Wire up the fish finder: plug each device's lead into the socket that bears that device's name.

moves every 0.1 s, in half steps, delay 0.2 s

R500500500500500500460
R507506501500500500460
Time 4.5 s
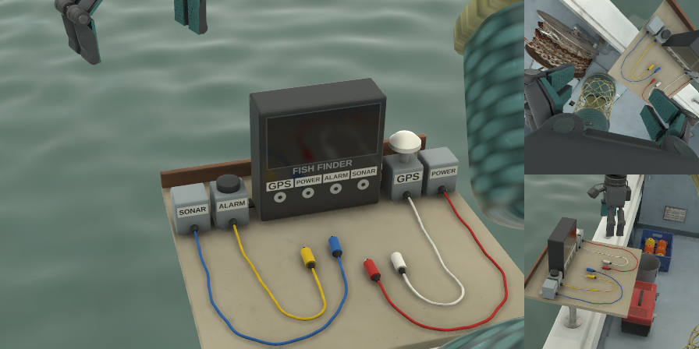C533 R467587451500600500581500558112e587530440

R517514506500502500460
R537528514501504501460
R557542523501504501460
R571552525503506500472e569518518
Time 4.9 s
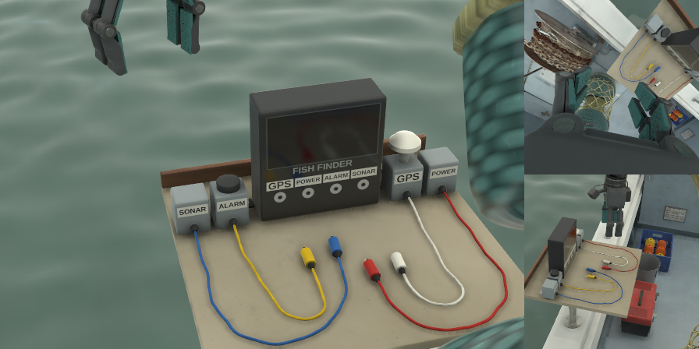C533 R470589452500600500582500557063e589530441

R576556528503510500500e574522520
R576558528503510500500e574522514
R576560528504510501500e575522510
R576560528504512501500e574524509
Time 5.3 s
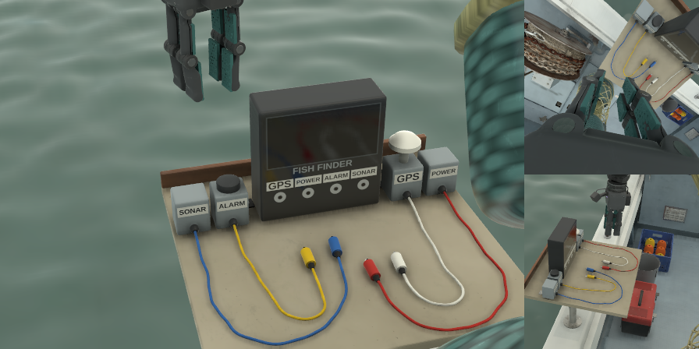C533 R486601458499600502585500553033e603534444

R576558528503514500500e572526507
R576558528504512501500e572530507
R575558527504512501500e571532506
R575560527504514501500e571540511
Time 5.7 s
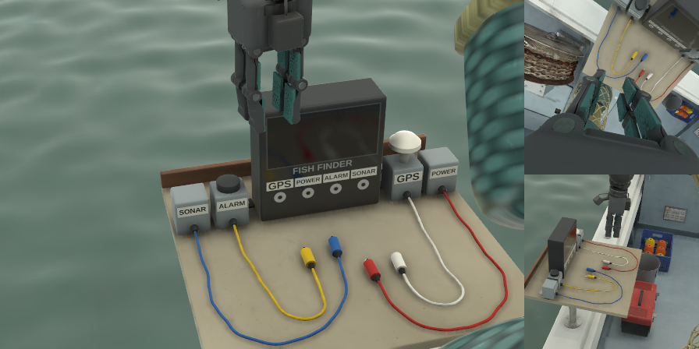C533 R503615464498600505590500544033e620540446

R571564528504512501500e572564530
R566570527503512500500e568568531
R564574527503512500500e559556517
R557576520506510500500e549546510
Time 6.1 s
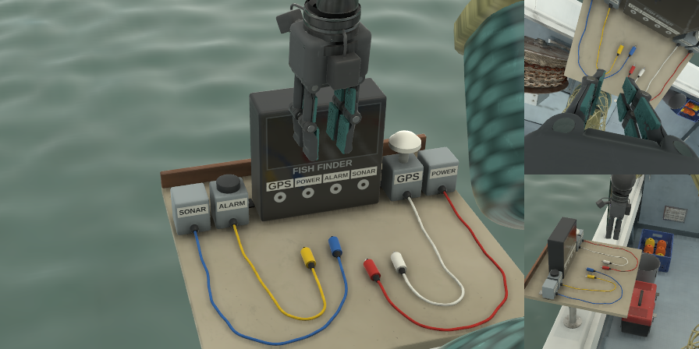C533 R521632471497600508594500535033e640554452

R549582516506510500500e541544510
R544588516503510500500e533542513
R538592516501508501500e523540514
R528594511503506500500e516538518
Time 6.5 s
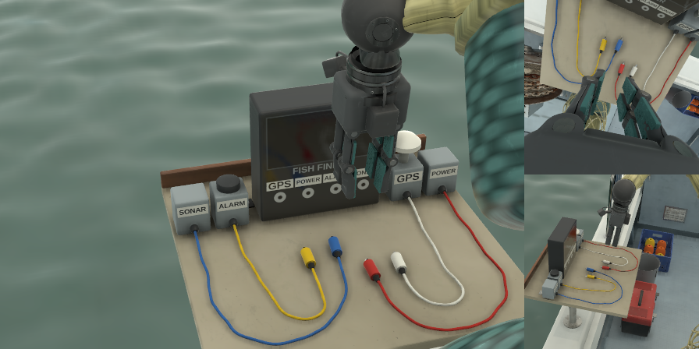C533 R532648475497599511596500528033e649562453

R521596507e504536524
R513588504e497528523
R508576503e492522520
R504558499e492518517
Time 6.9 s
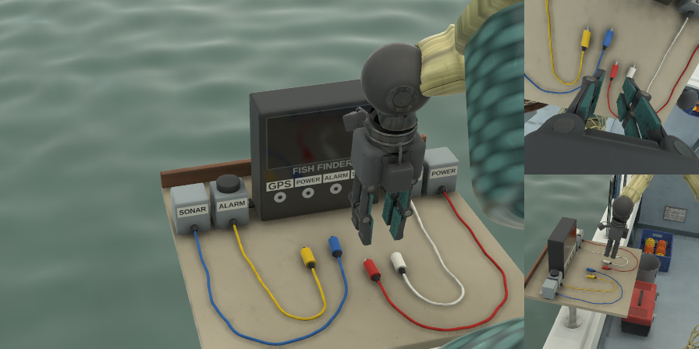C533 R538669477497599512597500524033e652571458

R501534499
R499518499
hold
hold
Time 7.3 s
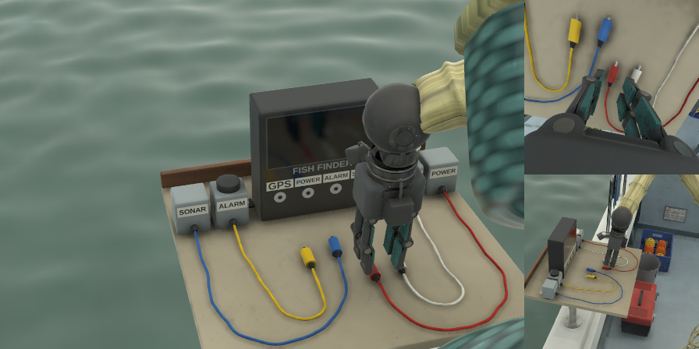C533 R539680477497599512597500524033e650575461

hold
R500498500
hold
hold
R499498499
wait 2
R500500500500500500496
R500508497
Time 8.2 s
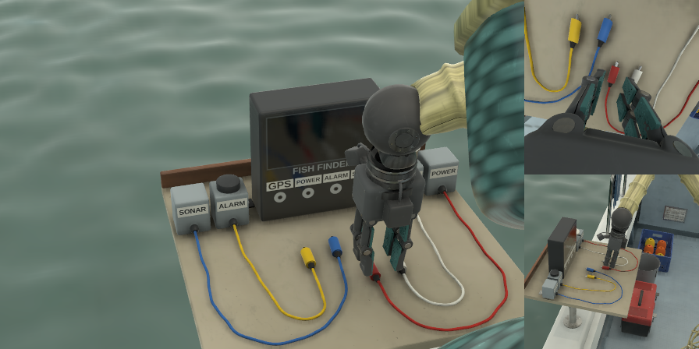C533 R539680477497599512597500524033e650575462

R500518494
R500526492
R500530492499502501500
R500526494
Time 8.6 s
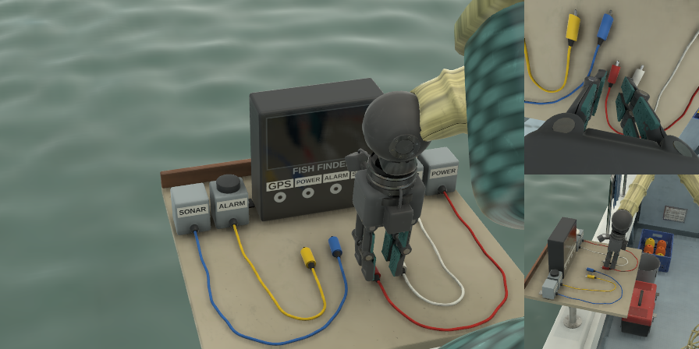C533 R539683477497599512597500524029e649575462

R500520497500500500500
R499514499
R499508499
R500504500e503508503
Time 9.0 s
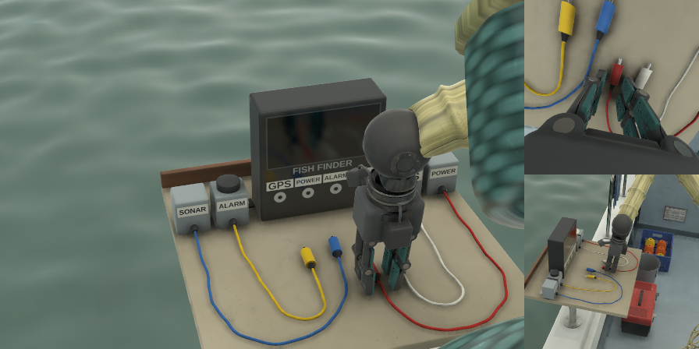C533 R539688476497599512597500524029e648576464

hold
hold
hold
R500500500
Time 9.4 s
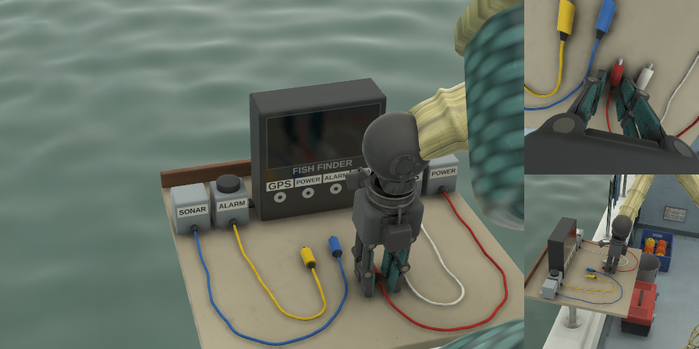C533 R539689476497599511597500524028e647577464

R500500500500500500490
R500500500500500500472
hold
hold
R499496499
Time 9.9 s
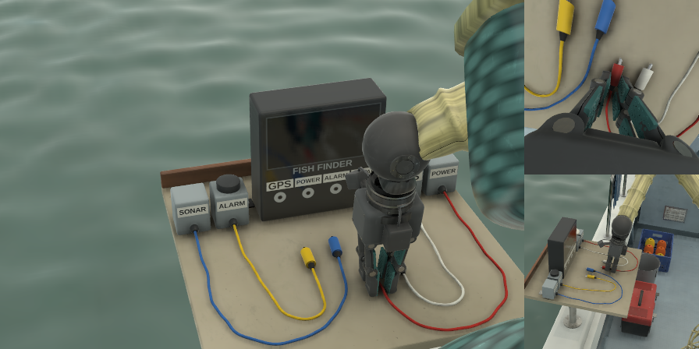C533 R539689476497599511597500524015e647577464

R499486499
R499474499
R497462503
R490456510e503488492
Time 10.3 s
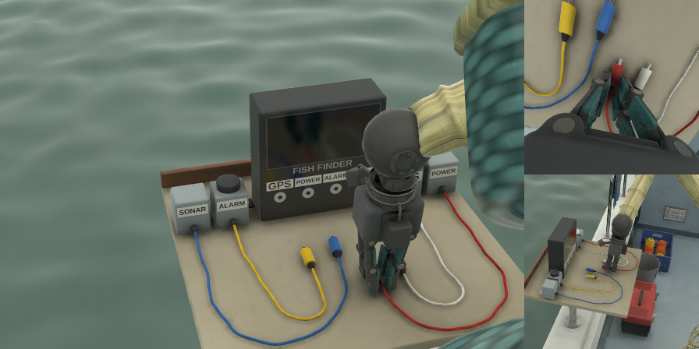C533 R539687476497599511597500524015e648577464

R477466523e487488501
R466482537501498499500e466486511
R453494552
R443498562
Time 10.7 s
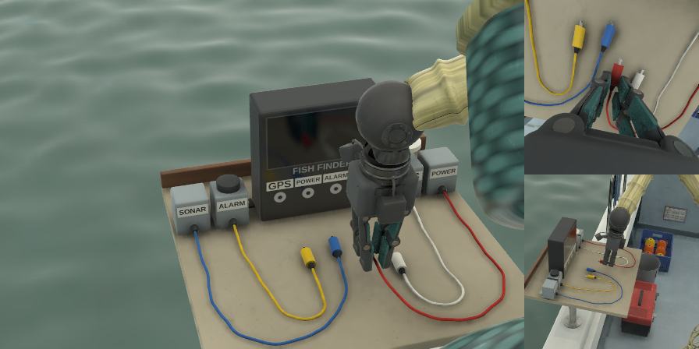C533 R536679480497599511597500524015e648574462

R443500565501498501500e438494525
R449500562e448502524
R465502555e462504518
R476502547e473506513
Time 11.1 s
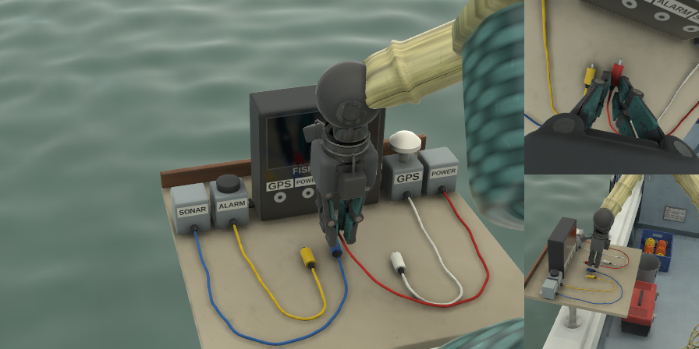C533 R524679493498599511597499525015e634571467

R486502531
R493500518
R497498508
hold
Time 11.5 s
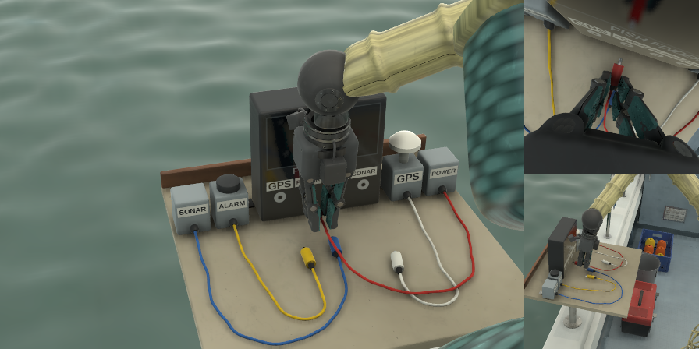C533 R519680503497599512597500525015e627572471

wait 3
R501500499
hold
hold
R499500499
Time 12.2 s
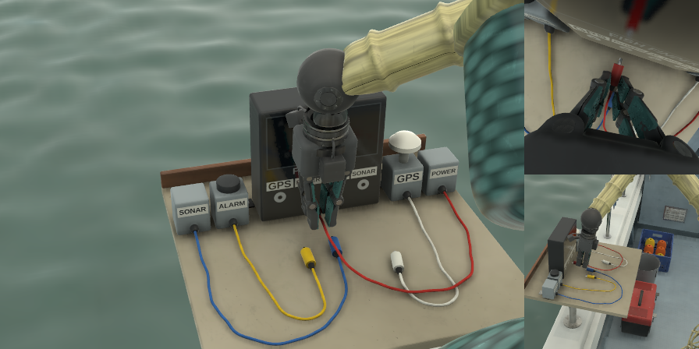C533 R519680503497599512597500525015e627572471

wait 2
R500500503
R500500508
R499500510
R497500508
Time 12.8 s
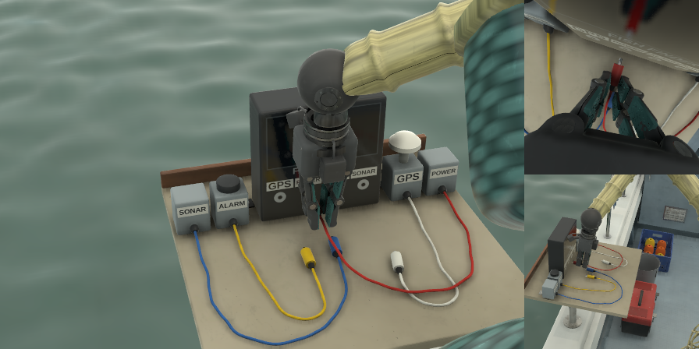C533 R519680503497599512597500525015e627572471

R497498508
R497498508
R497500508
R497500508
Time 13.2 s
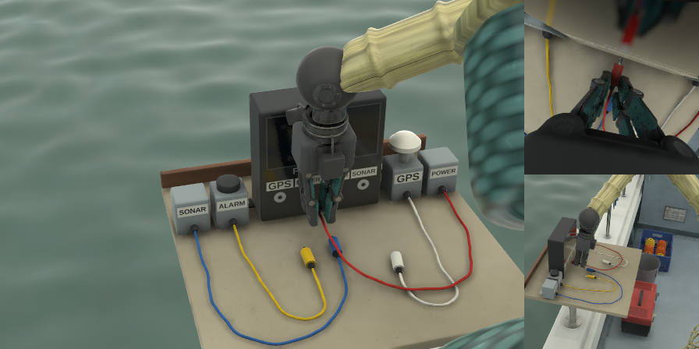C533 R519680506497599512597500525015e626572471

R496500507
R496500510500498500500
R496500513
R494500514
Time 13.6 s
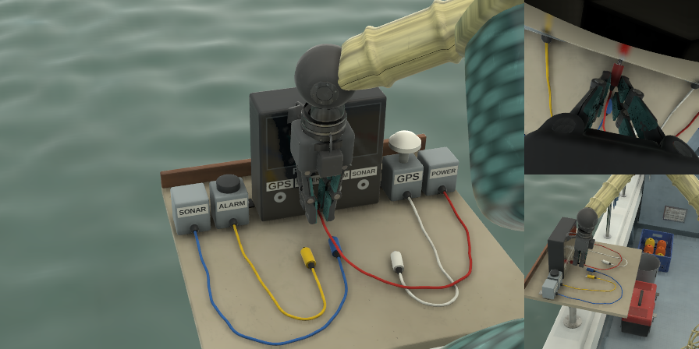C533 R519680507497599512597500525015e625572472

R493500516
R493500518
R493500518e499506504
R493500518
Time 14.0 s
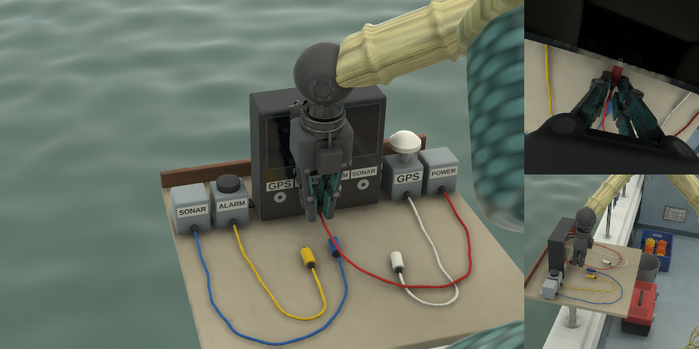C533 R518680508498599510597500526015e625572472

hold
hold
R497500506
R497500500
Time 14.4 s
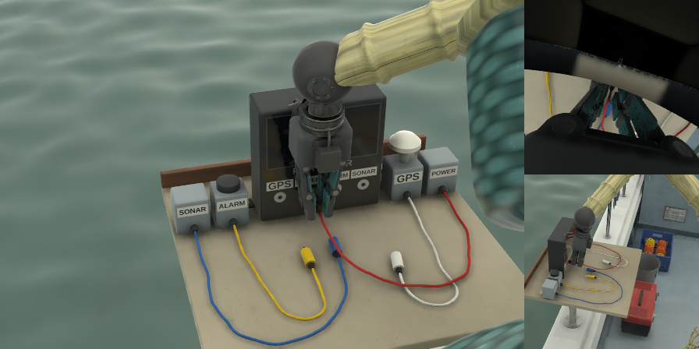C533 R518680509498599510597500526015e624573473

R499500499
R499500496
R499500496500500500500
hold
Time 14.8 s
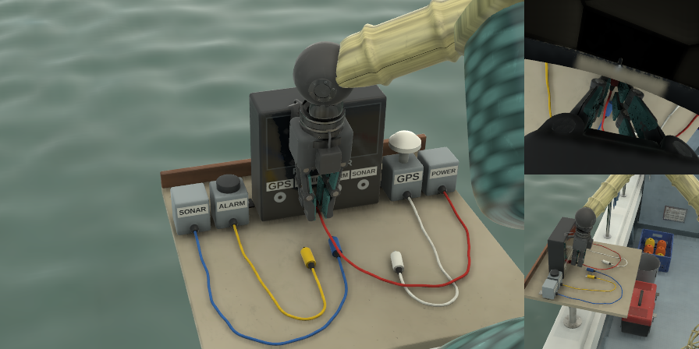C533 R518680509497599512597500526015e625573472

hold
R499498496500500500517
hold
hold
hold
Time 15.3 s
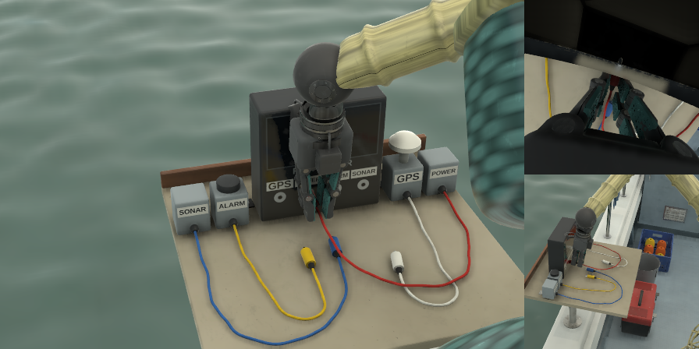C533 R518680509497599512597500525023e625572472

R500492497
R500478494
R504468487
R508468475500504500500e521492487
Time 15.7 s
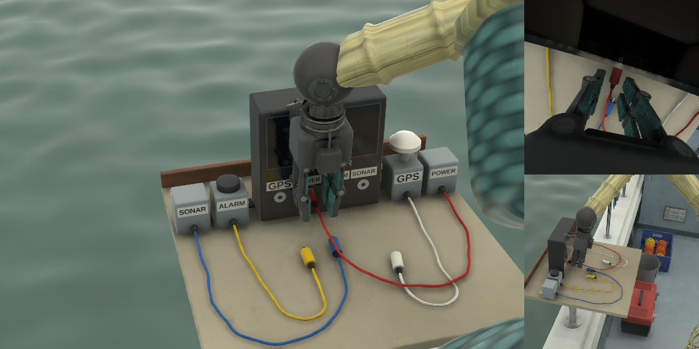C533 R518678508497599512597500526032e626571471

R516476459500508500500e528492486
R525492443497512500500e531490483
R527502436499512501500e527490482
R524508439500510500500e525494486
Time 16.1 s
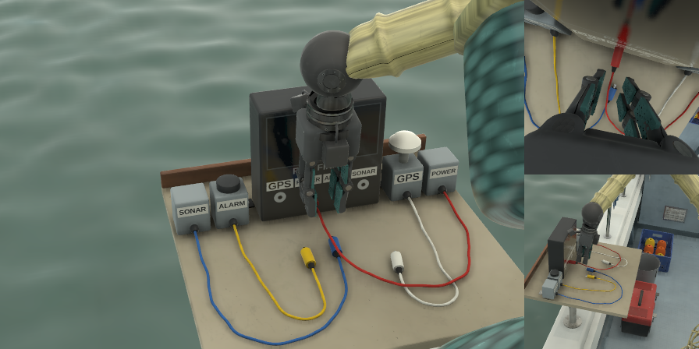C533 R521673501497599512598500521032e630570469

R517512455499508499500e516500493
R511518475499504499500
R504516490
R501508496
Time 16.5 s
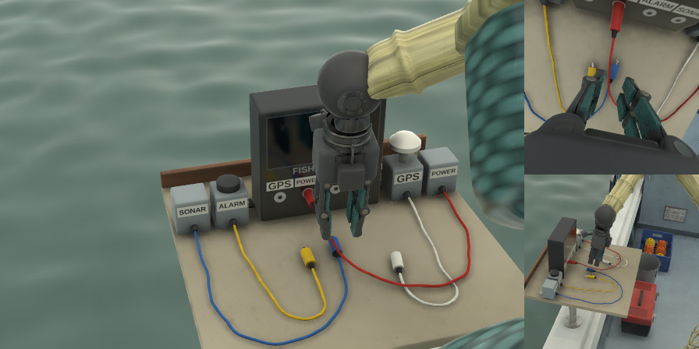C533 R526675490498599512599500514032e635568466

hold
hold
hold
R511500503500500500496
R527500504500500500492
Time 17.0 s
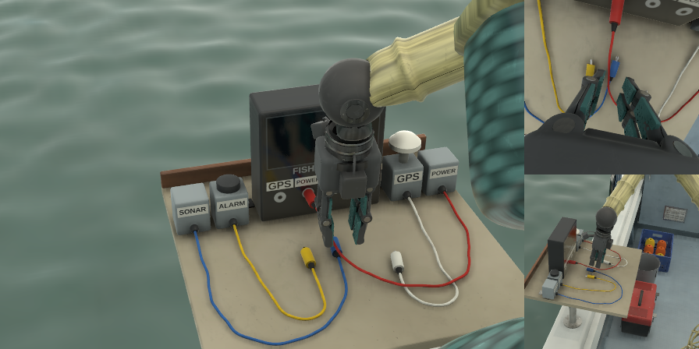C533 R526677489498599512599500514032e635569466

R541500504500502500500
R547504507e550522490
R533516504e534522497
R516530501e507514504
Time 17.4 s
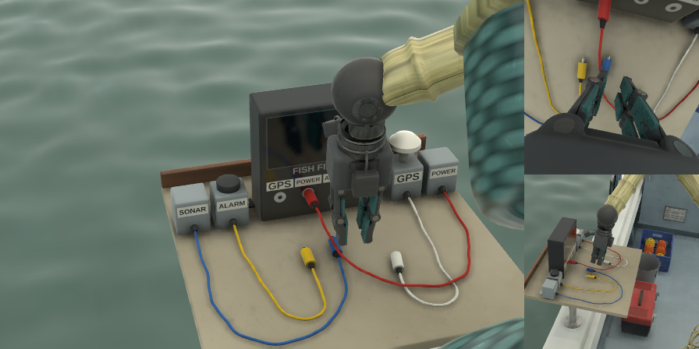C533 R532677490498599512599500514024e641571464

R497536500e487508510
R484532499e473502516
R469518494e458492517
R455508491e446484517
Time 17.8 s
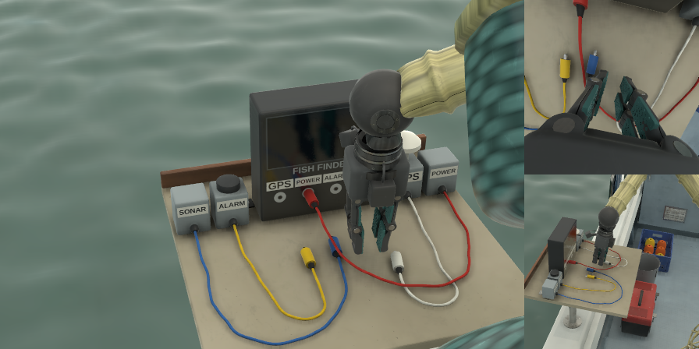C533 R536683491498599511599500514024e644574465

R459508493e453488513
R472510494e467496510
R486514497e483502508
R497514500e493506507
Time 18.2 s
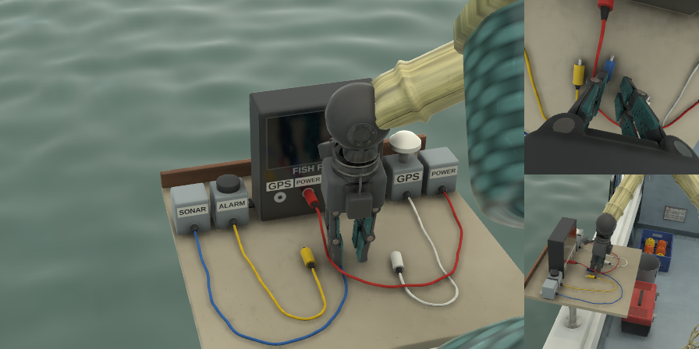C533 R528686490499599512599500513024e634572468

R500508500e500504503
Re500502500
hold
hold
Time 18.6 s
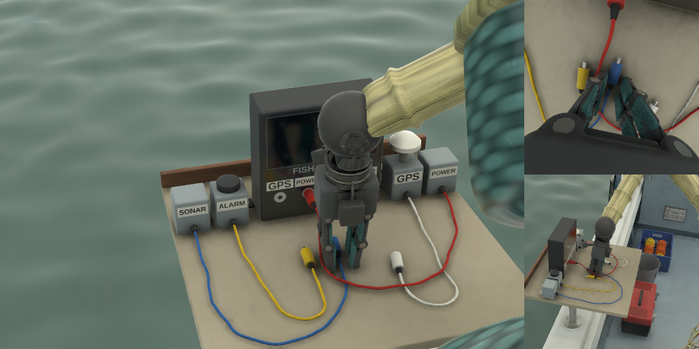C533 R526689489499599512599500513024e631572470

R497500500503502500500
R494502500503504500496
hold
R497500500
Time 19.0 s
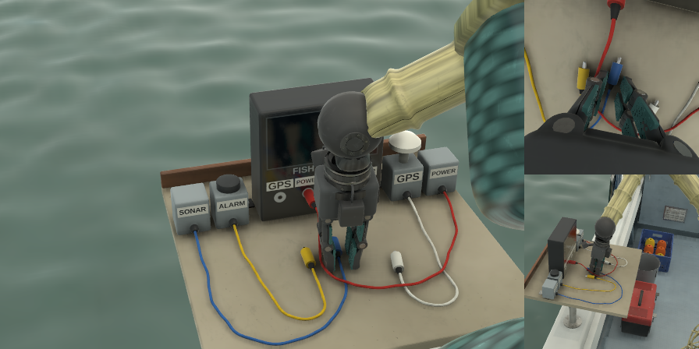C533 R526689489498599512599500513024e631572470

R500500500500500500480
R499500499
hold
hold
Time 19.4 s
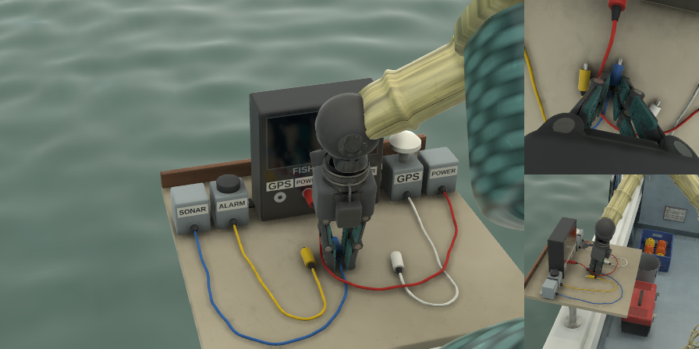C533 R526689490499599513599500512016e630572470

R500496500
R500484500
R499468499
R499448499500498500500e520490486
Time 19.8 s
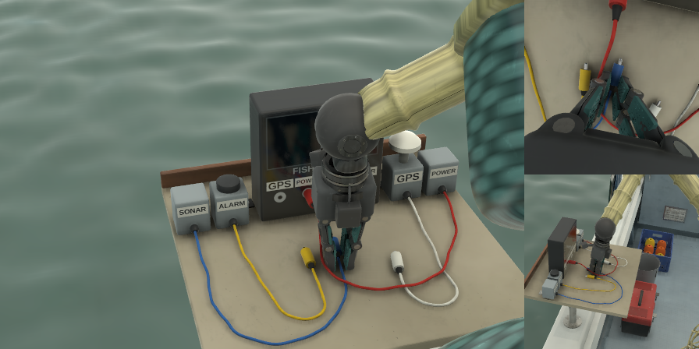C533 R526688490499599513599500512015e630571469

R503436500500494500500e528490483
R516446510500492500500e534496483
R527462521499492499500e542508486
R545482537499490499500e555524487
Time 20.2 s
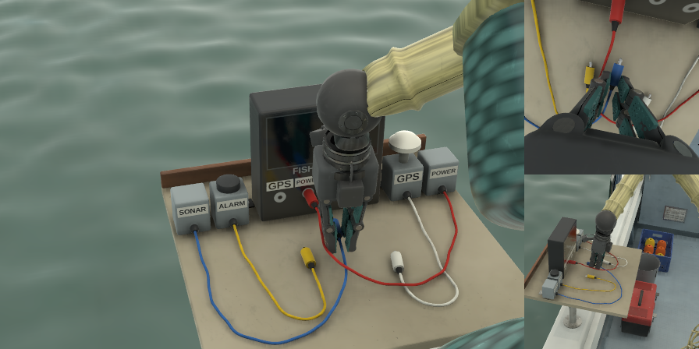C533 R526679490498599513599500514016e634569466

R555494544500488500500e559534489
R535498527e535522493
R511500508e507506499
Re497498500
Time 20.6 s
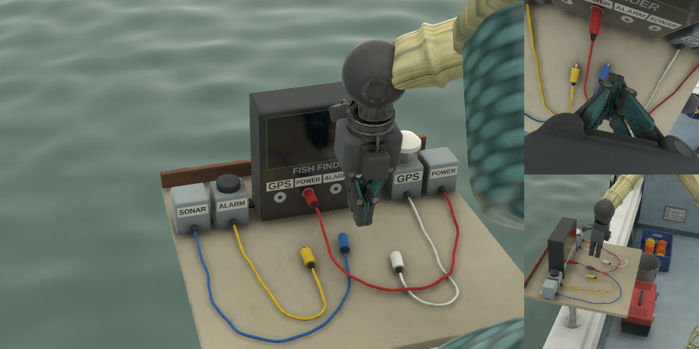C533 R535673497497599512598500522000e646574463

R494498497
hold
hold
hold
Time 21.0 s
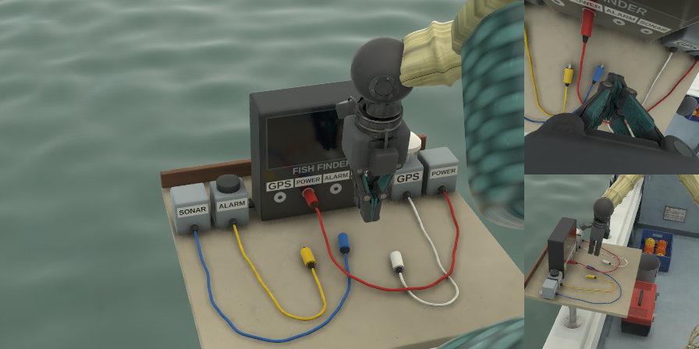C533 R536673498497599512597500522000e647575463

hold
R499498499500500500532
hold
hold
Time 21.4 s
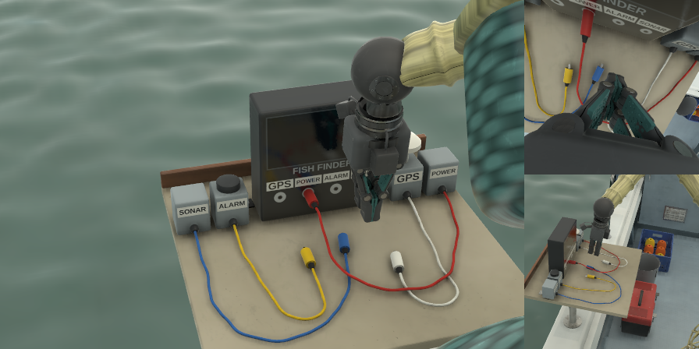C533 R536673498497599512597500522000e647575463

hold
hold
hold
R499500496
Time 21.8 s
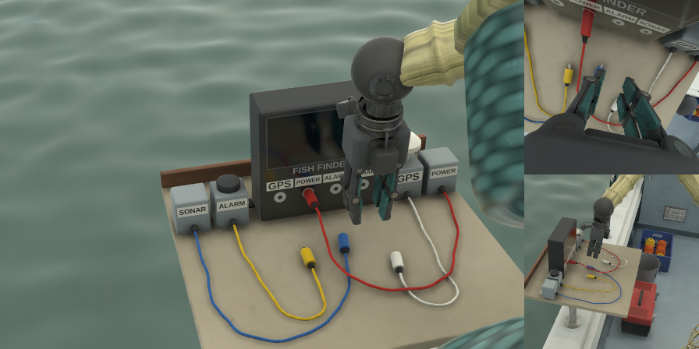C533 R536673498497599512597500522032e647575463

R493504487500504500500
R484508479500510500500
R472512475500522500500
R467512476500526500500
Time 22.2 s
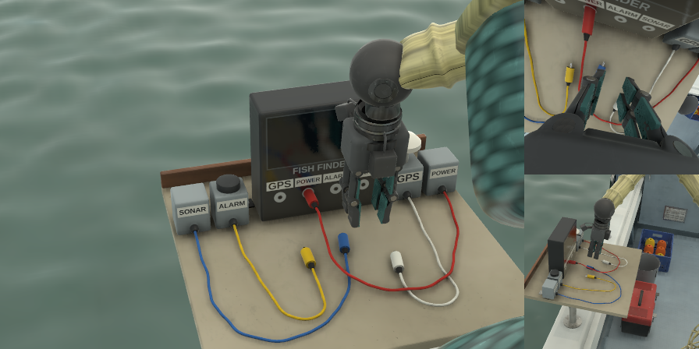C533 R535674496497599512598500520032e647574463

R472510480500518500500e460484508
R480506486500508500500e476494507
R492504494
hold
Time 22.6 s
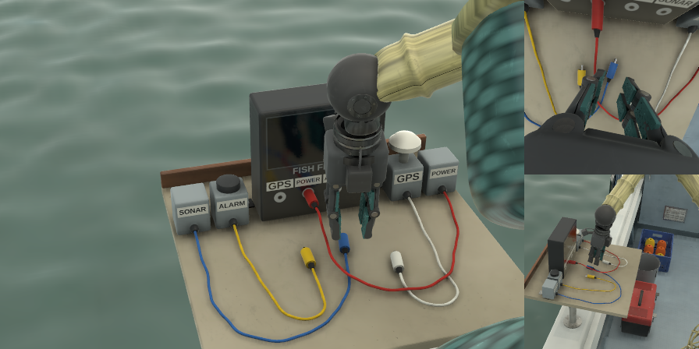C533 R529677492500599513600500505032e638569465

hold
hold
R501514499500502500496
R503530500500504500492
R501542501
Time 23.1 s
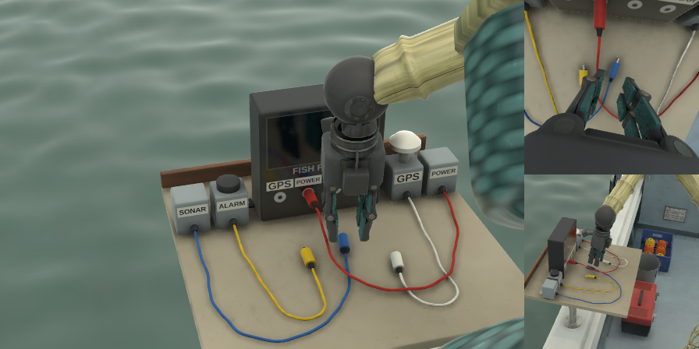C533 R529677491499599512600500505032e636569465

R500548500500502500500e489518517
R501538499
R500522500
R499510499
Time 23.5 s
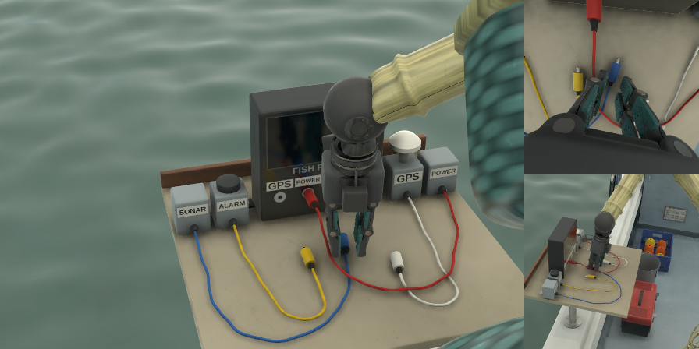C533 R529686491500599512600500503024e634571468

R499502499500500500497
hold
hold
hold
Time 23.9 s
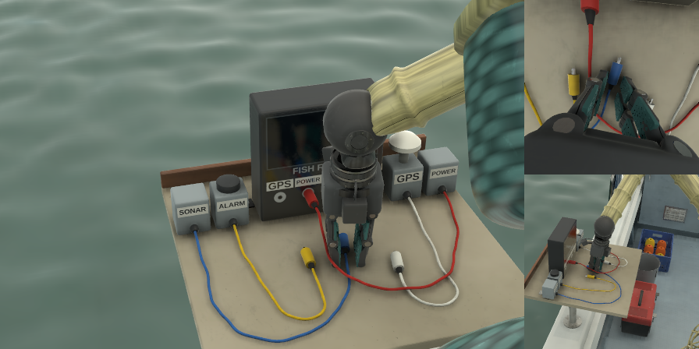C533 R529689491500599512600500502022e633572469

hold
R500498500500500500479
hold
R499500499
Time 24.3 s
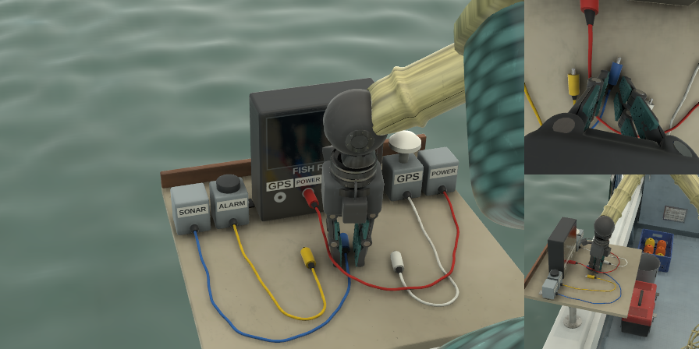C533 R529689491500599512600500502021e633572469

R499500499
R499492499
R500478500
R501460499500498500500
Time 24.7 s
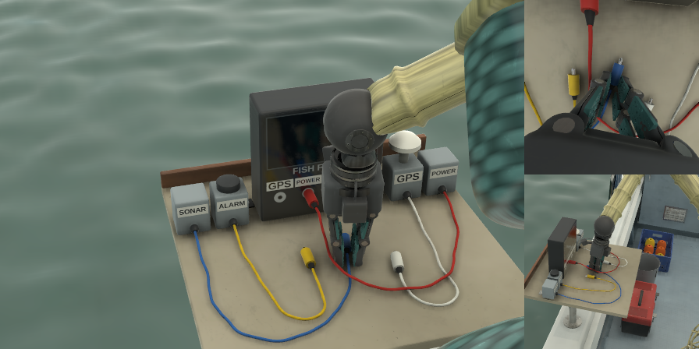C533 R529689492500599512600500502015e633572469

R500444497500492500500e524490484
R503442503500488500500e530496484
R511452511500488500500e533500484
R527470524500486500500e542514486
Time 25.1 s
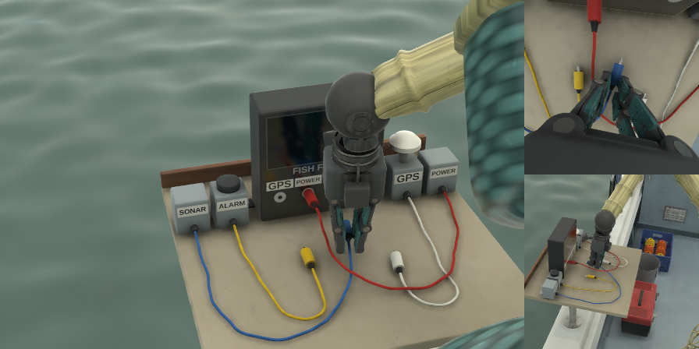C533 R529681491499599512600500505015e636570466

R545486537500480500500e554530489
R552498544499480499500e557538492
R547502544501484499500e545534494
R530512541501490499500e525526500
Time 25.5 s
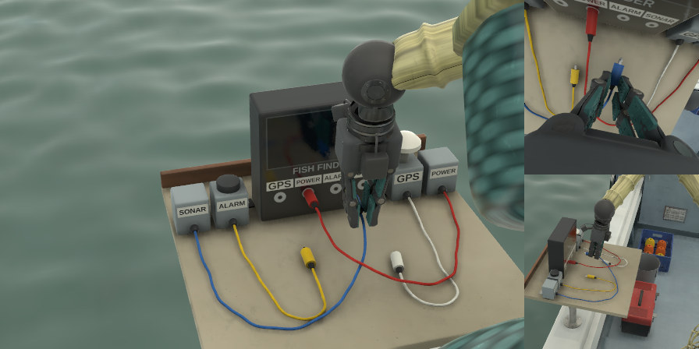C533 R535673497497599512598501517015e646574463

R510524535
R499530530
R496520518
R497510508
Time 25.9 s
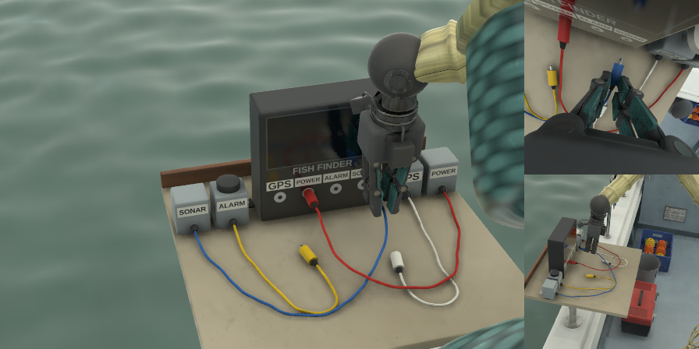C533 R542676506497599511597500525015e652580463

hold
hold
hold
hold
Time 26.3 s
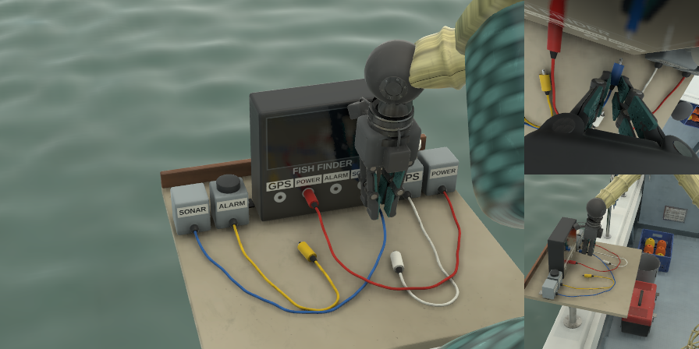C533 R542680509497599512597500525015e650580465

hold
R497500503
R494500506
R494498508
R496498507
R497498508
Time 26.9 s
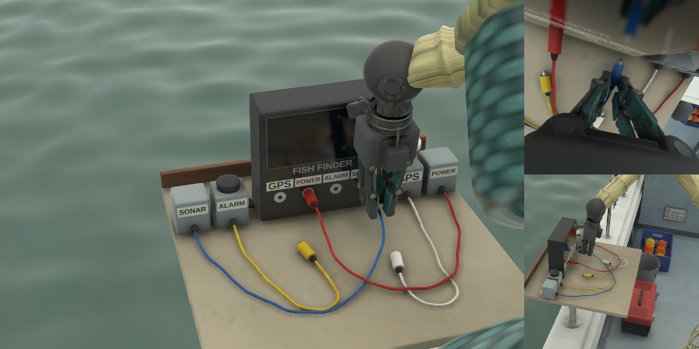C533 R541680509497599512597500525015e649580465

R497500508
R497500508
R497498508
R497498508
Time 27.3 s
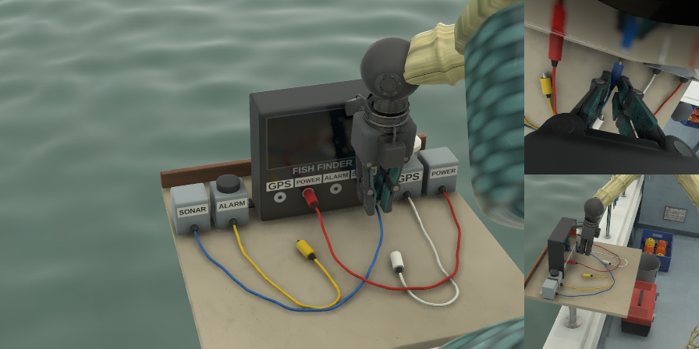C533 R541680512497599511597500525015e647579466

R496498510
R494498511
R494498514
R494500517
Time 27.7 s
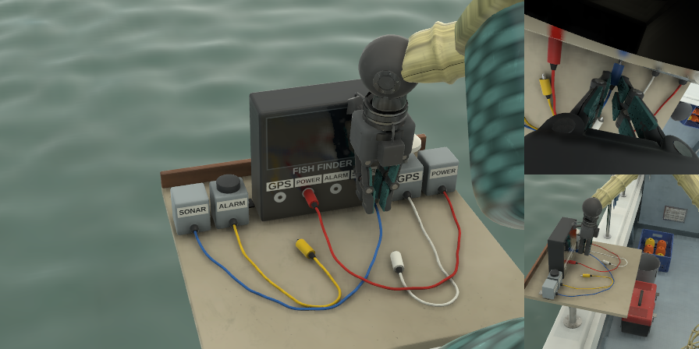C533 R541680513497599511597500525015e647579466

R494500517e499506504
R496500513
R496500513
R494500514504500501500
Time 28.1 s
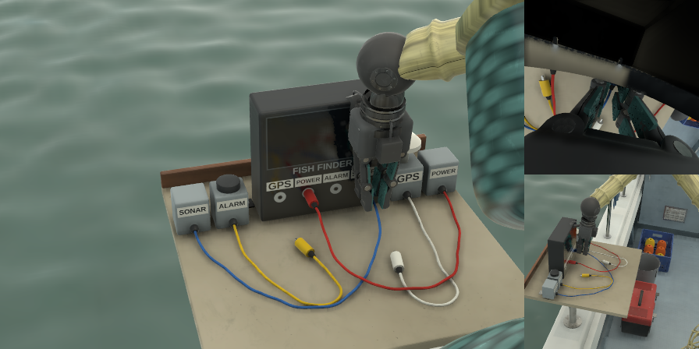C533 R540680514498599510597500525015e646579467

hold
hold
R497500506
R497500500
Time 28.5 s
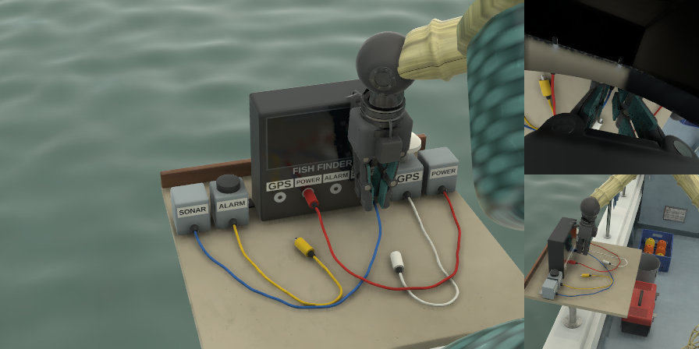C533 R540680514498599510597500525015e646580467

R499500496
R500500494
hold
hold
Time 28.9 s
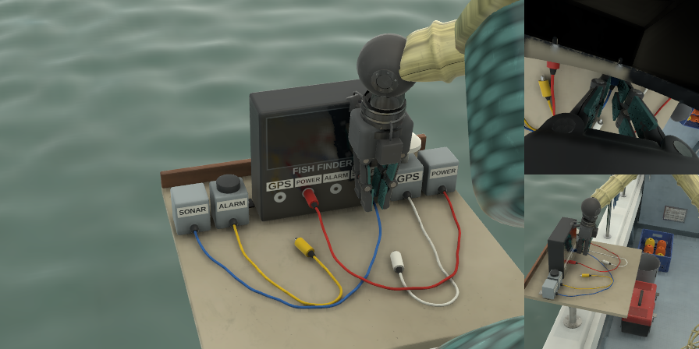C533 R540680514497599512597500525015e646579467

R499498499500500500500
hold
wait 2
R500498497500500500517
hold
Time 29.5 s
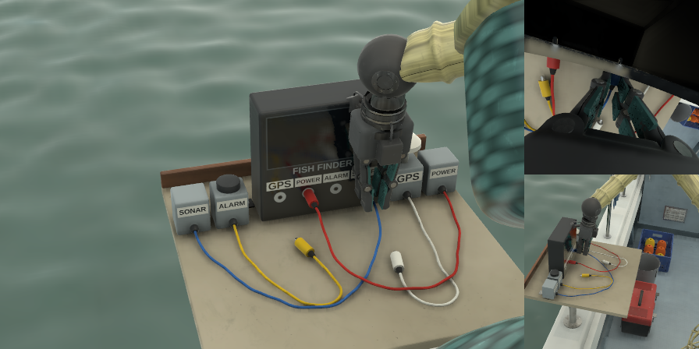C533 R540680514497599512597500525015e646579466

hold
hold
R499494499
R500482494
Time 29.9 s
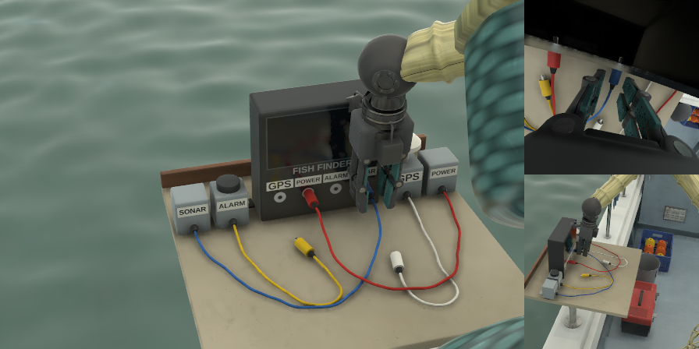C533 R540680514497599512597500525032e647579466

R497470486500498500500
R489466477500496500500
R475474466500490500500e492488497
R453488450500480500500e476486504
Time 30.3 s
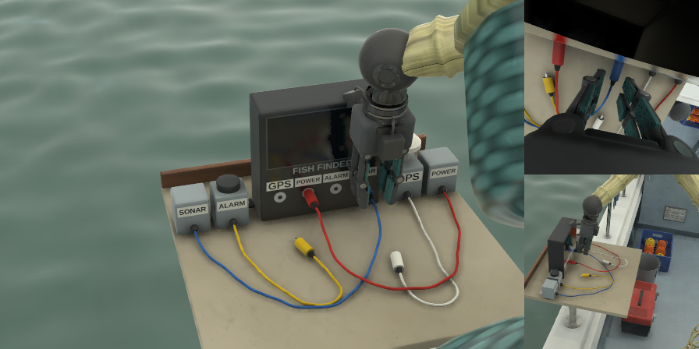C533 R540675512497599512597500526032e647577465

R438498438500474500500e459480510
R429502432499470499500e449478514
R432504435499472499500e448482516
R443508443499480501500
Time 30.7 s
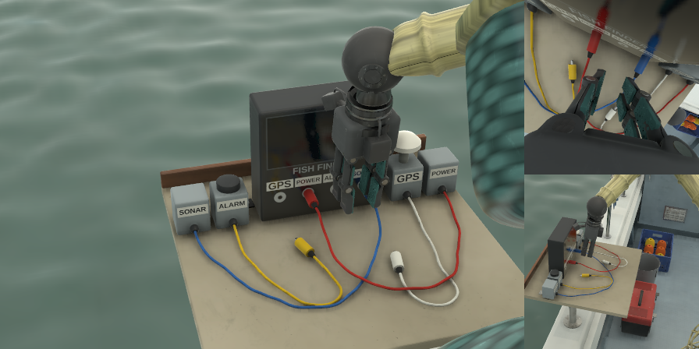C533 R531673502495599512593500538032e642574466

R456512456499488501500
R475516475
R489516489
hold
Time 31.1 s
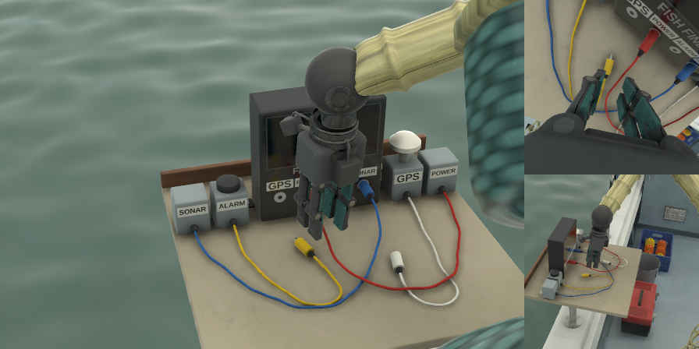C533 R518675490494599510585499552032e630569469

hold
R500500500
hold
hold
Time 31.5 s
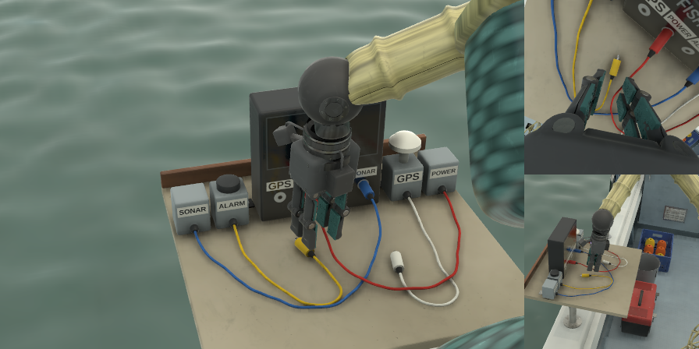C533 R517677489494599510585500552032e629570469

hold
hold
R499498501
hold
hold
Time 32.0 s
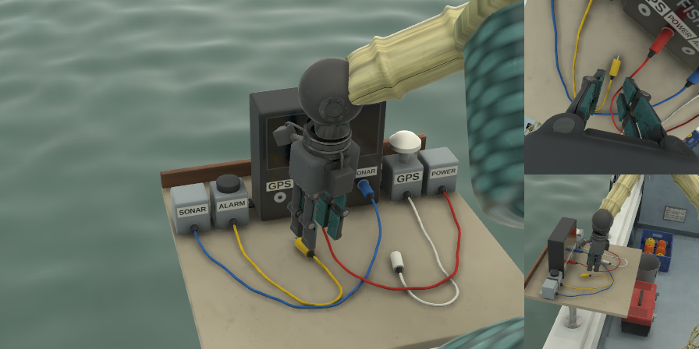C533 R517677489494599510585500552032e629570469

hold
R487502493500500500496
R476504490501500501492
R477516492e476502510
R486528494500502500500e479510513
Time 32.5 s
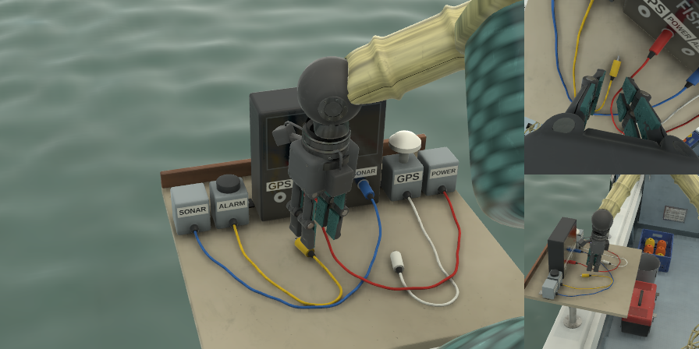C533 R516677489494599510585500552031e628569469

R497536500e486512511
R504536504e496514510
R513528507
R518520510
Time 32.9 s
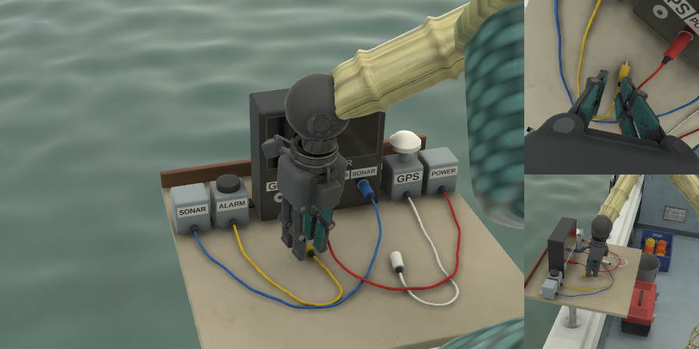C533 R513682488494599510586500551024e623570471

R513516507
R504514501
R499508499
R499502499
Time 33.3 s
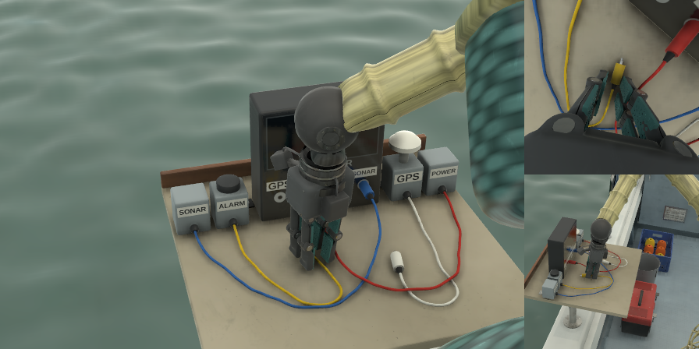C533 R516688490493599510586500551024e625573472

hold
hold
R501500501
R503500503500498500496
R503500503
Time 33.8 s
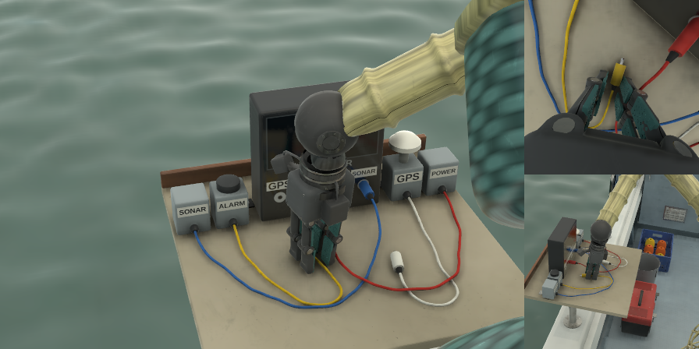C533 R516689490494599510586500551024e624573473

hold
hold
R499500499500500500480
hold
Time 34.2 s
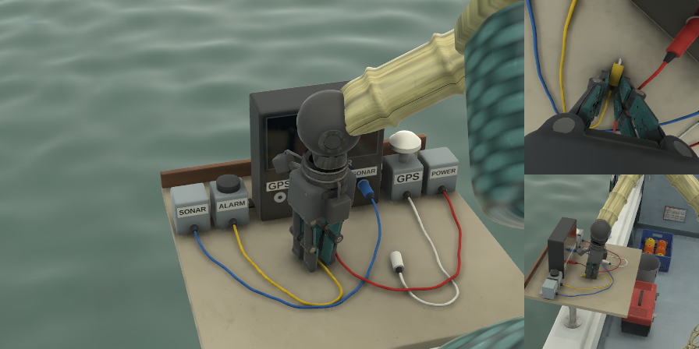C533 R517689490493599510585500552020e625574473

hold
hold
R500498500
R501486499
R501470499500502500500e511492492
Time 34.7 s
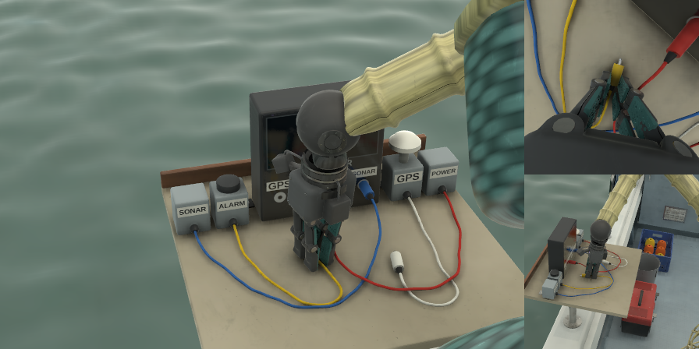C533 R517689490493599510585500552015e625574473

R499450499501508499500e513484487
R500438500501512499500
R508444506500516500500
R521458513500518500500
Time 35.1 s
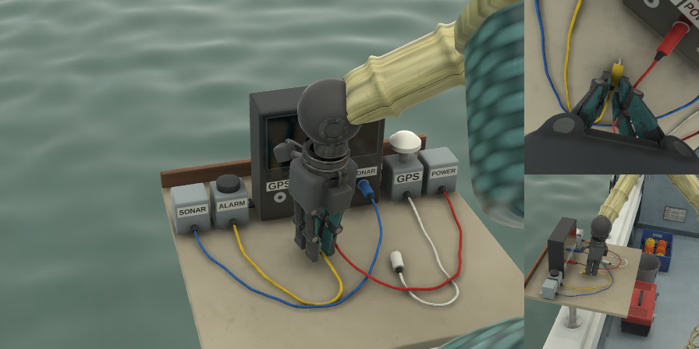C533 R517681490494599511587500549015e628570470

R541478527500522500500e540504486
R554494537500526500500e548514489
R554502540500522500500e542516492
R542506537500516500500e528514494
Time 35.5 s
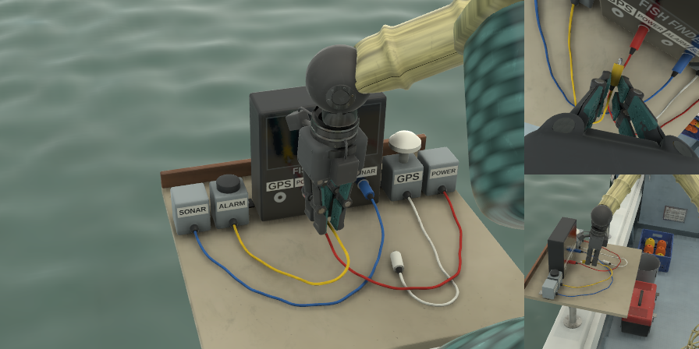C533 R522674494495599512593500537015e633569467

R521518535e508514503
R503528531501502499500e490512513
R496526524e484510513
R497516514
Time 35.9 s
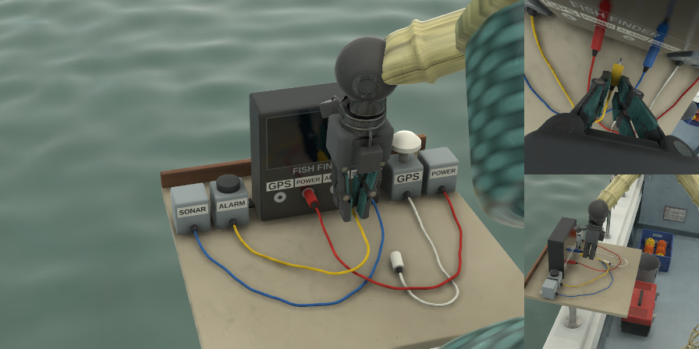C533 R531676502496599512597501525015e640573466

R499506504
hold
hold
hold
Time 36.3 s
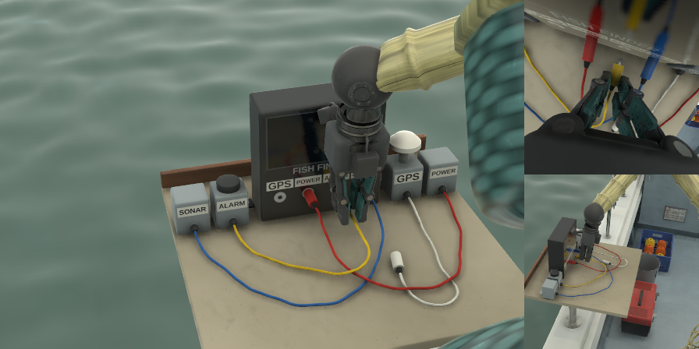C533 R531680506497599512597500525015e638574468

hold
R499498504
R499498507499502499500
R497500508
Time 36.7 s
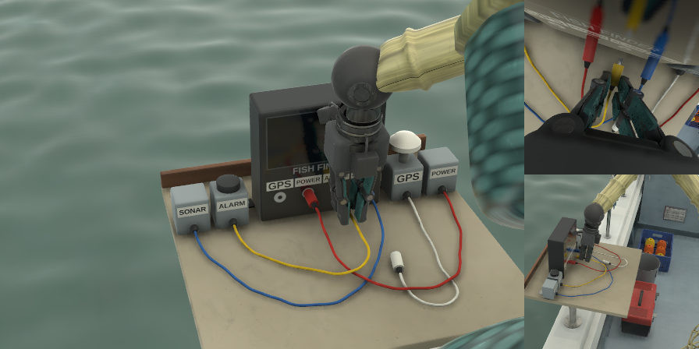C533 R530680506497599512597500525015e638574468

R496500507
R496500507
R497500508
R497498508
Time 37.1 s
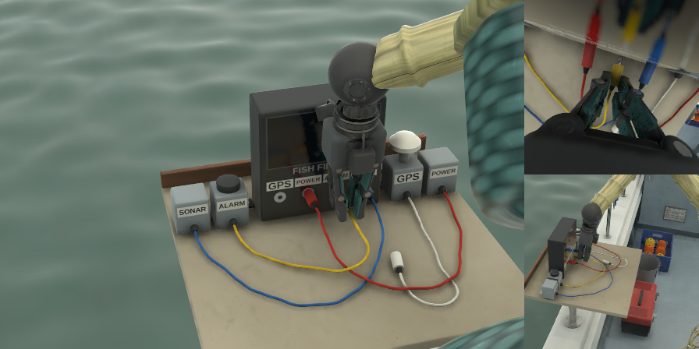C533 R530680508497599511597500524015e637574468

R497498508
R497498508
R497498508
R497498511
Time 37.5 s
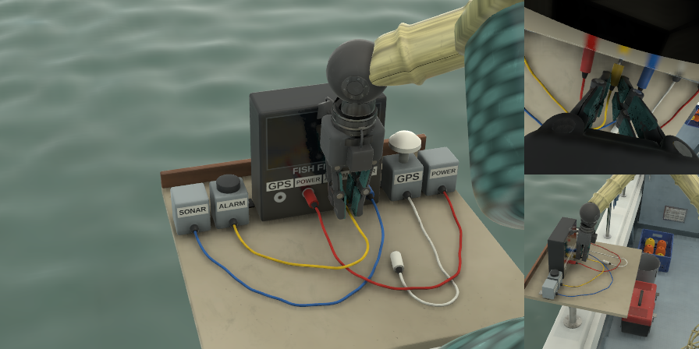C533 R530680510498599511597500524015e636574469

R494500514
R494500517
R493500518
R494500520
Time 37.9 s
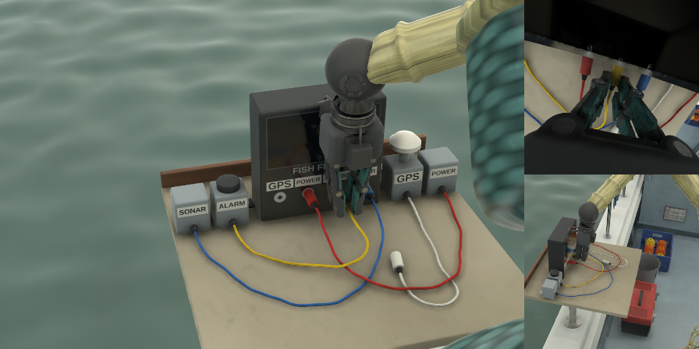C533 R529680510498599510597500524015e635574469

hold
hold
R497500506
R499500501e508504500
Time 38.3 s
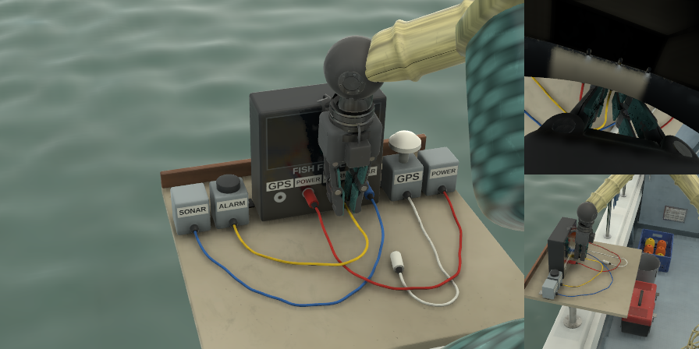C533 R529680512498599510597500524015e634574470

R500500497
R499498496
R499498496
hold
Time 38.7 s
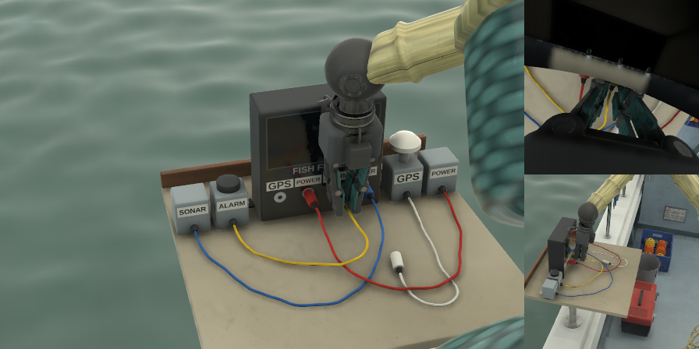C533 R529680512497599511597500524015e635575470

hold
R499498499
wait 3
R500498497500500500517
hold
hold
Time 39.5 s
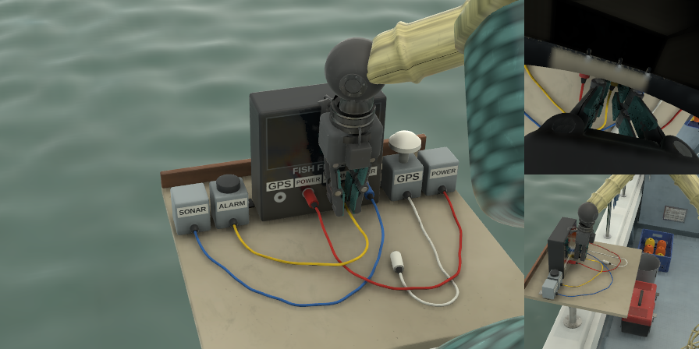C533 R529680512497599511597500524015e635575470

hold
R499494499
R500480494
R504470484
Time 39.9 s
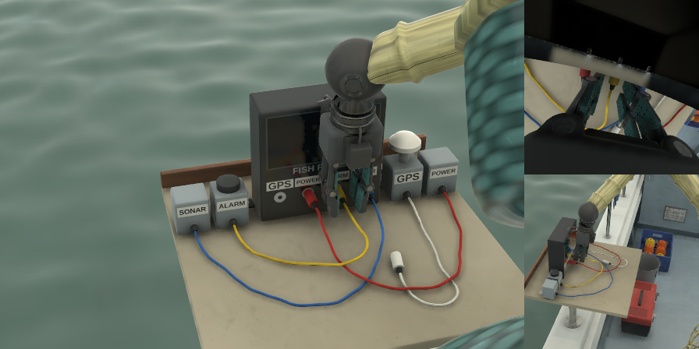C533 R529680511497599511597500524032e635575469

R511466472500502500500
R523474458500506500500e537496480
R537488438500512500500e551502475
R548500421500516500500e559504469
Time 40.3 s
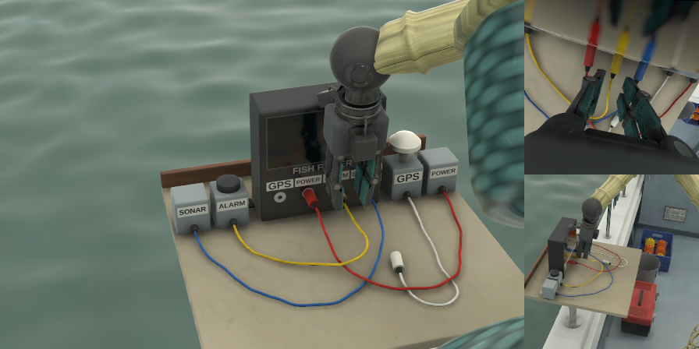C533 R531673507497599512597500523032e638572467

R552502414500518500500e562506466
R550504417500518500500e559510469
R542508429500512500500e550514476
R533512448499506499500e535516484
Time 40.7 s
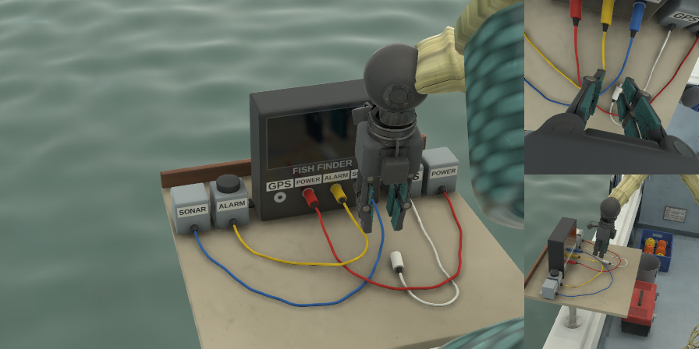C533 R542673490498599513599501511032e651573460

R520518469
R507516484499502499500
R501508496
hold
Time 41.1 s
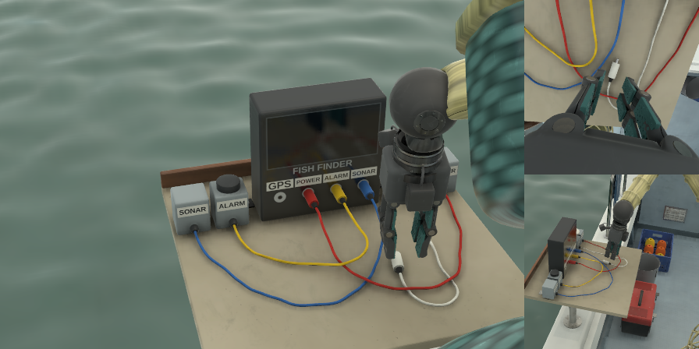C533 R548677480499599513600500507032e660577456

hold
hold
R497508506500502500496
R499516510500504500492
R500530508500504500500
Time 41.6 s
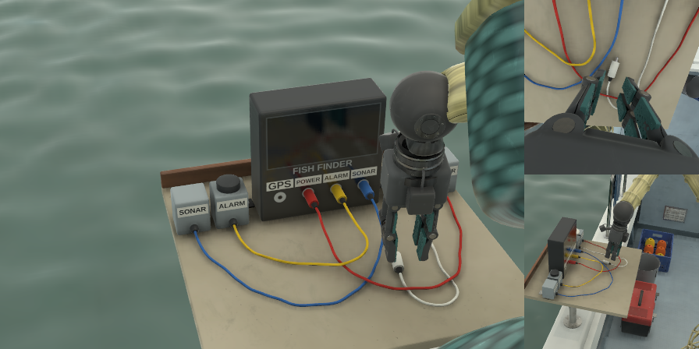C533 R548677480499599512600500506032e660577456

R500542503500504500500e487510516
R500544500e483512517
R499538499e486510514
R500522494e496506507
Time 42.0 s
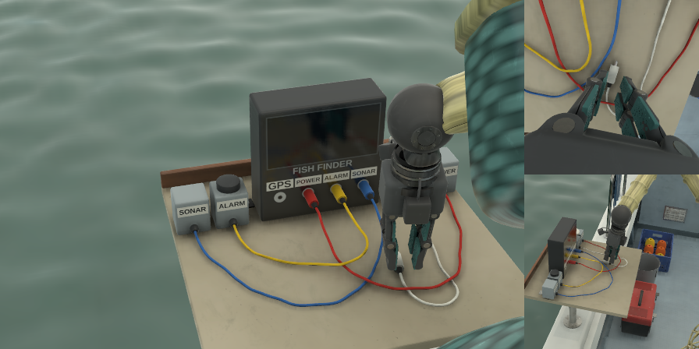C533 R548685481500599512600500503024e656578460

R500508489e499502501
Re497500500
hold
hold
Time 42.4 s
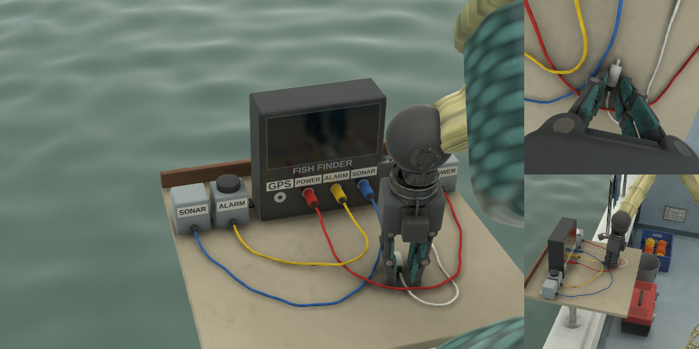C533 R548689480500599512600500503024e655579461

R501500499500500500476
hold
R499500499
hold
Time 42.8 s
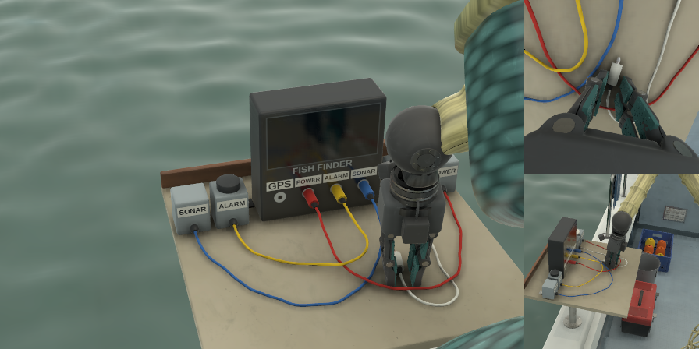C533 R548689480500599512600500503023e656579461

R499492499
R500480500
R499462499e511494489
R499442499500498500500e516490482
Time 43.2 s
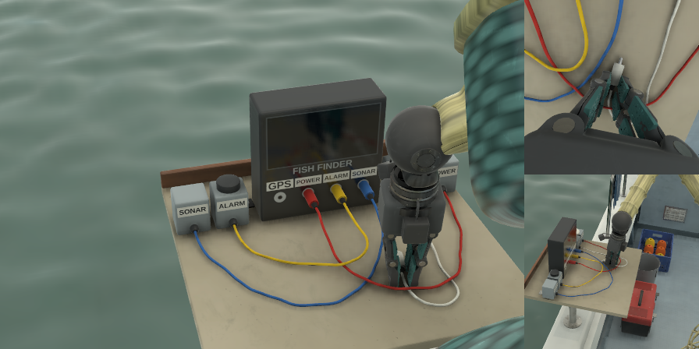C533 R548688480500599512600500503015e656579460

R492438503499496499500e504482484
R476448507499494499500e484476496
R455470514501490499500e456470510
R434488524501488499500e429466525
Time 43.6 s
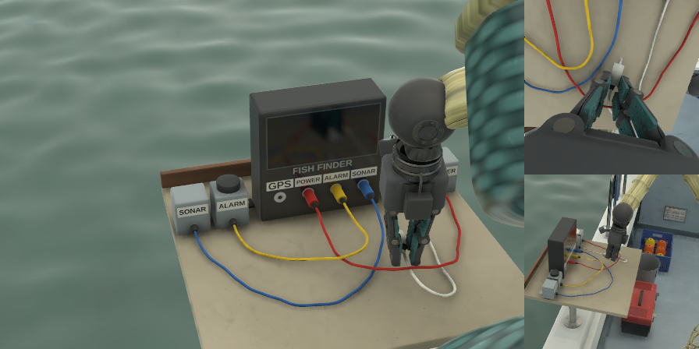C533 R547678480499599512600500505015e658576457

R418498531500486500500
R411500532499484501500
R411500532500484503500e412484531
R414498532501484501500e417492530
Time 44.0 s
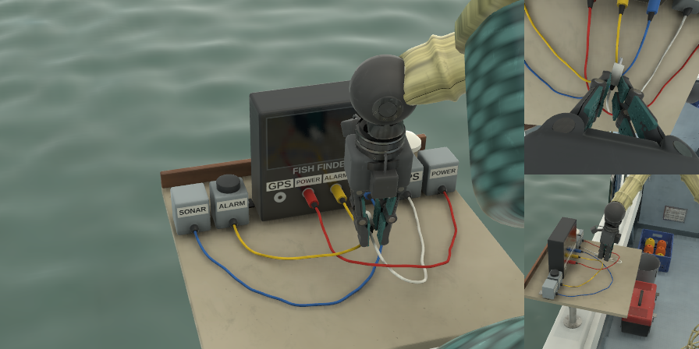C533 R534674485500599512599499513015e643569462

R421502531501488501500e424496525
R435506528e435498520
R455514528e452504517
R475526528e469512517
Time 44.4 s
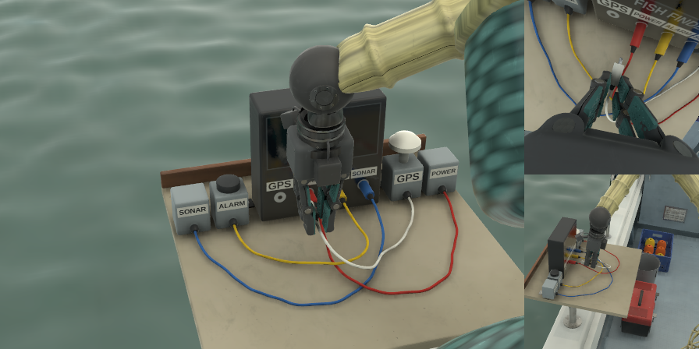C533 R515674493498599511597499524015e624566468

R487528527
R496520518
R497508508
R499502501
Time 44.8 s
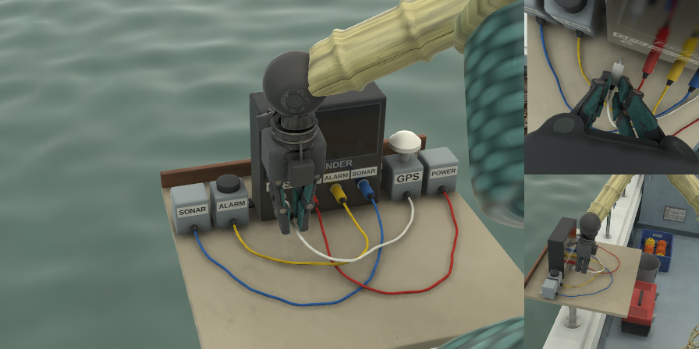C533 R508679499498599512597499524015e615568472

hold
hold
R501500501
R503498506
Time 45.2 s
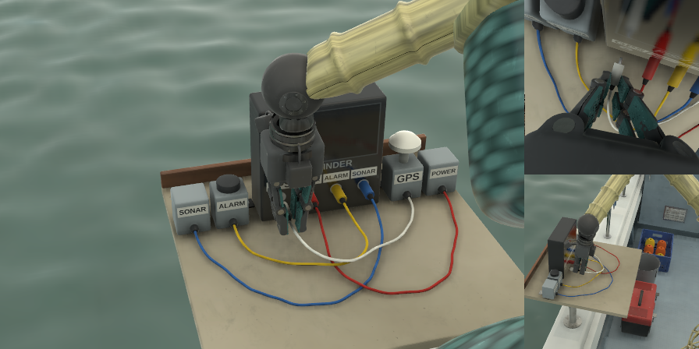C533 R508680500498599512597499524015e614568473

R500498508
R499498510500500503500
R497500508
R499500507500500500500
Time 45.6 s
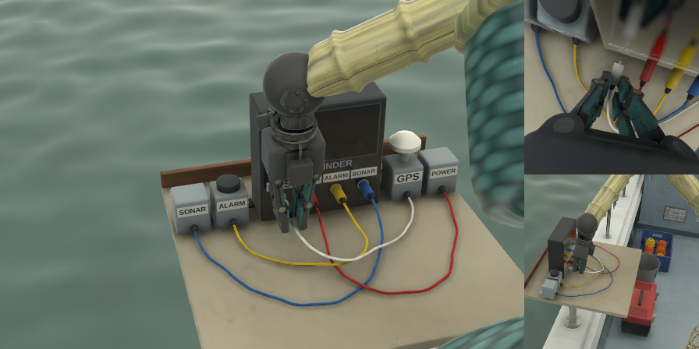C533 R508680502497599512597500524015e615568473

R497500508
R496498507
R496498507
R499500510
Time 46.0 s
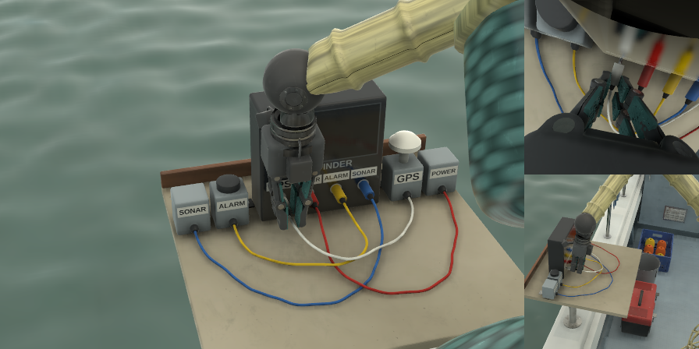C533 R507680503497599511597500525015e615569473

R497498511
R497500514
R496500516
R497500517e500506503
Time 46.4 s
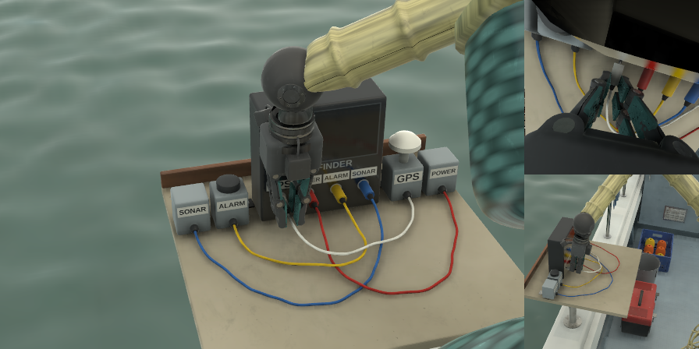C533 R507680505497599511597500525015e614569473

R496500518e500506503
R496500518
R497500514
hold
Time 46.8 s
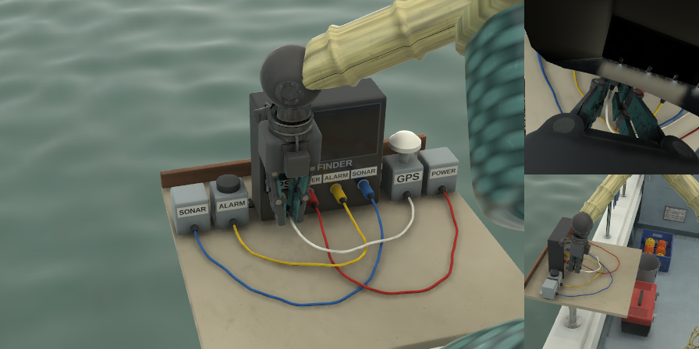C533 R507680506497599510597500525015e614570474

hold
R499500507
R500500500
R501500499
R501500496
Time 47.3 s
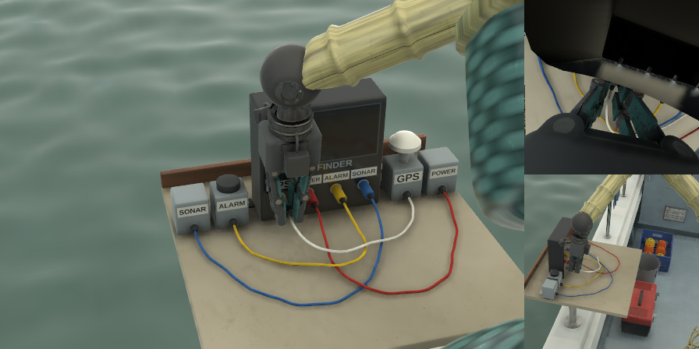C533 R507680506497599510597500525015e614570474

hold
hold
R499498499500500500500
hold
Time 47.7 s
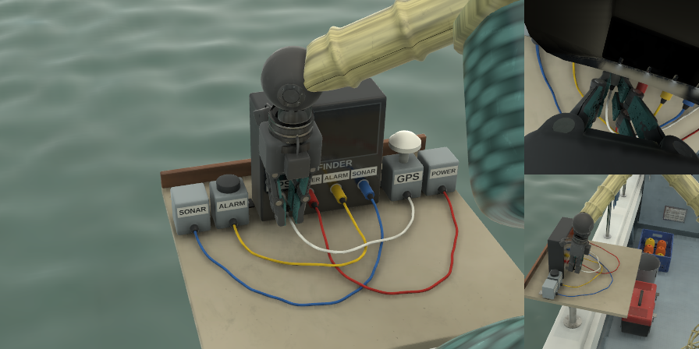C533 R507680506497599512597500525015e614570474

hold
hold
R501498499500500500517
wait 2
R499500499
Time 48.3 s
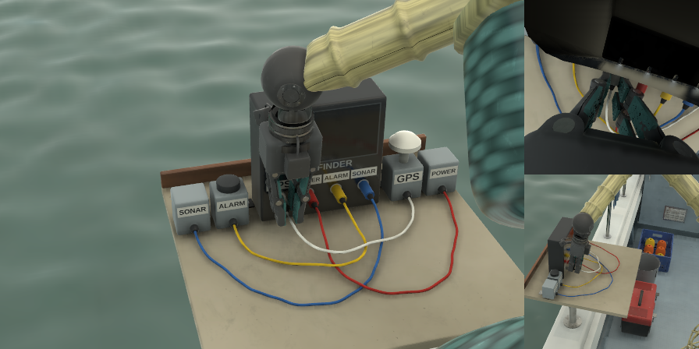C533 R507680506497599512597500525020e614570473

R499496499
R500480494
R504462487
R506442477e521480482
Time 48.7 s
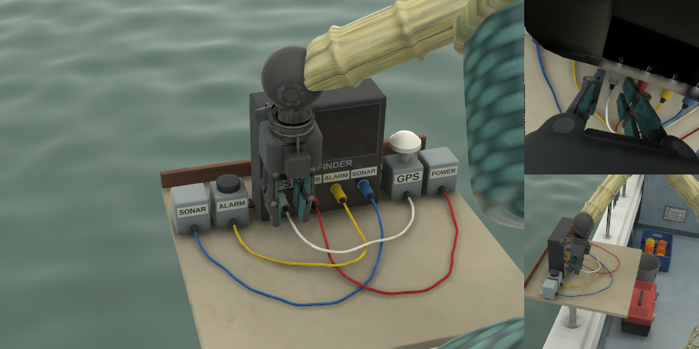C533 R507679505497599512597500525032e614569473

R507432467500500500528e525476477
R510434453e527472473
R514438441e530472470
R517436429e533472467
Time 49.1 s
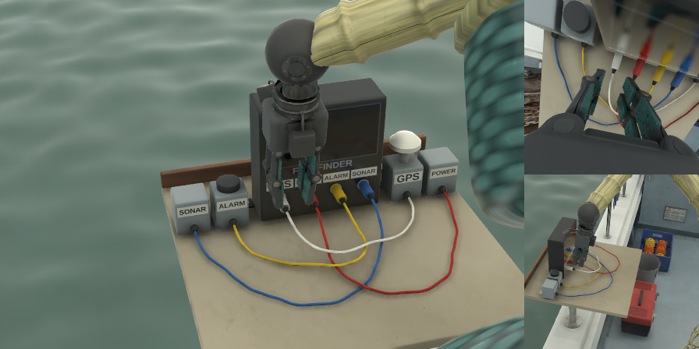C533 R509665498496599512597501525051e620563468

R518438428e533472467
R516446436e527476470
R511458449e518482476
R507472467e511490486
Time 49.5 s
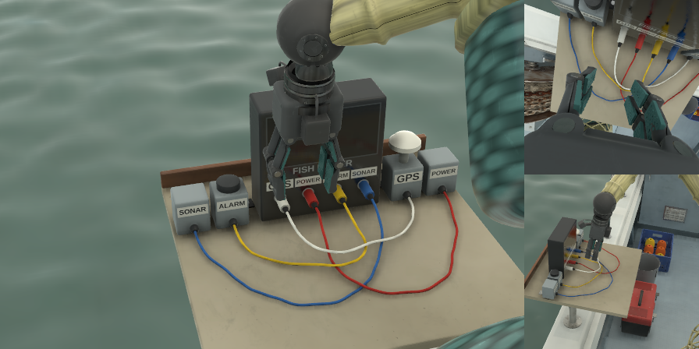C533 R512653485496599512597501525060e626558462

R504486482e506496494
R501494493499500499500
hold
hold
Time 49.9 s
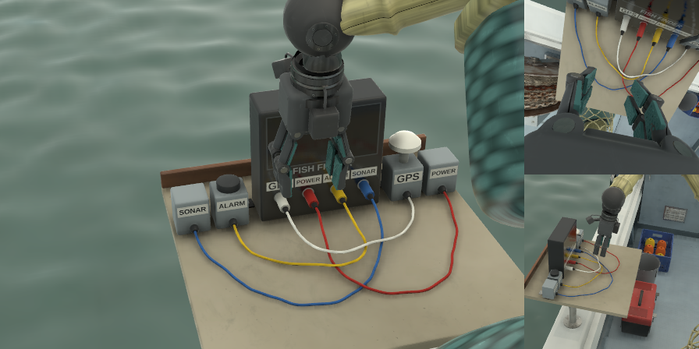C533 R514647479496599512597500525060e630556458

R499500499
hold
hold
hold
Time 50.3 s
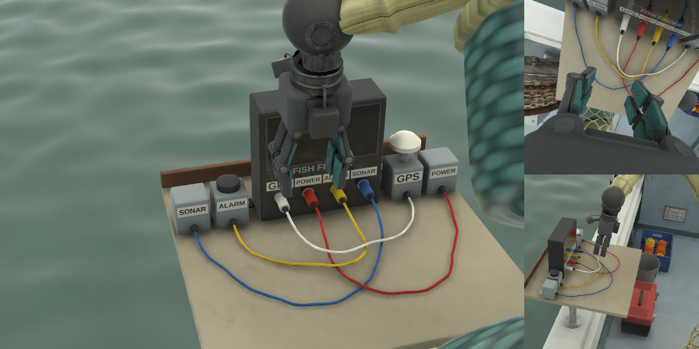C533 R514647479497599512597500525060e630555458

hold
hold
hold
hold
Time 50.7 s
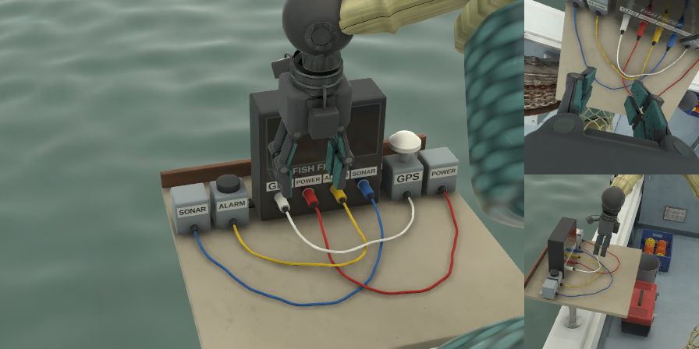C533 R514647479497599512597500525060e630555458

done
